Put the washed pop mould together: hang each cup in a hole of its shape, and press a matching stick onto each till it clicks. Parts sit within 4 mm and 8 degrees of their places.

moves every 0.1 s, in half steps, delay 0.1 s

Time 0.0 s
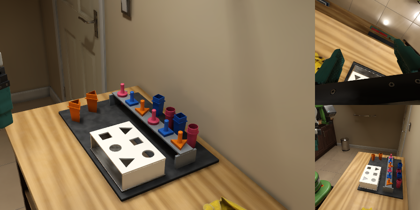C530 R424586385503599488407507536094e382544318

hold
B502500501
B508501505
B515502510
B522502515
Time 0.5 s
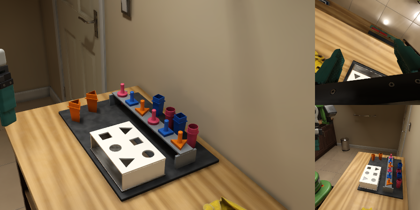C530 R426586388503599489407507535094e384544319

B528503518
B532503521
B535504523
B536504524
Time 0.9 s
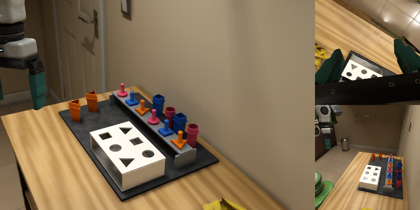C530 R436586404504599489405507530094e396544332

B536504524
B534504523
B530503520
B525502516
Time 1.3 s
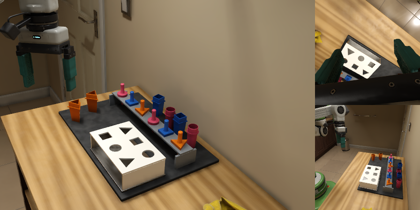C530 R446586424505599489403507523094e412544350

B519502512
B512502508
hold
hold
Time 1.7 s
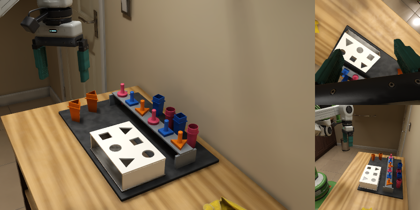C530 R450586434505599489402507520094e420544360

hold
hold
R511508514496494499460
R525520528492488498460
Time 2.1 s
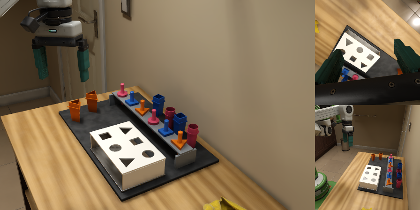C530 R450586434505599489402507519094e420544360

R541534546489480497460
R552542557487474494500
R559546568485470493461
R561548568485468493500e566516580
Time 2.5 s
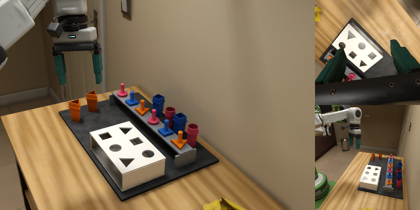C530 R460594444510598482401511503077e431546370

R562550571483468493500e559516582
R562550571483468493500e547500585
R562550571483468493500e538490589
R562546571486468492500e537502586
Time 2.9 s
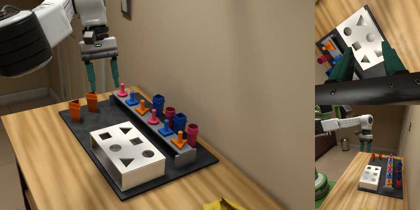C530 R473605459519594473403513478052e444549388

R564548572485468493500e537522584
R564548572485468493500e533530585
R564548572485468493500e528532588
R564548573484468491500e523534584
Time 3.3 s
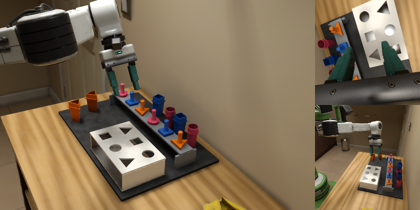C530 R486615474530590468412513455052e452552407

R564550573484468491500e518536585
R562548573485468493500e513536581
R564548573485468493500e508536584
R564548573485468493500e504538585
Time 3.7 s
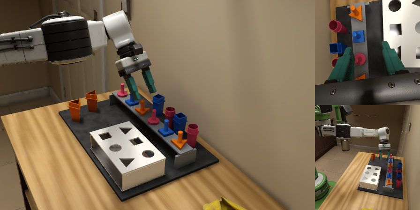C530 R500626490541585466425510435052e456559425

R564550573485470493500e498542583
R562550571485470493500e495552580
R557550567487470494500e492556575
R551550559487472494500
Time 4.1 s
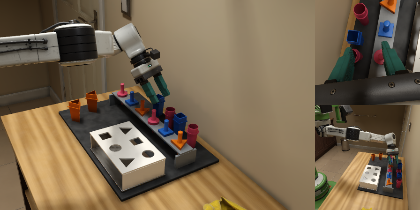C530 R513637505552579467441504419052e456568443

R539540545490476493500
R525528528493482496500
R511514512497490497500
hold
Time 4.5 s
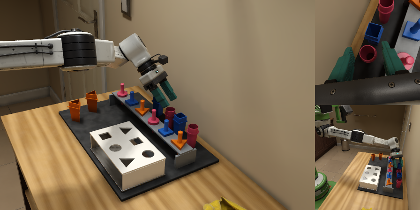C530 R520644513559575469454500411052e453577455

hold
hold
hold
R507512498
R512524495
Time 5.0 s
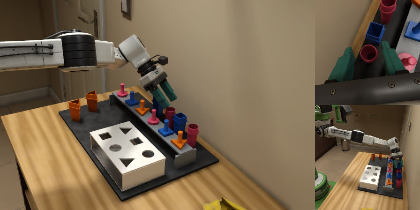C530 R520645514560574470455500411052e453578455

R510528495
R507522498500500500478
R505518497
R501514498
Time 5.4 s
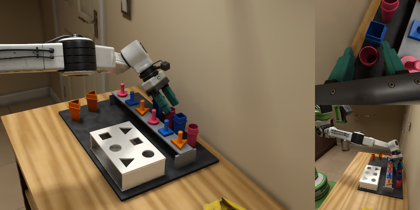C530 R522650513560574470455500411052e453581456

R501508498
hold
hold
hold
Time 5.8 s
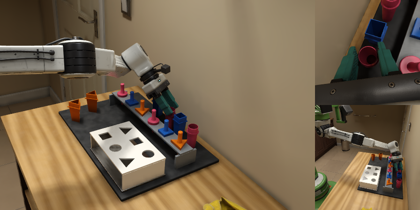C530 R523652513560574470455500411035e453583456

hold
R500498500500500500495
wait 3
R498480499
R499456498500498500500
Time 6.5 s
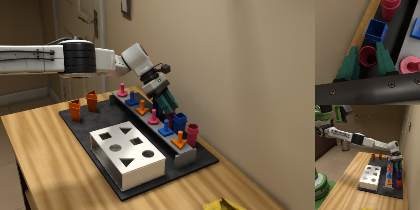C530 R522651513560574470455500411034e453583456

R499426496500492500500e508446473
R498408491500488500500e510432461
R493400475500484500500e512426441
R486408456499482502500e510426419
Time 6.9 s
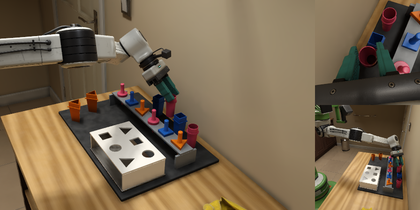C530 R522635511562574474461501408034e454573451

R481432432499482502500e506434397
R474458413500484500500
R472478400500484500500
R469488395499486502500
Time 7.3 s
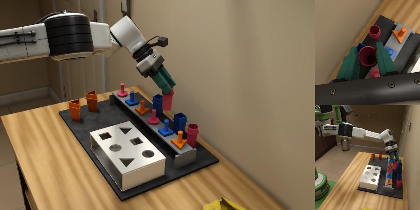C530 R518622496565574482473500404034e456559430

R469494395499486502500
R469494397500486500500e469472382
R469500395502486501500e461476386
R469506397500486500500
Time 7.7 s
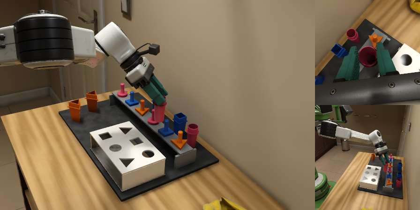C530 R511621474566574489484500401034e451553404

R472522406499486502500
R475534417499486502500
R482536440500488500500
R488528465500492500500
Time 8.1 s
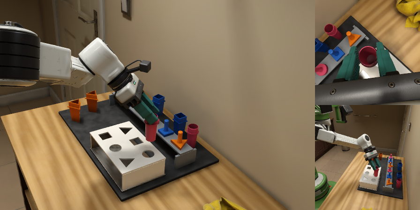C530 R505626454566575496494500400034e442552382

R494516486500496500500
hold
R501500498
hold
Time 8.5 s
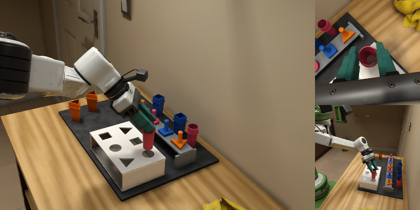C530 R504629451567575498497500400034e440555376

hold
hold
R500518500
R500540500
R500558500
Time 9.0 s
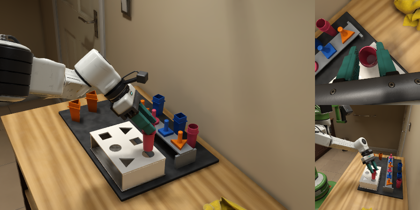C530 R504631451567575498497500400034e440556376

R500564500
R500562500
R500554500
R498540499
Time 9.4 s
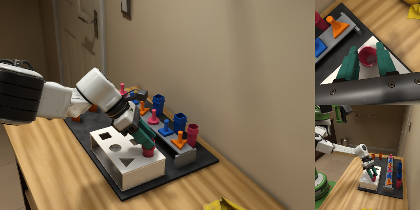C530 R504644451567575498497500400034e442567377

R498526499500500500510
R499512502
hold
hold
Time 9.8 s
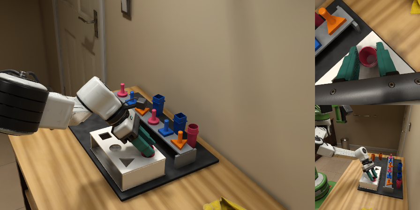C530 R504649451567574498497500400034e443572377

hold
hold
hold
hold
hold
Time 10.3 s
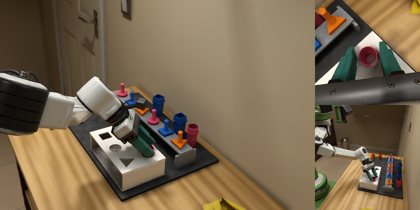C530 R504649451567575498497500400044e443572377

hold
R500482500
R501466502500496500500e496466499
R510454522500486500500
R520454546499476502506
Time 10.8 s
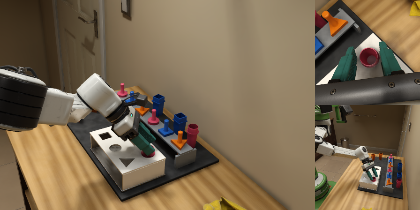C530 R504646452567575499498500400044e443569377

R532466572499470504500
R545478593501470502500
R550490603501470502500
R550496605499468502500
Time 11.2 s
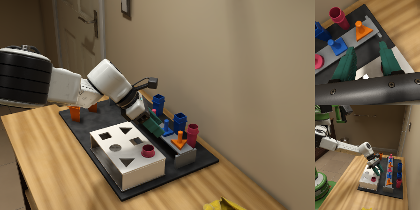C530 R511639466564576511517500402044e446563385

R547500606499468502500
R548504604499470502500
R545512599499470502500
R540522589499470502500
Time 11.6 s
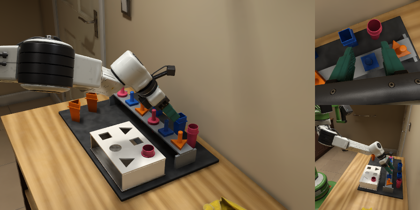C530 R522639488559577525539500408050e453563401

R528526565499476502500
R518524539500482500500e507512538
R507514517500490500500
hold
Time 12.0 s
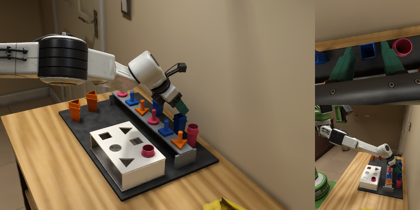C530 R528644503552578535555500417050e456566414

R500500500
hold
R500502500
R506514502
R509526505
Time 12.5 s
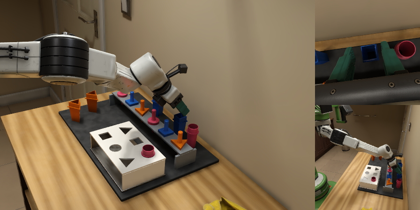C530 R529644504552578535556500417050e456567415

R508528507
R505524506500500500478
R503520503
R502516501
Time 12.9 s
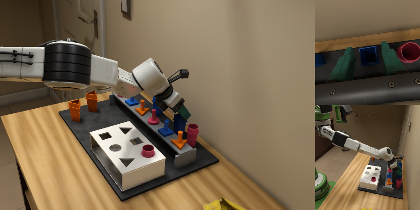C530 R530650505552578535556500417050e457571417

hold
R500502500
hold
hold
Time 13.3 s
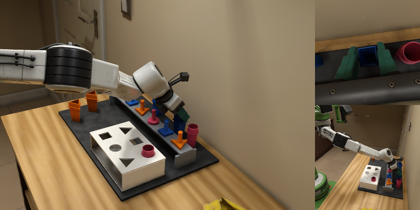C530 R531652505552578535556500417032e457573418

hold
R498500499500500500494
hold
hold
R499480498
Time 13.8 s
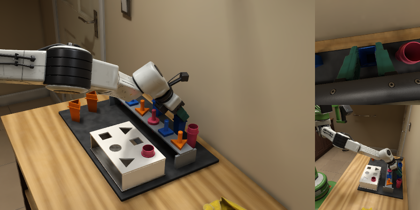C530 R531652505552578535556500417031e457573418

R499458498
R499428496
R493410494500502500500
R482402484
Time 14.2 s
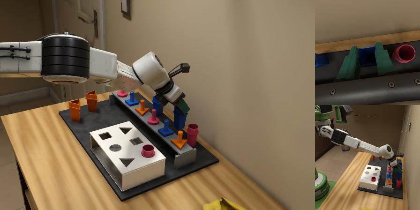C530 R530641504552578535556500417031e456567416

R469408470
R452428450e475452430
R438452435500502500500
R430474427
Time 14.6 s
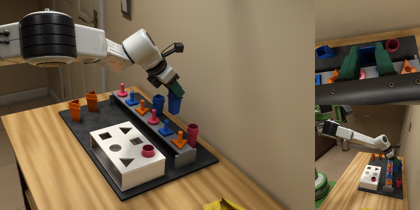C530 R522624496552578535555500417031e452553407

R424486425e463492407
R422498424499502502500e462514403
R424506425
R431520431
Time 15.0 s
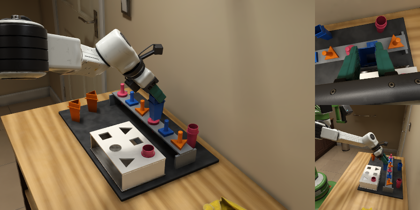C530 R506622480553578534554500416031e444551387

R441534438
R457536456502502501500
R474528475
R486516490
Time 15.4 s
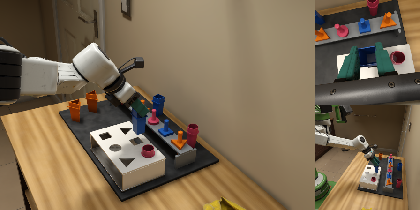C530 R495628469553578534553501415031e437556373

R497506495
hold
R500500500
R499502502
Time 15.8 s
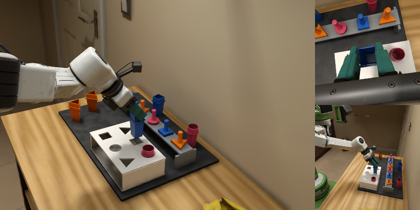C530 R495629468553578534553501415031e436558371

R500518500
R500538500
R500556500
R500564500
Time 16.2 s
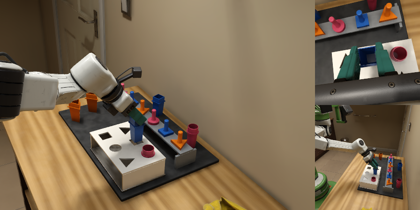C530 R494635468553578534553501415031e437562371

R498562499
R498554499
R500540500
R500526500498500499510
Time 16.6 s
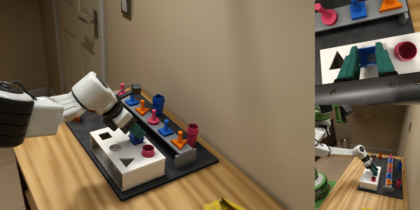C530 R494647468553578534553501415031e439574371

R500512500
hold
hold
hold
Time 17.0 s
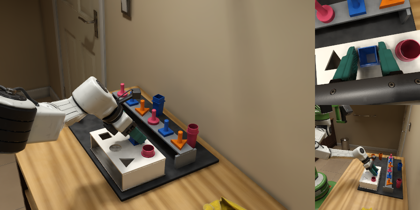C530 R494650468553578533553500415041e439577371

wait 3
R500484500
R502468501
R515458507502506501500
R532458512500510500511
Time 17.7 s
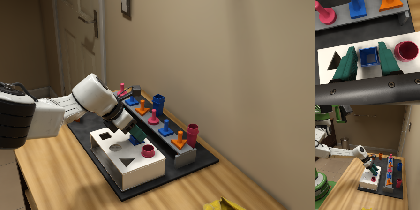C530 R495647468553578533553500415041e439574371

R556466523499514502500
R578474534499516502500
R590486542500516500500
R592494540500514500500
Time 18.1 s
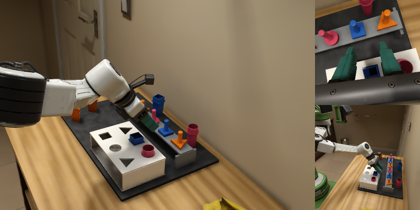C530 R506640473555579528545500411048e444568380

R592502540500514500500
R592506540500514500500
R585514538500514500500
R574522533500514500500
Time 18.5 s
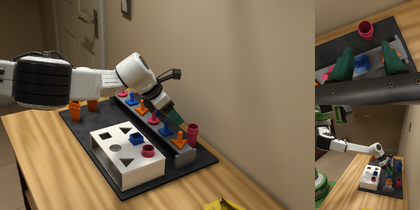C530 R526640481557579522535501406052e452570396

R554526522498512499500
R532524512499510498500
R513514504
hold
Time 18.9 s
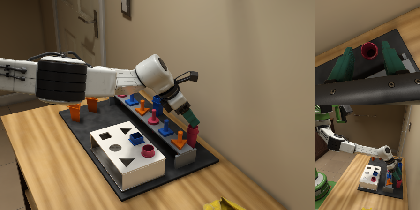C530 R538644487559579516527500404052e456575409

R500500500500500500500
R501498498
hold
R500500500
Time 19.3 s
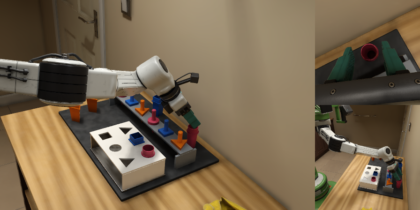C530 R538645487559579516526500403052e456576410

R506512502
R511524503
R512528502
R506524502500500500478
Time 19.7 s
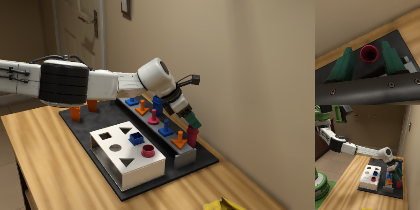C530 R540647487559579516526500403052e456578411

R503518503
R502514501
hold
hold
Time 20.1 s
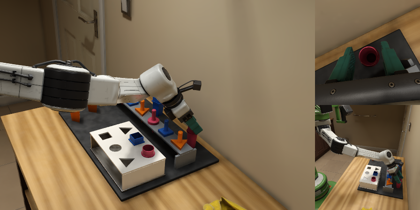C530 R541652488559579516526500403045e456581412

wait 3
R500500500500500500494
hold
hold
R498478499e501478498
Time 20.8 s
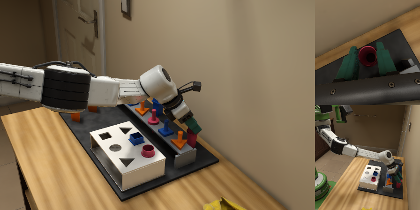C530 R541652487559579516526500403034e456582412

R498454499
R497426497
R491410495
R472402488
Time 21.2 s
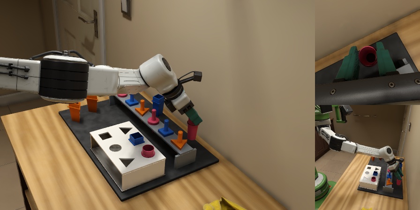C530 R540641487560579516526500403034e456575411

R454410478e482430455
R431438465e475438438
R413468457
R404490452
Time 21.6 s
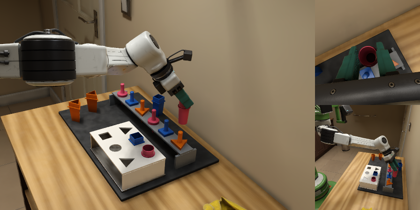C530 R529625481560579516526500403034e453561401

R400502451
R400506451
R400506451
R400506451e462486440
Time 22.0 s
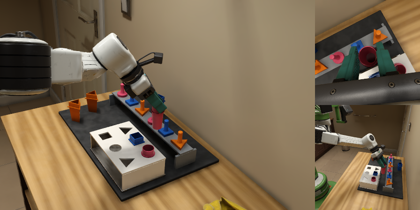C530 R508625471560579516526500403034e446558385

R400508451
R403512454
R413514457
R436516468
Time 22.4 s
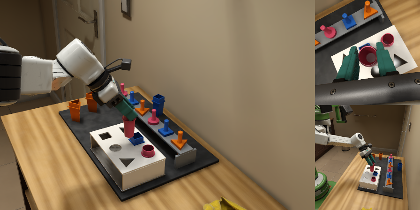C530 R487627461560579516526500403034e437556372

R460516482
R480512492
hold
hold
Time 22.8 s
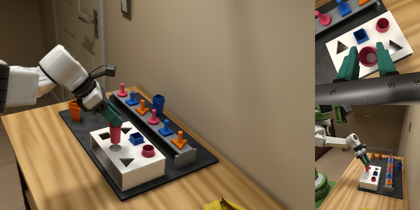C530 R479629458559579516526500403034e433558367

R500500500
R500502500
R500520500
R500538500
R500556500
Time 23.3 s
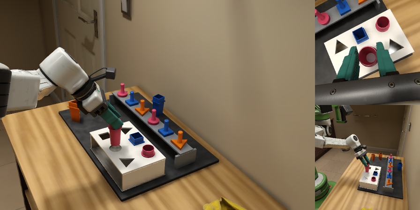C530 R479632457559579516526500403034e434560367

R500564500
R500564500
R498554499
R498540499
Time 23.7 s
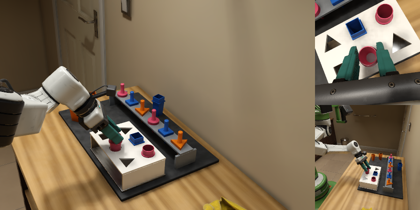C530 R480645457559579516526500403034e436572367

R500526500500500500510
R500512500
hold
hold
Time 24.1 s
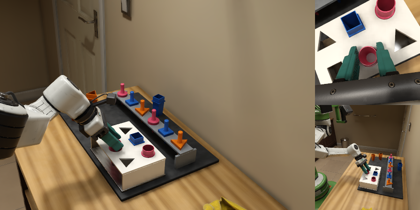C530 R479650457560579516526500403034e436577368

R500500500
hold
hold
hold
R500482500
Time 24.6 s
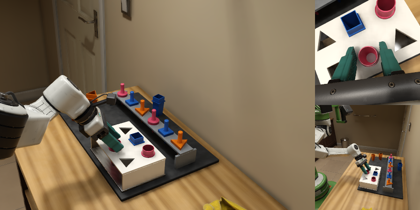C530 R479650458559579516526500403044e436577368

R497466503500498500500
R490452514500494500500
R479446529500488500511
R461458553500484500500
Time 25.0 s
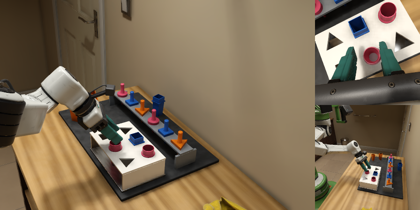C530 R478642460559579518529500404044e436572368

R449476572500484500500
R450492570500486500500
R457502560500490500500e537484559
R461506553500490500500e533414585
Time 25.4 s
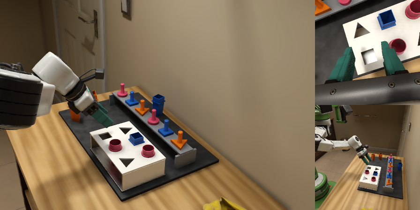C530 R468638473557579524539500408054e442568376

R456508562500488500500e529356632
R446510574500486500500e522370655
R440512582500486500500e521440638
R437512585500486500500e530524595
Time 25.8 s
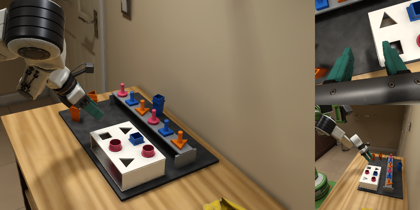C530 R458640488555578529547500412055e449546401

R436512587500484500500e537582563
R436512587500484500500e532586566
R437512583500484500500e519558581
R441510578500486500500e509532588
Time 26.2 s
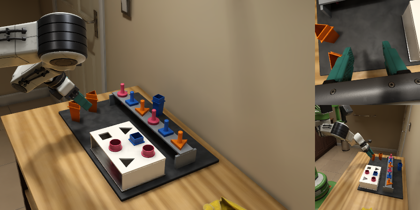C530 R444643506551578535557500418055e455557419

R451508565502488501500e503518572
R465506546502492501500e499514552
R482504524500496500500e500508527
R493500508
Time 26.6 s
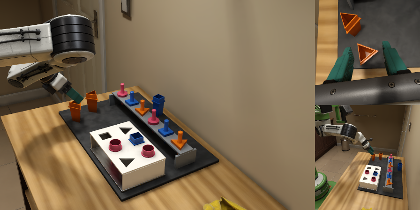C530 R435645518548578539563500422055e456562435

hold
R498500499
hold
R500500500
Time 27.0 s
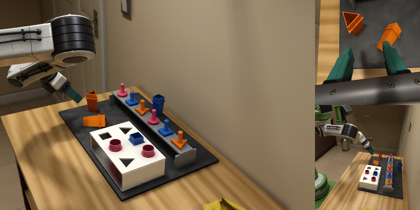C530 R435645519548578539563500422055e456563436

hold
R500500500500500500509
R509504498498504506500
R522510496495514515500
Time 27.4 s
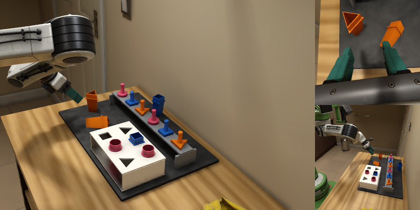C530 R435645519548579539563500422055e456563436

R533514493492520520500
R536516492491522524500
R536518490491524524500
R536518490491524524500
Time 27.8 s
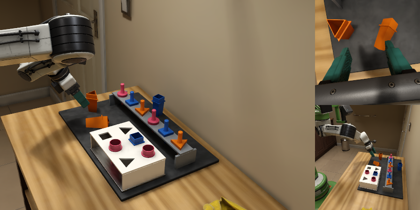C530 R442648518540588528551504414064e456562433

R536518492492524527500
R538516493492524527500
R537516494491522524500
R535516494491522524500
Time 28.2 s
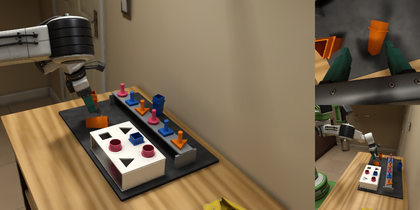C530 R450652516526595516533507406064e456561431

R533516493491524524500
R536516492491524524500
R535514494491524524500e501510511
R535516494492524525500e501512511
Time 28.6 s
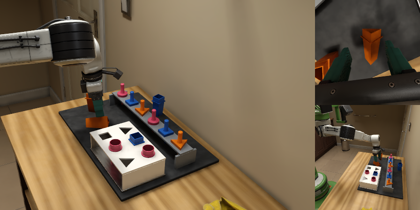C530 R458656514510599506515504401064e456563432

R531514495493522523500e502518509
R527512494492518520500
R518506497493512515500
hold
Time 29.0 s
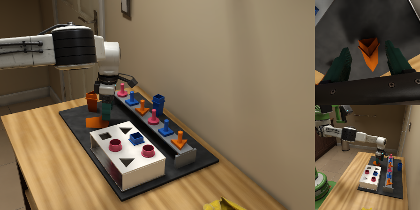C530 R464659513494600500500500400064e457567434

hold
R500502500500500500490
R500518500
R500534500501500498500
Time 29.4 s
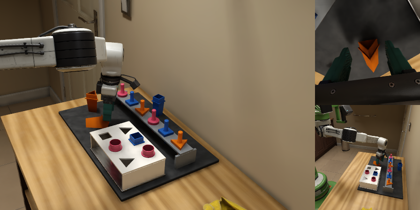C530 R464660513492600500499499400064e457568435

R498540499
R498538499
R498530499
R500522500e503508503
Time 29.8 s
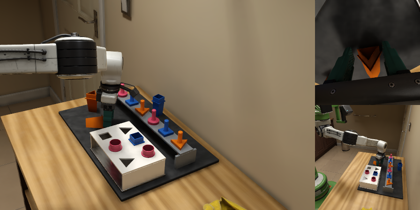C530 R464668513493600500499500400054e457574436

R500510500
R500502500
hold
R499500498500500500484
hold
R500500500
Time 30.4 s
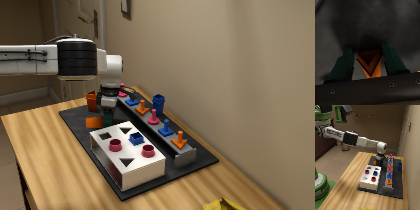C530 R464670513493600500499500400054e457575436

hold
hold
hold
hold
R500498500500500500494
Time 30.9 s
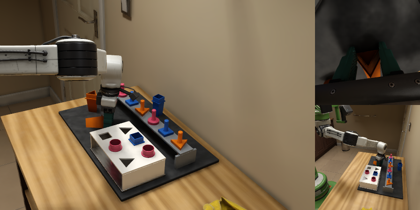C530 R464670513493600500499500400041e457575436

hold
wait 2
R500482500
R501466498501500498500
R504462495498502487500
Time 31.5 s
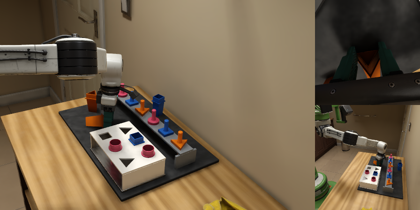C530 R464668513493600500499500400041e457574436

R509468490495506475500
R513470485493508469500e494448507
R519466479491510466500
R520460475490510464500
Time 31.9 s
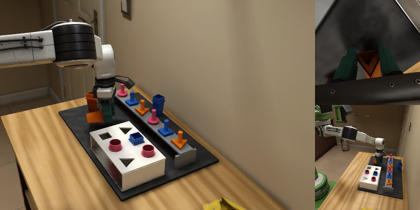C530 R467661511511599496494497400041e456566436

R522456469490510464500
R523450465492510464500
R526448464491510466500e497482489
R525450466491510466500e498490493
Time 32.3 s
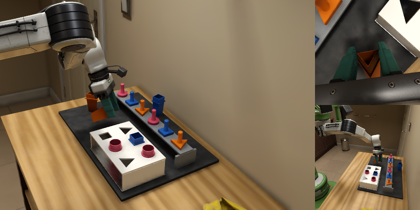C530 R471651504537592488485493401041e455556436

R522454467490510464500e499496496
R520456468490510464500e500502500
R519456470490510464500e498496506
R520454468490510464500e495482511
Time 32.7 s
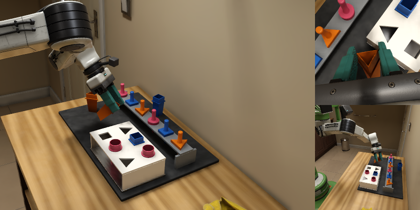C530 R476641497558579479476492403041e454555434

R521452466490510464500e493478515
R521456465492510464500e493480515
R521460466492510464500e493484517
R518468468490510466500
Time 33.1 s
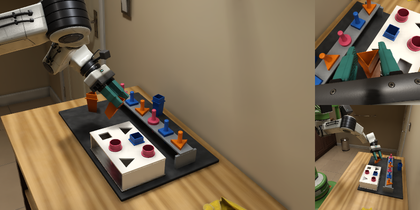C530 R481631490575559470467494406041e453551437

R518476468490510466500
R516484469492510464500
R512492472492510464500
R511500476491508466500e498520541
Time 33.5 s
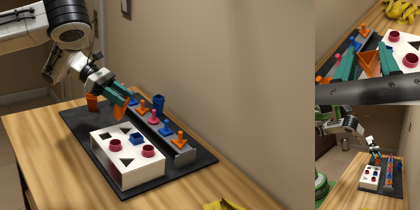C530 R484627483584536460459497409041e453551441

R510506480492508470500e496518543
R505504489495504482500e499516525
R501502496
hold
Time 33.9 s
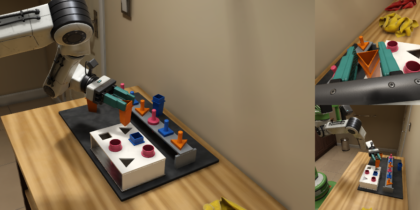C530 R486628480588519456455501411041e452555448

hold
R498518499500502500500
R498540499e501532519
R498558501e501542523
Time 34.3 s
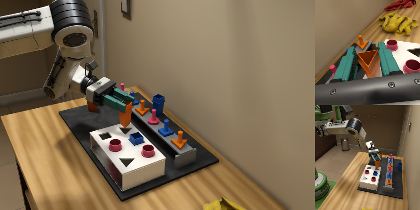C530 R486630480587519455454501411041e453557449

R498564499
R500562500500500500500
R500554500
R500538500
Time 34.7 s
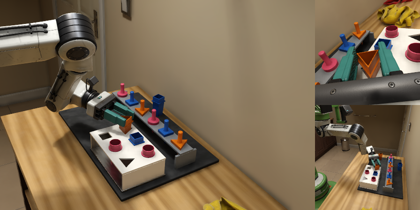C530 R486643480587519455454501411041e453567453

R498524499500500500510
R498512499
hold
hold
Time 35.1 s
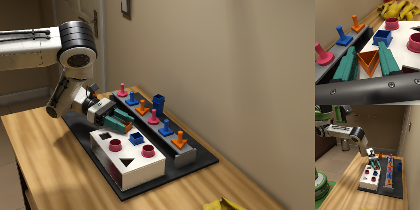C530 R486648480587518455454501411041e453572454

hold
hold
hold
hold
R500478500
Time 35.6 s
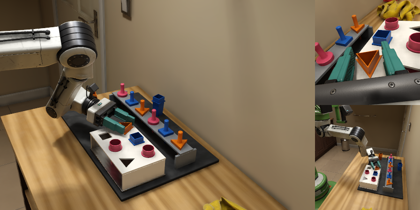C530 R486648480587518455454500411051e453572454

R500458500
R501450502499494502500
R504456507500488506500e498446485
R509466517498478512500e494438486
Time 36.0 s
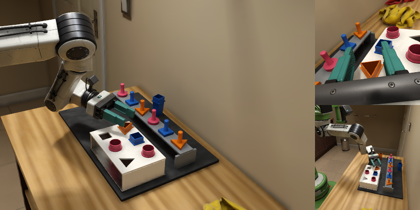C530 R486640480588519457456500410051e453567452

R512474529497470518500e494444477
R516484536496466520500e502466459
R522488544497466518500e510490447
R526496554497466518500e512508445
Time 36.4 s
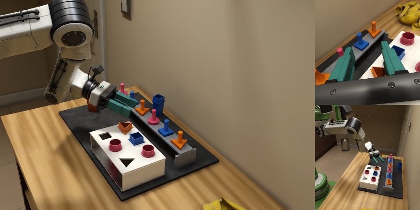C530 R489635487592530476477494403051e453556447

R528500561497466518500e512518447
R530504561497466518500e511526449
R530508561497466518500e511532449
R526510560496466520500e509534448
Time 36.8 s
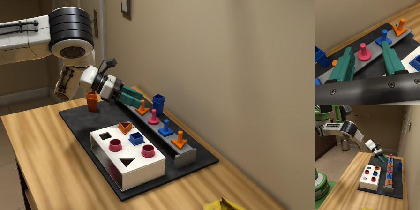C530 R495636500591542498503489401051e455559436

R524510559496466520500e508534454
R524508557497466518500e504520472
R524510557499466518500
R524512559499466518500
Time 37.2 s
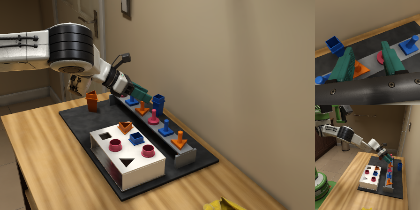C530 R500637512582554518528488405051e457565428

R525512562498466520500
R528512567496466520500
R528514567496466520500
R523516561496466520500
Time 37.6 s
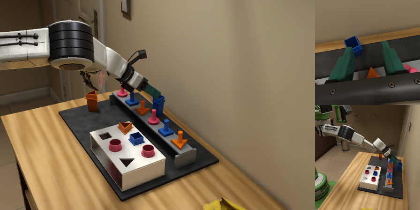C530 R506640526567565535552491415051e457564429

R518516551498466520500
R511516539499468518500e499504518
R505514526497472516500e499508510
R500510513499482510500e500504508
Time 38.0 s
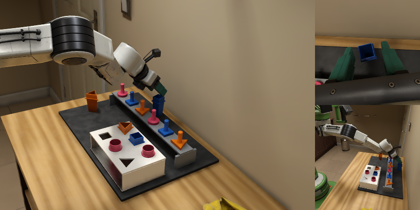C530 R510644535548574547572498430051e456563435

R500500506
hold
hold
R503512503
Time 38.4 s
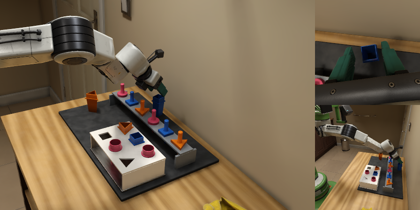C530 R510645537543576549575500434051e456563436

R508526509
R507530511
R505524506500500500477
R504520501
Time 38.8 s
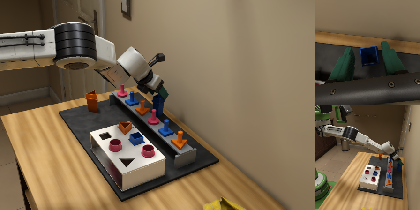C530 R511650539543576549575500434051e456567438

R502514501
R500508500
R500502500
hold
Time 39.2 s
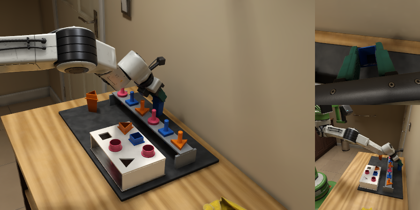C530 R511652539543576549575500434032e457570439

hold
R500500500501500498494
hold
hold
hold
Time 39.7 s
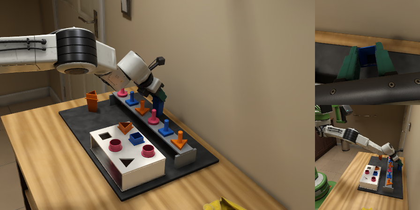C530 R511652539543575550575500434031e457570438

R500478500500502500500
R499454498
R497424495500504500500e495444490
R496406493500508500500e493440481
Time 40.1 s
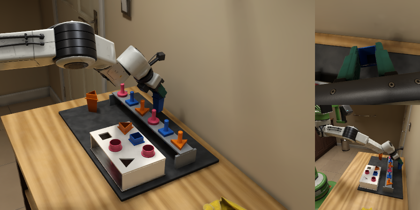C530 R511646538544575549575500433031e456567438

R489398482499510502500e490434472
R480404469499510502500e491446453
R467428444500510500500e491458433
R452458425500510500500e493480412
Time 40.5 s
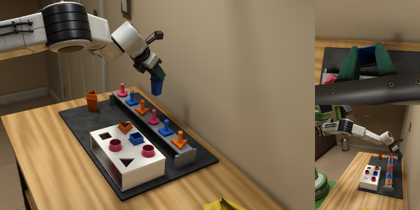C530 R508625533547576546570501428031e455554431

R443486412500508500500e494504402
R442500409500508500500e491508403
R440508407500508500500
R438510408499510502500
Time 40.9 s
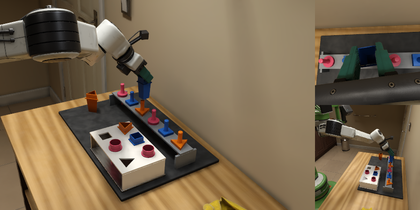C530 R496622515550575543565500424031e453552411

R438512406499510502500
R438510406499508502500
R438512406500508500500
R440512409500508500500
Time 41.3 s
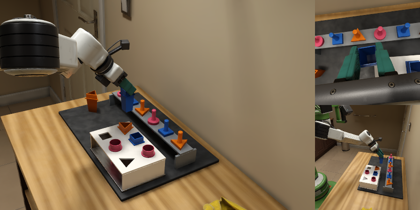C530 R483624494552576539560500420031e448552393

R442514414499508502500
R447518419499506502500
R462520440502506501500e469504451
R476518463502506501500e480454496
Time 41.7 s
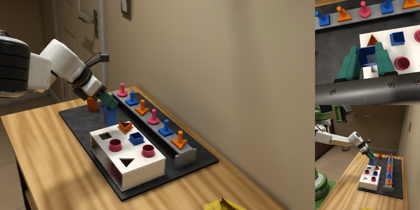C530 R471627477554576537555501417031e439554376

R489512482e490442518
hold
hold
hold
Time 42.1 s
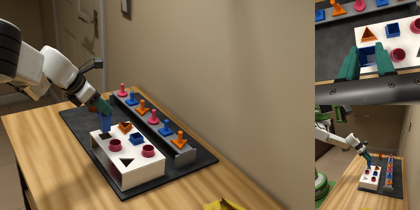C530 R469629473555576536553501415031e437547376

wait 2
R500518500
R500540500
R499556502
R498564501
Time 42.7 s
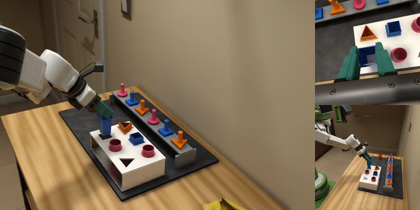C530 R469633473555576536553501415031e438552376

R500562500
R500554500
R500540500
R499526498498500499510
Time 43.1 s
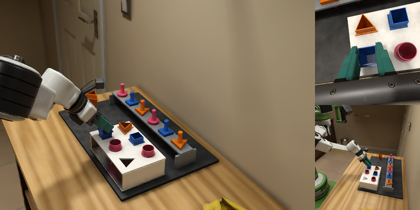C530 R469646474555576536554501416031e442565376

R499512498
hold
hold
hold
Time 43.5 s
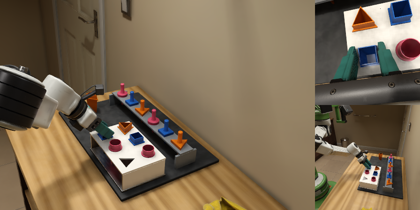C530 R469650473555576535554500416041e442569376

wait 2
R499482502
R499464504500498500500
R494450519500494500500
R486446540500490500513
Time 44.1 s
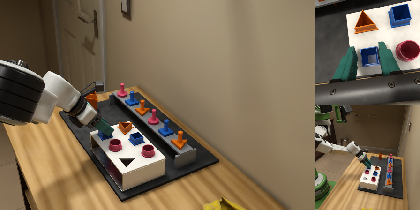C530 R469646474555576536554500416041e442565377

R475460568499488502500
R468480591499488502500
R464498604498488501500
R464508606498488499500
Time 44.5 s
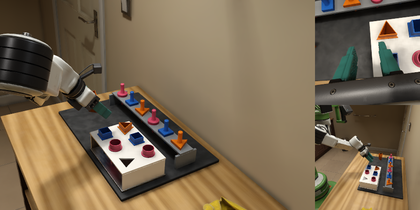C530 R465638487551576540561501420041e447558388

R464514606500488500500
R464514606500488500500
R463514604499488502500
R463514604499488502500
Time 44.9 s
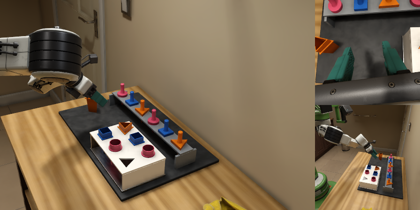C530 R457641510547577543567500426054e455562411

R466512600500488500500
R468512593500490500500
R475510570500492500500
R482504545500494500500
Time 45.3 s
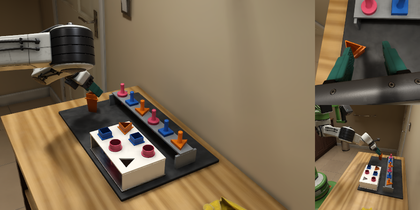C530 R450644531543577547573500432054e457566432

R492500520
R498500508
hold
hold
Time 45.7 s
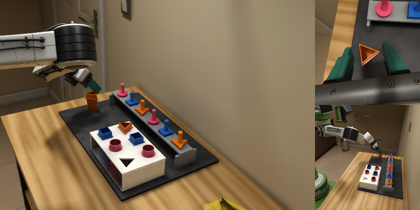C530 R447645538542577547575500434054e456568438

R503512503
R507524506
R508528509
R507524506500500500478
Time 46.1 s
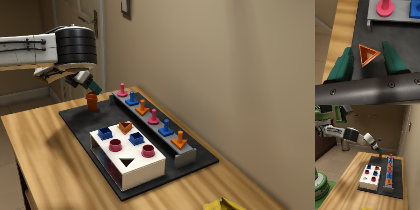C530 R448647538542577548575500434054e457570439

R503520503
R500514500
R500508500
R500504500
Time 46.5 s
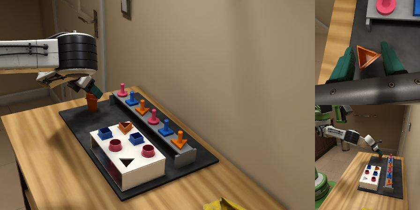C530 R449652539542577548575500434045e457574439

Re499494504
hold
R500500500499500502495
hold
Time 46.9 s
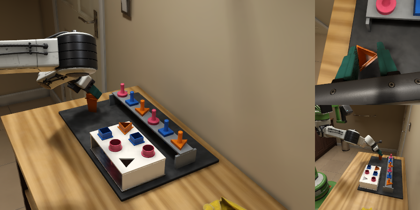C530 R449652539542577548575500434036e457573440

hold
R498500499500500500500
hold
R498498499
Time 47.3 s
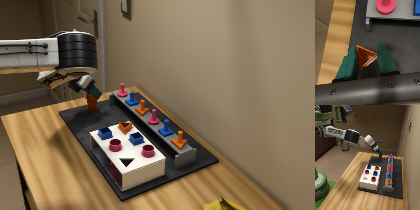C530 R449652539542578547575500434035e457573440

R500486500
R504470495500502500500
R508456480500510500500
R515450463500516500500
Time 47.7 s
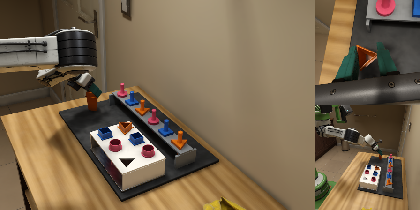C530 R449649539542578547575500434035e456570439

R527450439500518500500
R535454419500520500500
R539462405500520500500
R540468403500520500500
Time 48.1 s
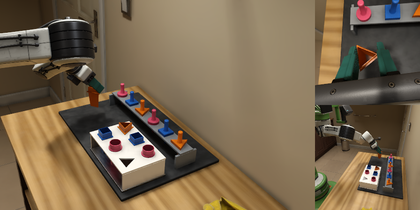C530 R454639527547578542565501424035e456562428

R540472403500520500500
R540474403498522499500e481462419
R540472403499522498500e476462422
R540472403500522500500e471470416
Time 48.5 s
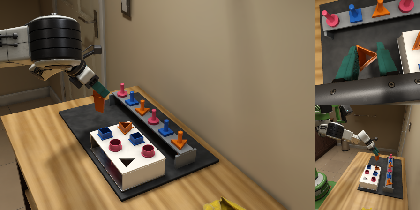C530 R463633506553578534553501415035e453555410

R540472401500520500500e468500405
R540472401500520500500e463504407
R540472403500522500500e457484414
R540472403500522500500e454492417
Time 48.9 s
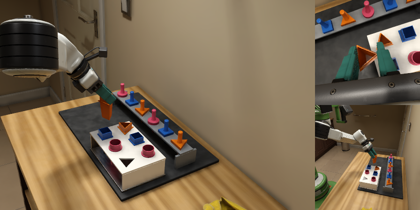C530 R471627485558577526540501408035e446552390

R540474401500520500500e451508414
R540476401501522498500e450502424
R538486401499524498500e452496437
R538502403498524499500e456500445
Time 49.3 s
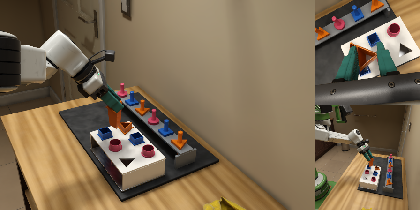C530 R480621464561577516525501403035e436551373

R535524410500522500500e466518454
R531538424500520500500
R522538446500516500500
R512528466500510500500
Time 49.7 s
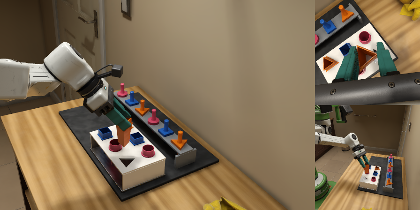C530 R487625445563577506509501400035e428554363

R505514485
hold
R500500500
R500500500
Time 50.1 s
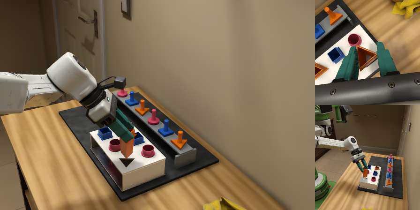C530 R489629440563577503504501400035e427558361

R500502500
R500518500
R500538500
R500556500
R498564501
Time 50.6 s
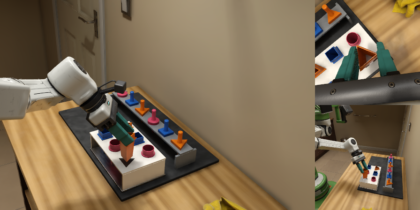C530 R489633440563577503504501400035e428561361

R498562501
R500554500
R500540500
R500526500500500500511
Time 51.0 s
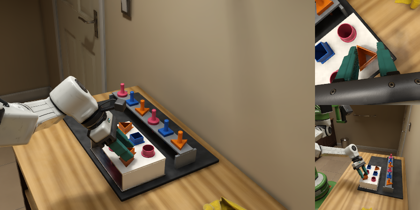C530 R489646440563577503504501400035e430573361

R500512500
hold
hold
hold
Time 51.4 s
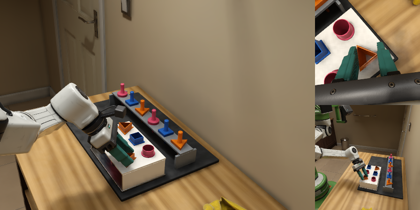C530 R489650440564577503504500400040e431576361

hold
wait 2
R500484500
R502470501
R510460509501496498500
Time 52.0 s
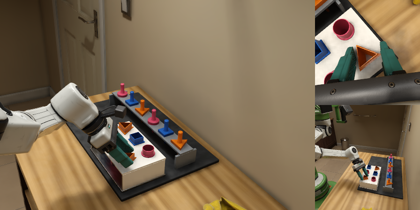C530 R489649440563577503504501400046e431575361

R523458520501494498486
R546462535498494499500
R565472549500492500500
R576484559501492498500
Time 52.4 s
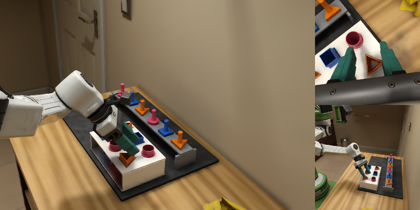C530 R494641444564577505507500400046e433568364

R578494559501492498500
R580498562501492498500
R578498559501492498500
R573498557501494498500
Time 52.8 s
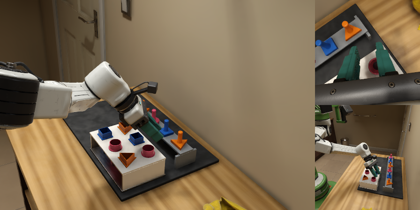C530 R511639457564576509513500401032e442568377

R566498551500494500500
R549498538500494500500
R532498524
R516500511
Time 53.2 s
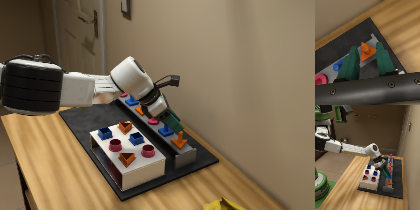C530 R525638468563576512518500402032e449569388

hold
hold
hold
R504518499
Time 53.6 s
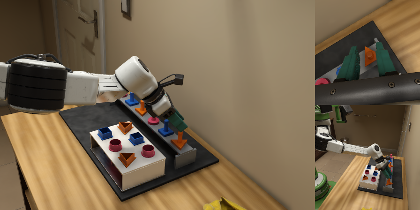C530 R527638469564576512518500402032e450569390

R510536501e505520510
R511542503
R508534502501500498468
R504526501
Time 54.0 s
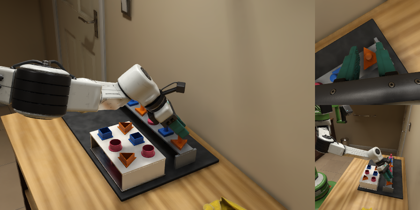C530 R529645469564576512518500402032e451573392

R502520501
hold
R500504500
hold
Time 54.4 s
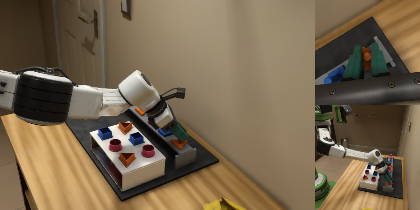C530 R530649470564576512518500402015e451577392

hold
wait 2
R498480499
R498460499
R500446500
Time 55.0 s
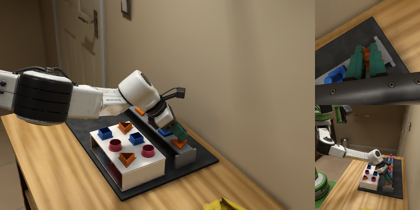C530 R529648470564576512518500402014e451576392

R500442500
R490444493
R476448482
R455456468
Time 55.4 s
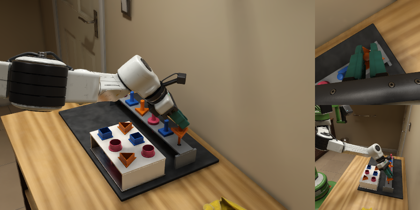C530 R529636469564576512518500402014e450568391

R434460455
R422470445e456462432
R417478442e451466433
R415484441e447474434
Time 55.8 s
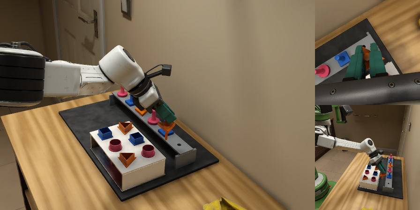C530 R516628460564576512518500402014e442560379

R415486441500502500500e443482433
R421490445e443486439
R427498451e447490446
R446506463
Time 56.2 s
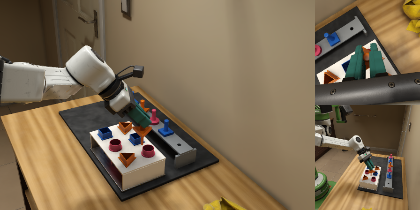C530 R498625448565575512518500402014e431555365

R468510476500500500500
R484508489
hold
hold
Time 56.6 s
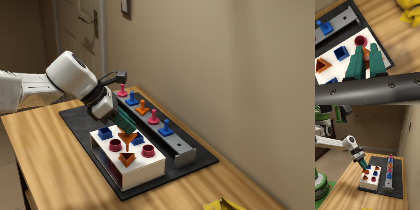C530 R490626442565575512518500402014e425556359

R500500500
R500502500
R500516500
R500532500
R500546500
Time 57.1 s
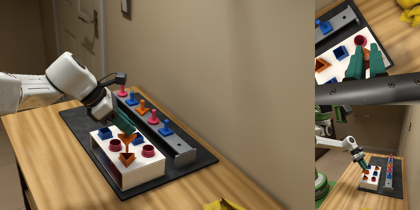C530 R490627442565575512518500402014e425557359

R500552500
R500546500
R500534500
R500524500
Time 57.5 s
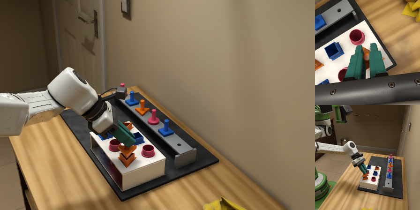C530 R490638442565575512518500402014e427567358

R500516500
R498508499
hold
hold
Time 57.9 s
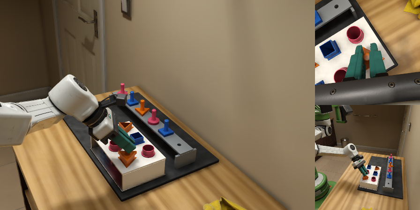C530 R490641442565575512518500402014e427570358

hold
R499506502
R499514502
R500518500
R500520500
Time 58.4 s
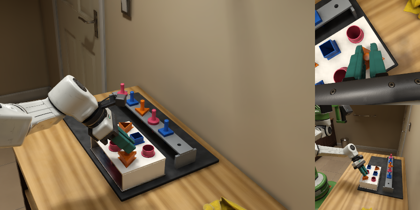C530 R490642442565575512518500402014e428571359

hold
hold
R500512500501500502512
R500506500
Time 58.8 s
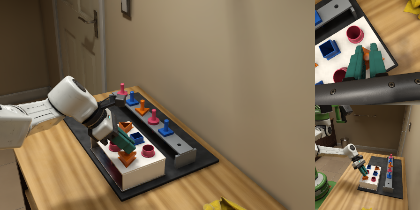C530 R490642442565575512518500402014e428571358

R500504500
hold
R499500502500500500500
hold
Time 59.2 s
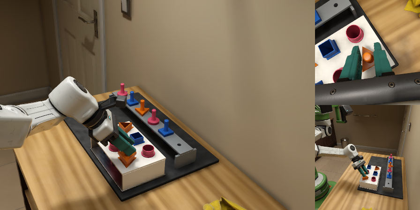C530 R490643442565575512518501402026e427571358

R500498500
hold
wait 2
R500480500
R500462500
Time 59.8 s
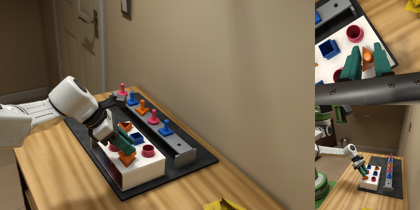C530 R490642442565575512518501402026e428571358

R499452504500498500500
R498452514500496500506
R497452539499492502500
R496456568499488502500
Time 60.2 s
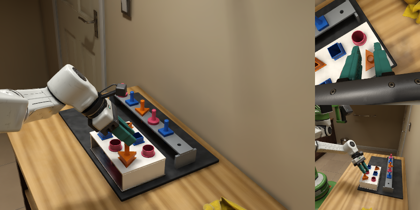C530 R490633443565575513519501402026e427563359

R496476591500488500500
R495498601500490500500
R494510605499490502500
R494512605500490500500
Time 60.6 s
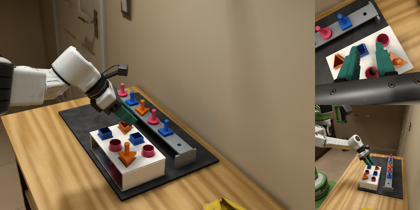C530 R489628461563576518527500404032e436559370

R494514605500490500500
R494516605500490500500
R494514605500490500500
R494516603500490500500
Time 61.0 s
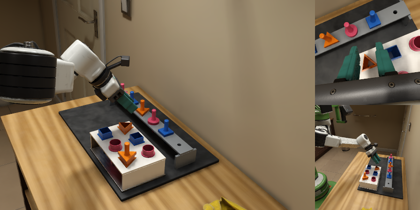C530 R488631484561576522534500406032e448563389

R494516603499490502500e531512593
R494514605499490502500
R492512604500490500500
R492514602500490500500
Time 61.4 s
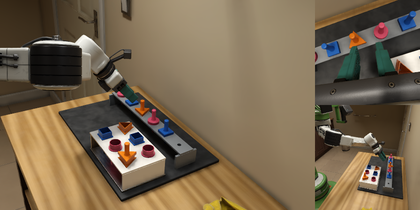C530 R487635506558577526541500409032e455566409

R493514598500490500500
R494512590500490500500
R494508567500492500500
R497504543
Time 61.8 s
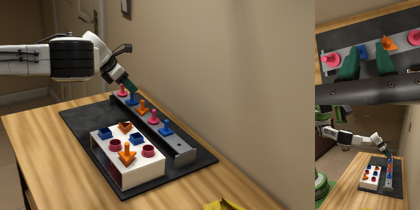C530 R485638527556577530547500412032e457570427

R500502521
hold
hold
hold
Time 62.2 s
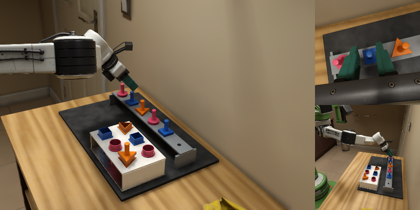C530 R485639533556577531549500413032e457572432

hold
R504516501500498500500
R509534505
R508540507
R507534506502500501468
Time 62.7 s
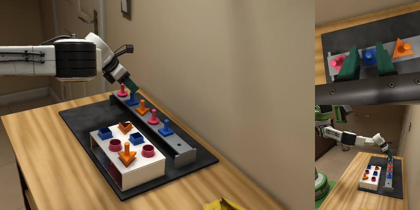C530 R486642533555577531549500413032e457574433

R504528501e501514504
R502520499e501506504
R500510500e501508502
Re500504500
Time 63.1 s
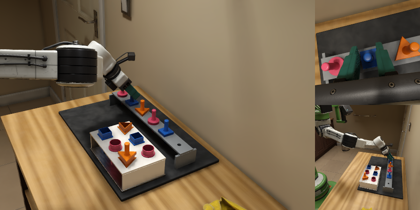C530 R487648534555577532549500413032e457578434

hold
hold
R500500500
hold
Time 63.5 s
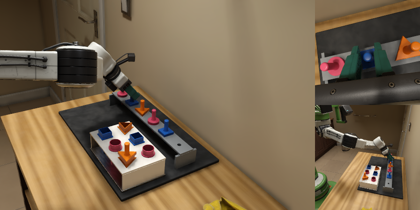C530 R487649534555577532549501413022e457578434

hold
hold
hold
R500478500
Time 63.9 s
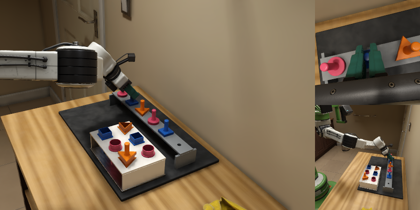C530 R487649534555577532549501413012e457578434

R500458500
R500444500
R499444498
R494452484
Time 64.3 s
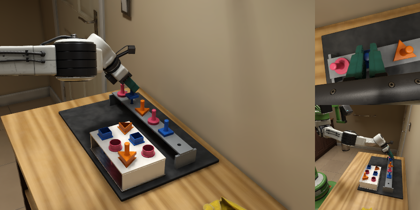C530 R487640534555577532549501413012e457574433

R491460466
R485466439
R477470416500502500500
R473476402
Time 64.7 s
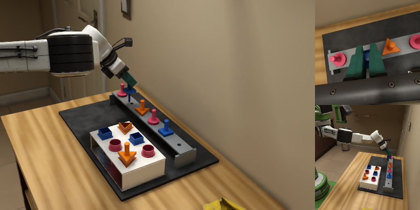C530 R485632524555577532549501413012e457567425

R470482399
R470482397e476474405
R470482397e469470401
R471482395500502500500
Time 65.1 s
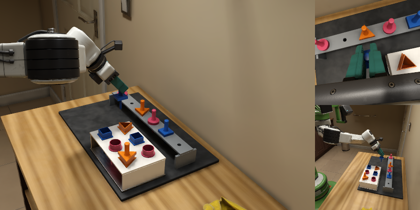C530 R478628503556577531549500413012e454562405

R470484397
R471488402
R475494411e449482420
R484502437e458450454
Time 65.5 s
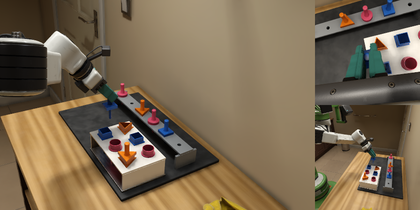C530 R472625482556577531548501412012e444557383

R490508466e468398509
R494510479e472374544
R498504487e480416538
hold
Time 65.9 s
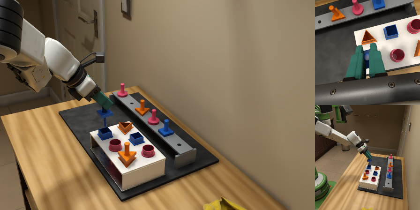C530 R470626474556577531548500412012e437540382

R500500500
hold
hold
R500514500e511532491
R500532500e522568482
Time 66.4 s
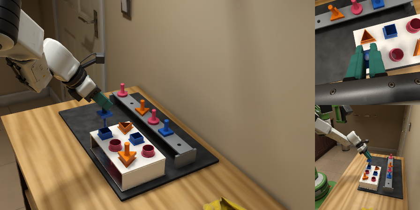C530 R470626474556577531548500412012e436536383

R500548500e528598475
R500552500e524596482
R500546500e517570493
R498534499e510542501
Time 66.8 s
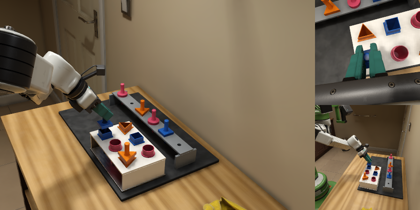C530 R470637474556577531548501412013e441553379

R498524499e506526500
R500516500e504516501
R500508500e502508501
Re501502504
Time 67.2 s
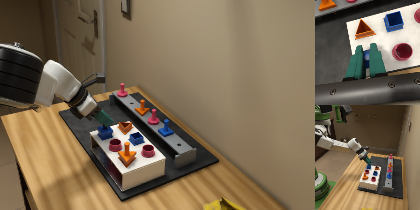C530 R470641474556577531548500412013e442560379

hold
hold
hold
R500506500
R500514500
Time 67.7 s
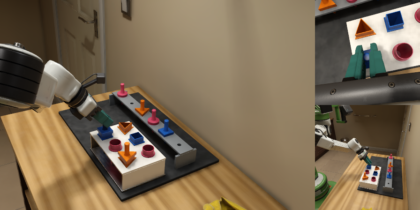C530 R470642474556577531548500412013e443560379

R499516498
R501520498498502501500
hold
hold
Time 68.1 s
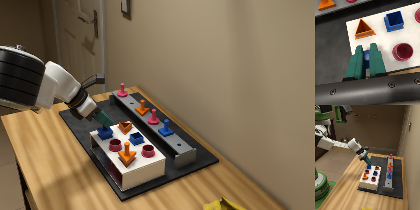C530 R470642474557576530548500412013e443561379

R501510498499500502513
R499504498
R498502499
hold
hold
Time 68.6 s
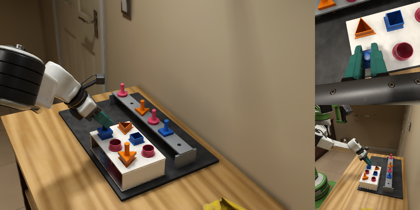C530 R470642474556577531548500412020e443561379

hold
hold
hold
R501480498
R500460500
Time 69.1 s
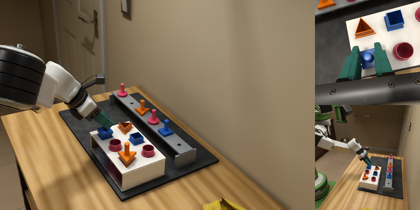C530 R470642474556577530548500412026e443561379

R500450508
R501454523500496500506
R503462553500494500500e515474542
R506472583500492500500e535512558
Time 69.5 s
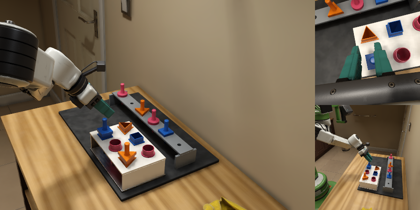C530 R470632477556577531549500413026e441551381

R506490604500492500500e547530579
R507504609500492500500
R506510612500492500500
R506510612500492500500
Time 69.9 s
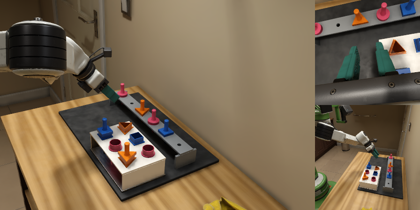C530 R472631499554577534554500416032e450555397

R506510612502492499500
R506508611502492499500
R506510611500492500500
R506510611500492500500
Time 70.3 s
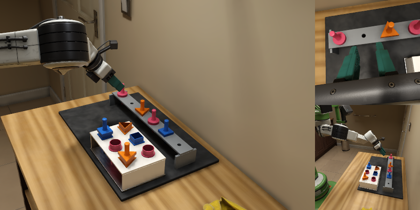C530 R473633523552577538559500419032e456559418

R506514606501494498500
R505516595501494498500
R503518572500494500500
R503518545502496501500
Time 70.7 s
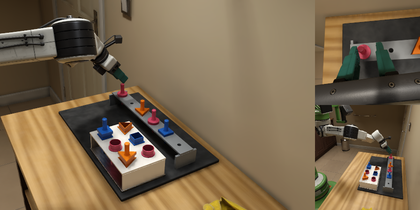C530 R475636545550577540563500422032e456564439

R502510520
R501502504500498500500e499498504
Re500494500
hold
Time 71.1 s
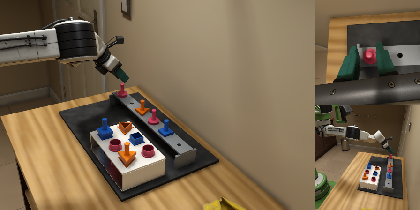C530 R475638549549577541564500423032e455567444

hold
hold
hold
R503518503
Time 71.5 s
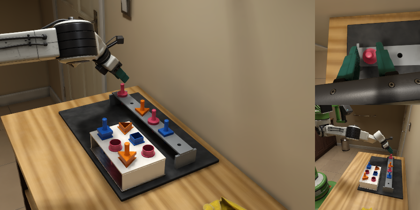C530 R475638549549577541564500423032e455567444

R508536507
R508542509
R507534506502500499468
R503526503
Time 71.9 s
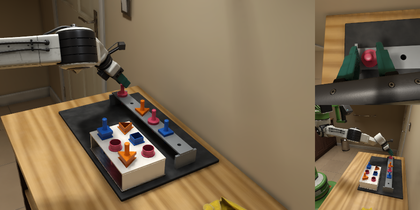C530 R476645550549577541564500423032e456571445

R502520501500500500500
R500510500
hold
hold
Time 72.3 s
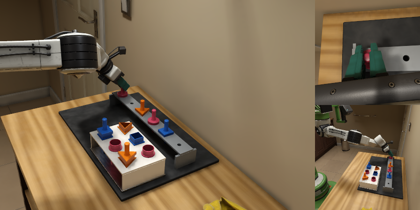C530 R477649550549577541564500423013e456575446

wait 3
R500480500
R500458500e499462498
R500442500
R499444496
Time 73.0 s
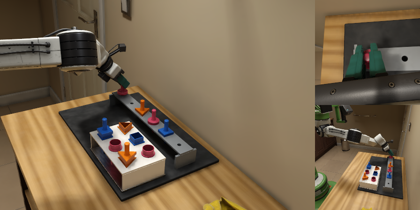C530 R477645550549576541564500423013e456572446

R500452479500506500500
R502462459500510500500
R504470430500512500500
R504474403500512500500
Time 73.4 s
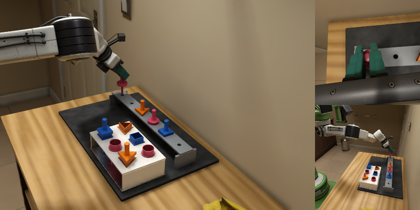C530 R477635546551576540561500421013e455564441

R504480389500512500500e499472412
R505484387500514500500e494470408
R505488387498516499500
R505488385498516499500
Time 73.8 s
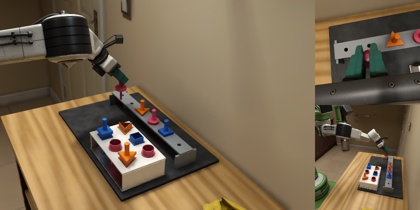C530 R478630524554576535554501416013e455558423

R505488387500514500500
R505488387500514500500
R505488387500514500500
R505486387500516500500
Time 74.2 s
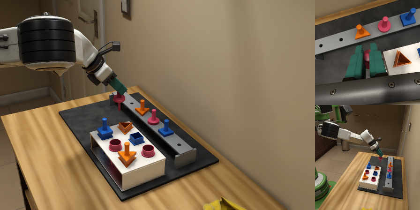C530 R479628499558576529544500410013e451554402

R505486387500514500500e452472410
R504488389500514500500e449494405
R504494390499514502500e448520401
R503500399499512502500
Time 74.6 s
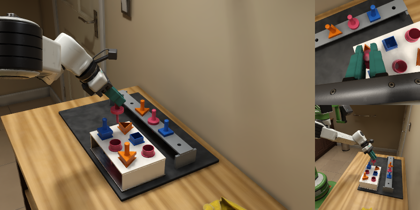C530 R480625475561576523534500406013e442550382

R502506425498510499500
R502510452498510499500
R503508478
R500504492500502500500
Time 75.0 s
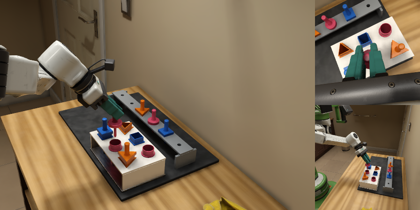C530 R480626459562576517527500404013e433553368

hold
hold
R500514500
R500532500
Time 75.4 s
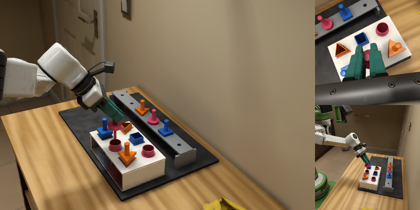C530 R480626458562576516526500403013e433554368

R499546502
R499552502
R500546500
R500534500
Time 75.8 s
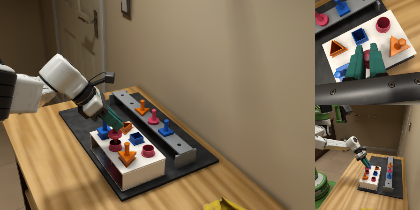C530 R480635458562576516526500403013e435562368

R498522499
R500516500
R500508500
hold
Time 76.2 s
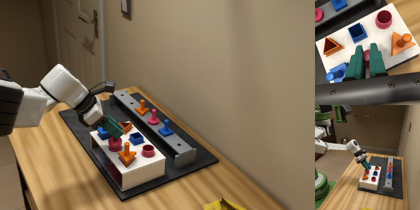C530 R480641458562576516526500403013e436568368

hold
R500508500
R500514500
R498518499
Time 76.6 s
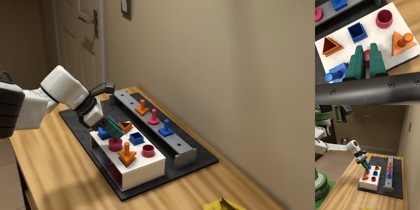C530 R480642458563576517526500403013e436568368

R501520498
R501520498
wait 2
R498512499499500502512
R498504499
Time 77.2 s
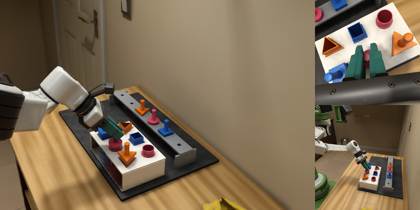C530 R480642458563576517526500403013e436569368

hold
hold
hold
hold
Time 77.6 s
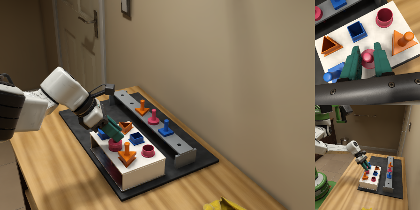C530 R480642458563576517526500403026e436569368

R500498500
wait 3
R500480500
R502462501
R504460501
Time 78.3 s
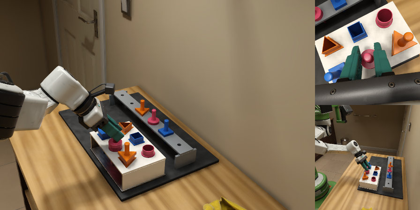C530 R480641458562576517526500403026e436568368

R512466508500500500506
R532476524502498501500
R552486541
R569500554501498498500
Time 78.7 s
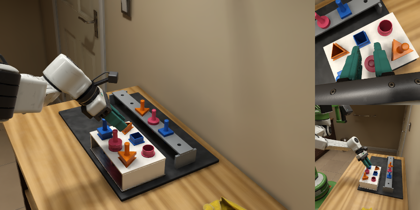C530 R484634460562576517526500404026e437561370

R578510559
R582514562500498500500
R582514562500498500500
R576516559501498498500
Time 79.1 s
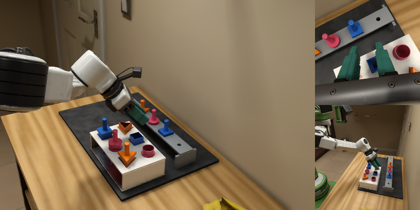C530 R500635472562576518528500404032e445563383

R570516552501498498500
R553510539
R536506527
R517502513
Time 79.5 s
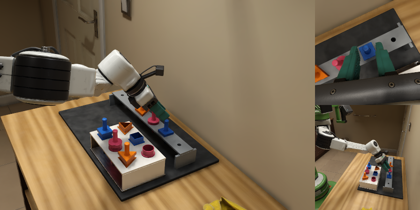C530 R514638483562576519529500404032e451567395

R505500504
hold
hold
R504518501
R510536503
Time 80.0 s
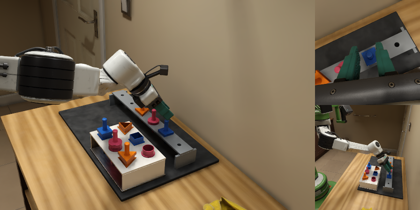C530 R517638485563576519529500404032e452568397

R511542505
R508536502500498500468
R504528501
R502520499
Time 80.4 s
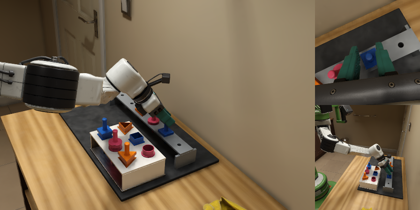C530 R519646486562576519529500404032e453574399

R500510500
hold
hold
hold
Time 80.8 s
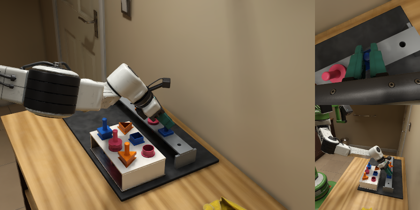C530 R519649486562576520530500405013e453577399

hold
hold
R500478500e500476500
R500456500
R500444500
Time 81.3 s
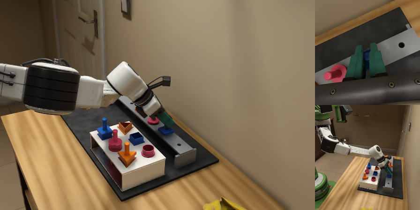C530 R519646486563576520530500404013e453575399

R497446497
R485446487500502500500
R468452476
R448454459500502500500
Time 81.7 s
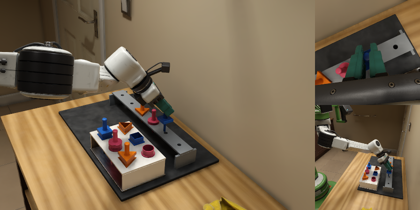C530 R517635484563576519529500404013e452566397

R431456446500502500500
R424464440500502500500
R427474445500502500500e459466442
R444490456500502500500
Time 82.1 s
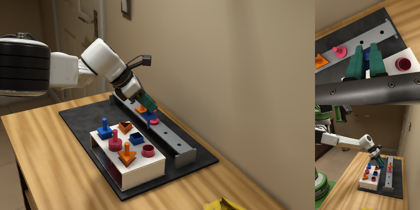C530 R502626473563575519528500404013e445558384

R462502472500502500500
R483504487
R493504496
hold
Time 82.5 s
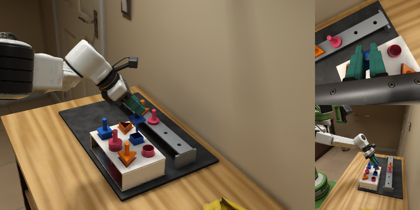C530 R496626468563575518527500404013e441556378

hold
R502514501
R502532501
R500548500
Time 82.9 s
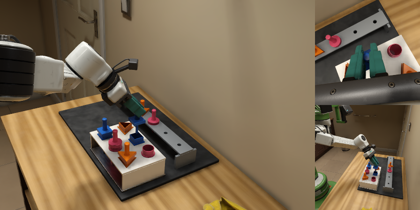C530 R496628468563575518527500404013e441557378

R498552499
R498546499
R500534500
R500524500
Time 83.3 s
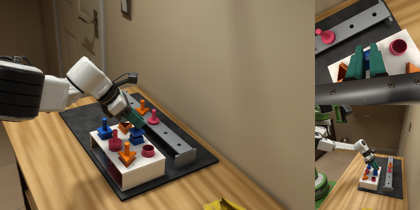C530 R496638468563575518527500404013e443566378

R500516500
R500508500
hold
hold
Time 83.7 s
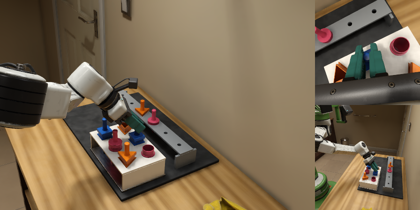C530 R496642468563575518527500404013e443569378

hold
R500506500
R500514500
R500518500
R500520500499500502500
R500520500
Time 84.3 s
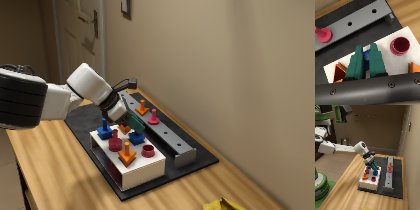C530 R496642468564575518527500404013e443570378

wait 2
R500512500499500502513
R500506500
hold
R500504500
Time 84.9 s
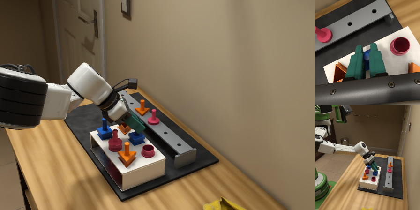C530 R496642468564575518527500404013e444570378

hold
hold
R498500499
hold
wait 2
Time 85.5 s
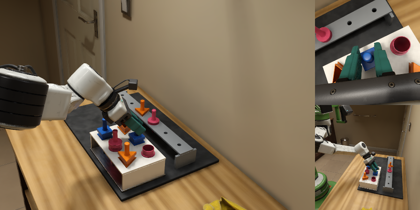C530 R496643468563575518527500404026e444570378

R500480500
R499458502
R500446508500496500500
R501446519499494502506
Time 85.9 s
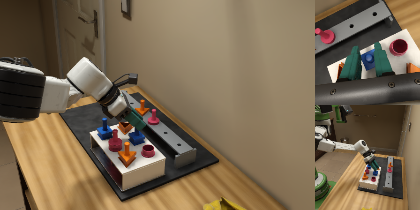C530 R495637468563575518527500404026e443566378

R500454548499492502500
R499466579500490500500
R499490600500490500500
R499510606500490500500
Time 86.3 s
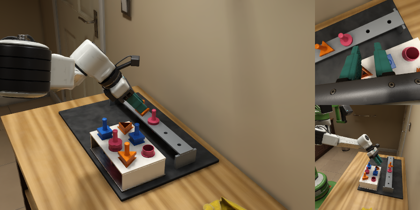C530 R496629480562576522534500406028e445559385

R501522609500490500500e539520593
R499524608500490500500
R498526604500490500500
R499528594500492500500
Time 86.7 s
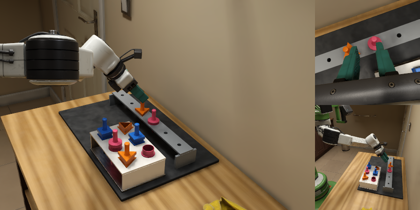C530 R496633504559576526540500408032e454563404

R500524569500494500500
R499520544500494500500
R499512518
hold
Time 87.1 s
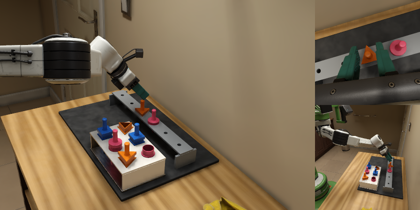C530 R496638517558576529544500410032e457568418

R500498500
hold
R500502500
R504516501
R509534505
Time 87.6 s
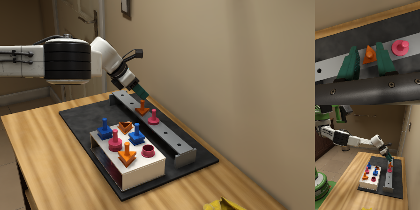C530 R496639517558576529545500411032e457569418

R511540505
R507536504502500501468
R504528501
R502520501
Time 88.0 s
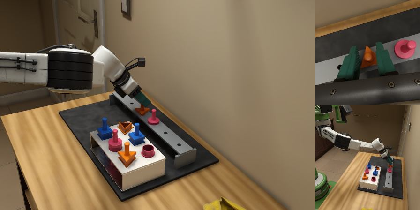C530 R498647518558576529545501410032e457575420

hold
R500502500
hold
hold
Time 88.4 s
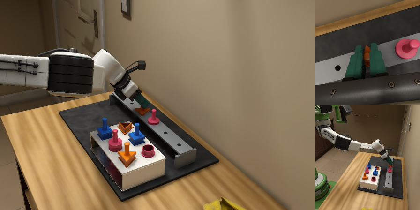C530 R498649518558576529545501411014e457577420

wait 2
R500480500
R500460500
R500446500
R499444498e496450499
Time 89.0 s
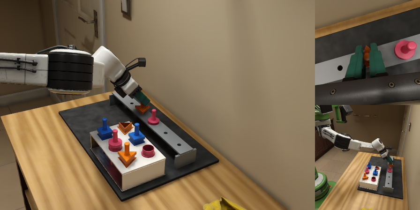C530 R498645518558576530545501411013e457574419

R493450488e495456488
R490458472
R483462447
R474462425
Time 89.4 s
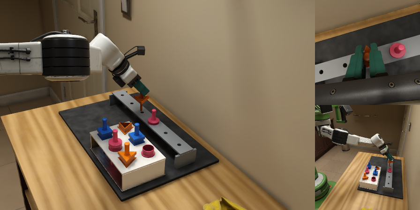C530 R497634515558576529545501410013e456565416

R468464411
R466470406
R466476411500502500500
R470484418
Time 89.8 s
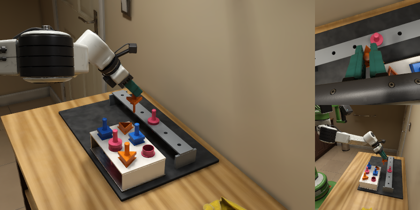C530 R490627497558576530545501410013e451558398

R479498439
R487506461
R493508481
hold
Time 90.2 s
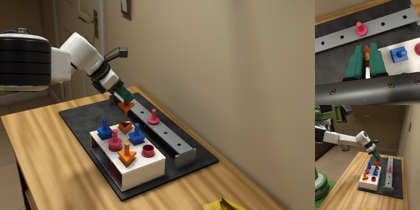C530 R486626484558576529544501410013e445557385

hold
hold
R500514500
R500532500500498500500e506522502
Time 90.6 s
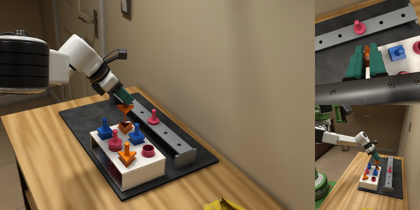C530 R485626483558576529544501410013e445557385

R500546500
R500552500
R500546500
R500534500
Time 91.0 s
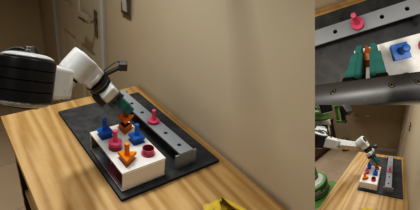C530 R485636483558576530545501411013e447564385

R498522499
R498518499
hold
R500502500
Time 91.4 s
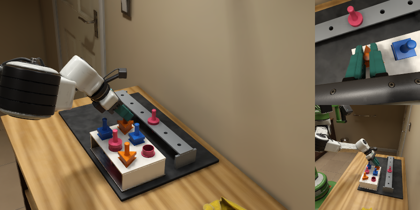C530 R485641483558576529545501410013e447569385

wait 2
R500506500
R500514500
R500518500
R500520500500500500500
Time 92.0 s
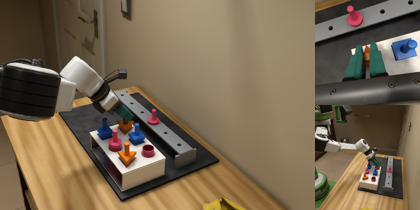C530 R485642483558576530545501411013e448570385

R500520500
R500520500
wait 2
R500512500499500502512
R500506500
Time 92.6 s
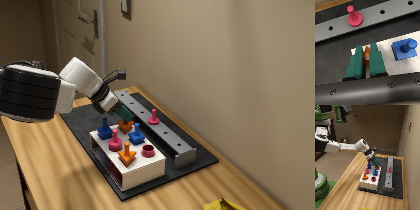C530 R485642483559575530545501411013e448571385

R500504500
hold
R500500500
hold
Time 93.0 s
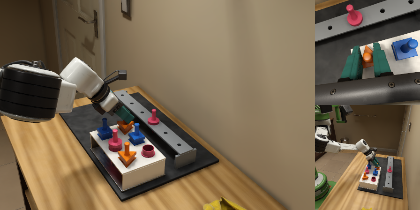C530 R485642483558576530545501411026e448571385

hold
hold
R500480500
R502460501
R507456506500502500500
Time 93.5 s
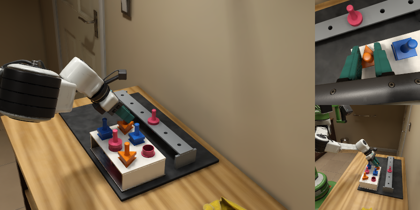C530 R485641483558576530545501411025e447569385

R517466513500506500507
R540484535500510500500
R561500554498510499500
R573514564498510499500
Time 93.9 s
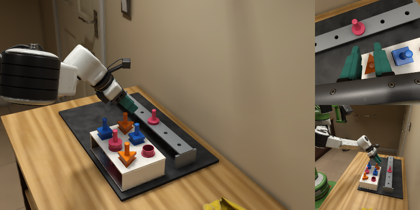C530 R490634487559576527541501409025e449564390

R570520559501510498500
R555520546501508498500
R536514532500506500500
R518506516
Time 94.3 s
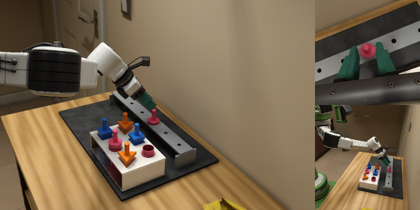C530 R504638499561576523535500406032e455568405

hold
hold
hold
R504518501
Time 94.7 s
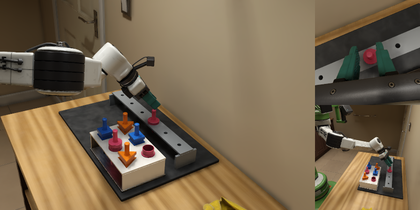C530 R506638501562576522534500406032e455569408

R510534503
R510540503
R508534502501500498467e502524507
R504528501e503514505
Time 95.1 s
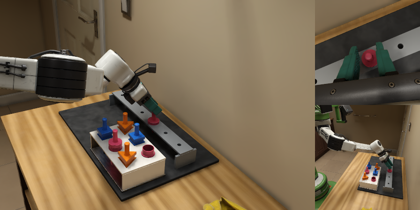C530 R508645502562576522533500406032e456574409

R502520501e501512504
R500510500
hold
hold
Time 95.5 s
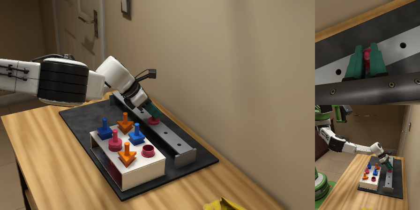C530 R508649502562575522533500406014e456577410

hold
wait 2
R500480500
R500458500
R500444500
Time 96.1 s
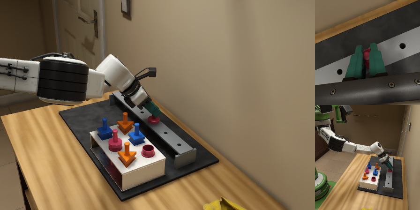C530 R508646502562575522534500406013e456576410

R501444498
R498452485499502502500
R497460468500504500500
R497466441500508500500
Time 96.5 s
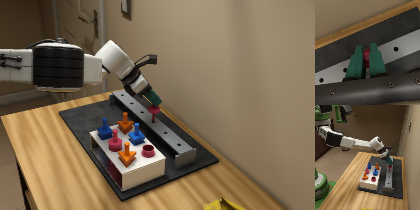C530 R508635500562576522533500405013e455568408

R496468417500508500500
R494470402500508500500
R493474398500508500500
R492478395500508500500e457470422
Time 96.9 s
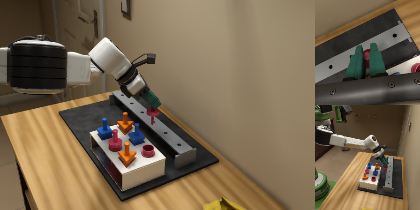C530 R507629482563575518527500404013e450562394

R492478395500508500500e452468425
R493484400500508500500
R494490410500508500500
R495500434498508499500
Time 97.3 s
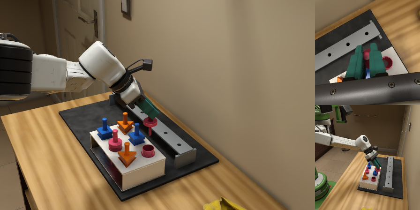C530 R505625460564575514521500402013e440556377

R498508458498506499500
R500508479
hold
hold
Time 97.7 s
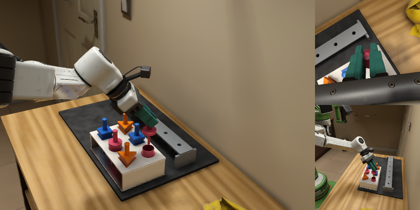C530 R505626452565575512518500402013e435556370

hold
R500516500
R500532500501500502500
R500548500
R498552501500500500500
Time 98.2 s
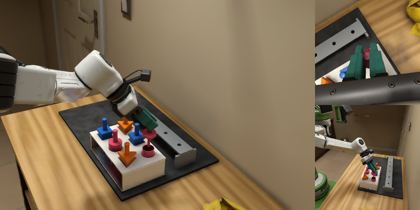C530 R505630452564576512518500402013e436559370

R498546499
R500534500
R500524500
R500516500
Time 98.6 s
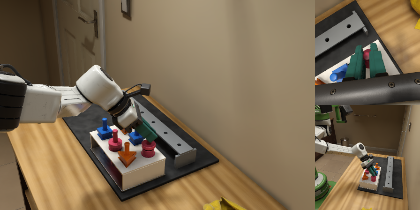C530 R505639452564576512518500402014e438567370

R498508499
hold
R500500500
hold
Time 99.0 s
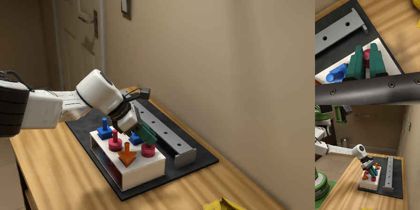C530 R505642452564576512518500402014e438569370

R500500500
R500506500
R500514500
R500518500
R501520498
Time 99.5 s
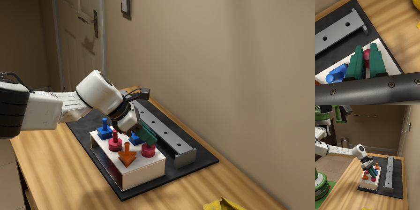C530 R505642452565575512518500402014e438569370

R501522498
hold
R500520500
hold
R500518500501502502512
R501512498
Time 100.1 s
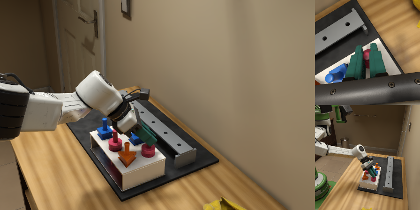C530 R505642452565575512518500402014e438570370

R500506500499500502500
R502498501
R500494500
hold
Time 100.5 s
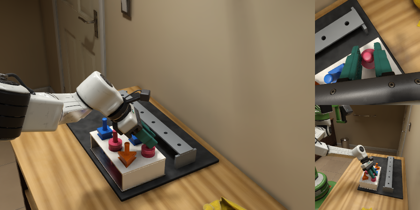C530 R505643452565575512518500402026e438570370

hold
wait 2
R498478499
R496456499500500500540
R486438498500500500540
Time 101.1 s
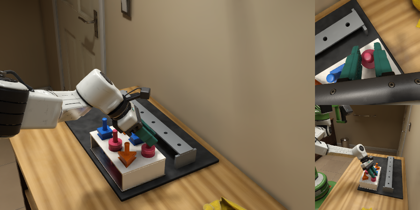C530 R505640452565575512518500402026e438569370

R472428496500500500540
R456424493500500500540
R448426491500500500540e463430483
R457444491500500500540
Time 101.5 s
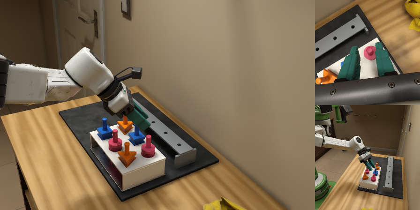C530 R498625451565575512518500402035e433556367

R473462494499500502540e479476487
R486482498
R496494501500500500500
hold
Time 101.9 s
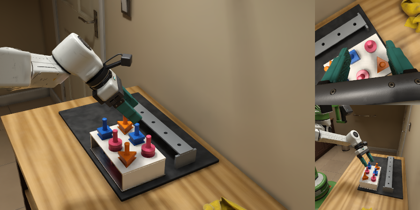C530 R493618450564576512518500402071e428550365

hold
hold
hold
hold
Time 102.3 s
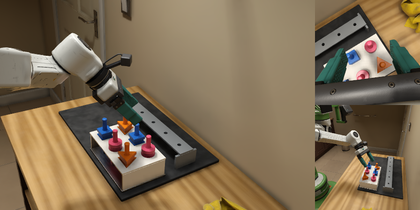C530 R493618450565575512518500402080e428550365

hold
hold
hold
hold
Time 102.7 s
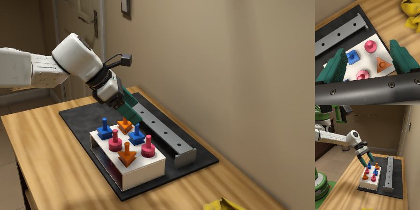C530 R493618450565575512518500402080e428550365

done
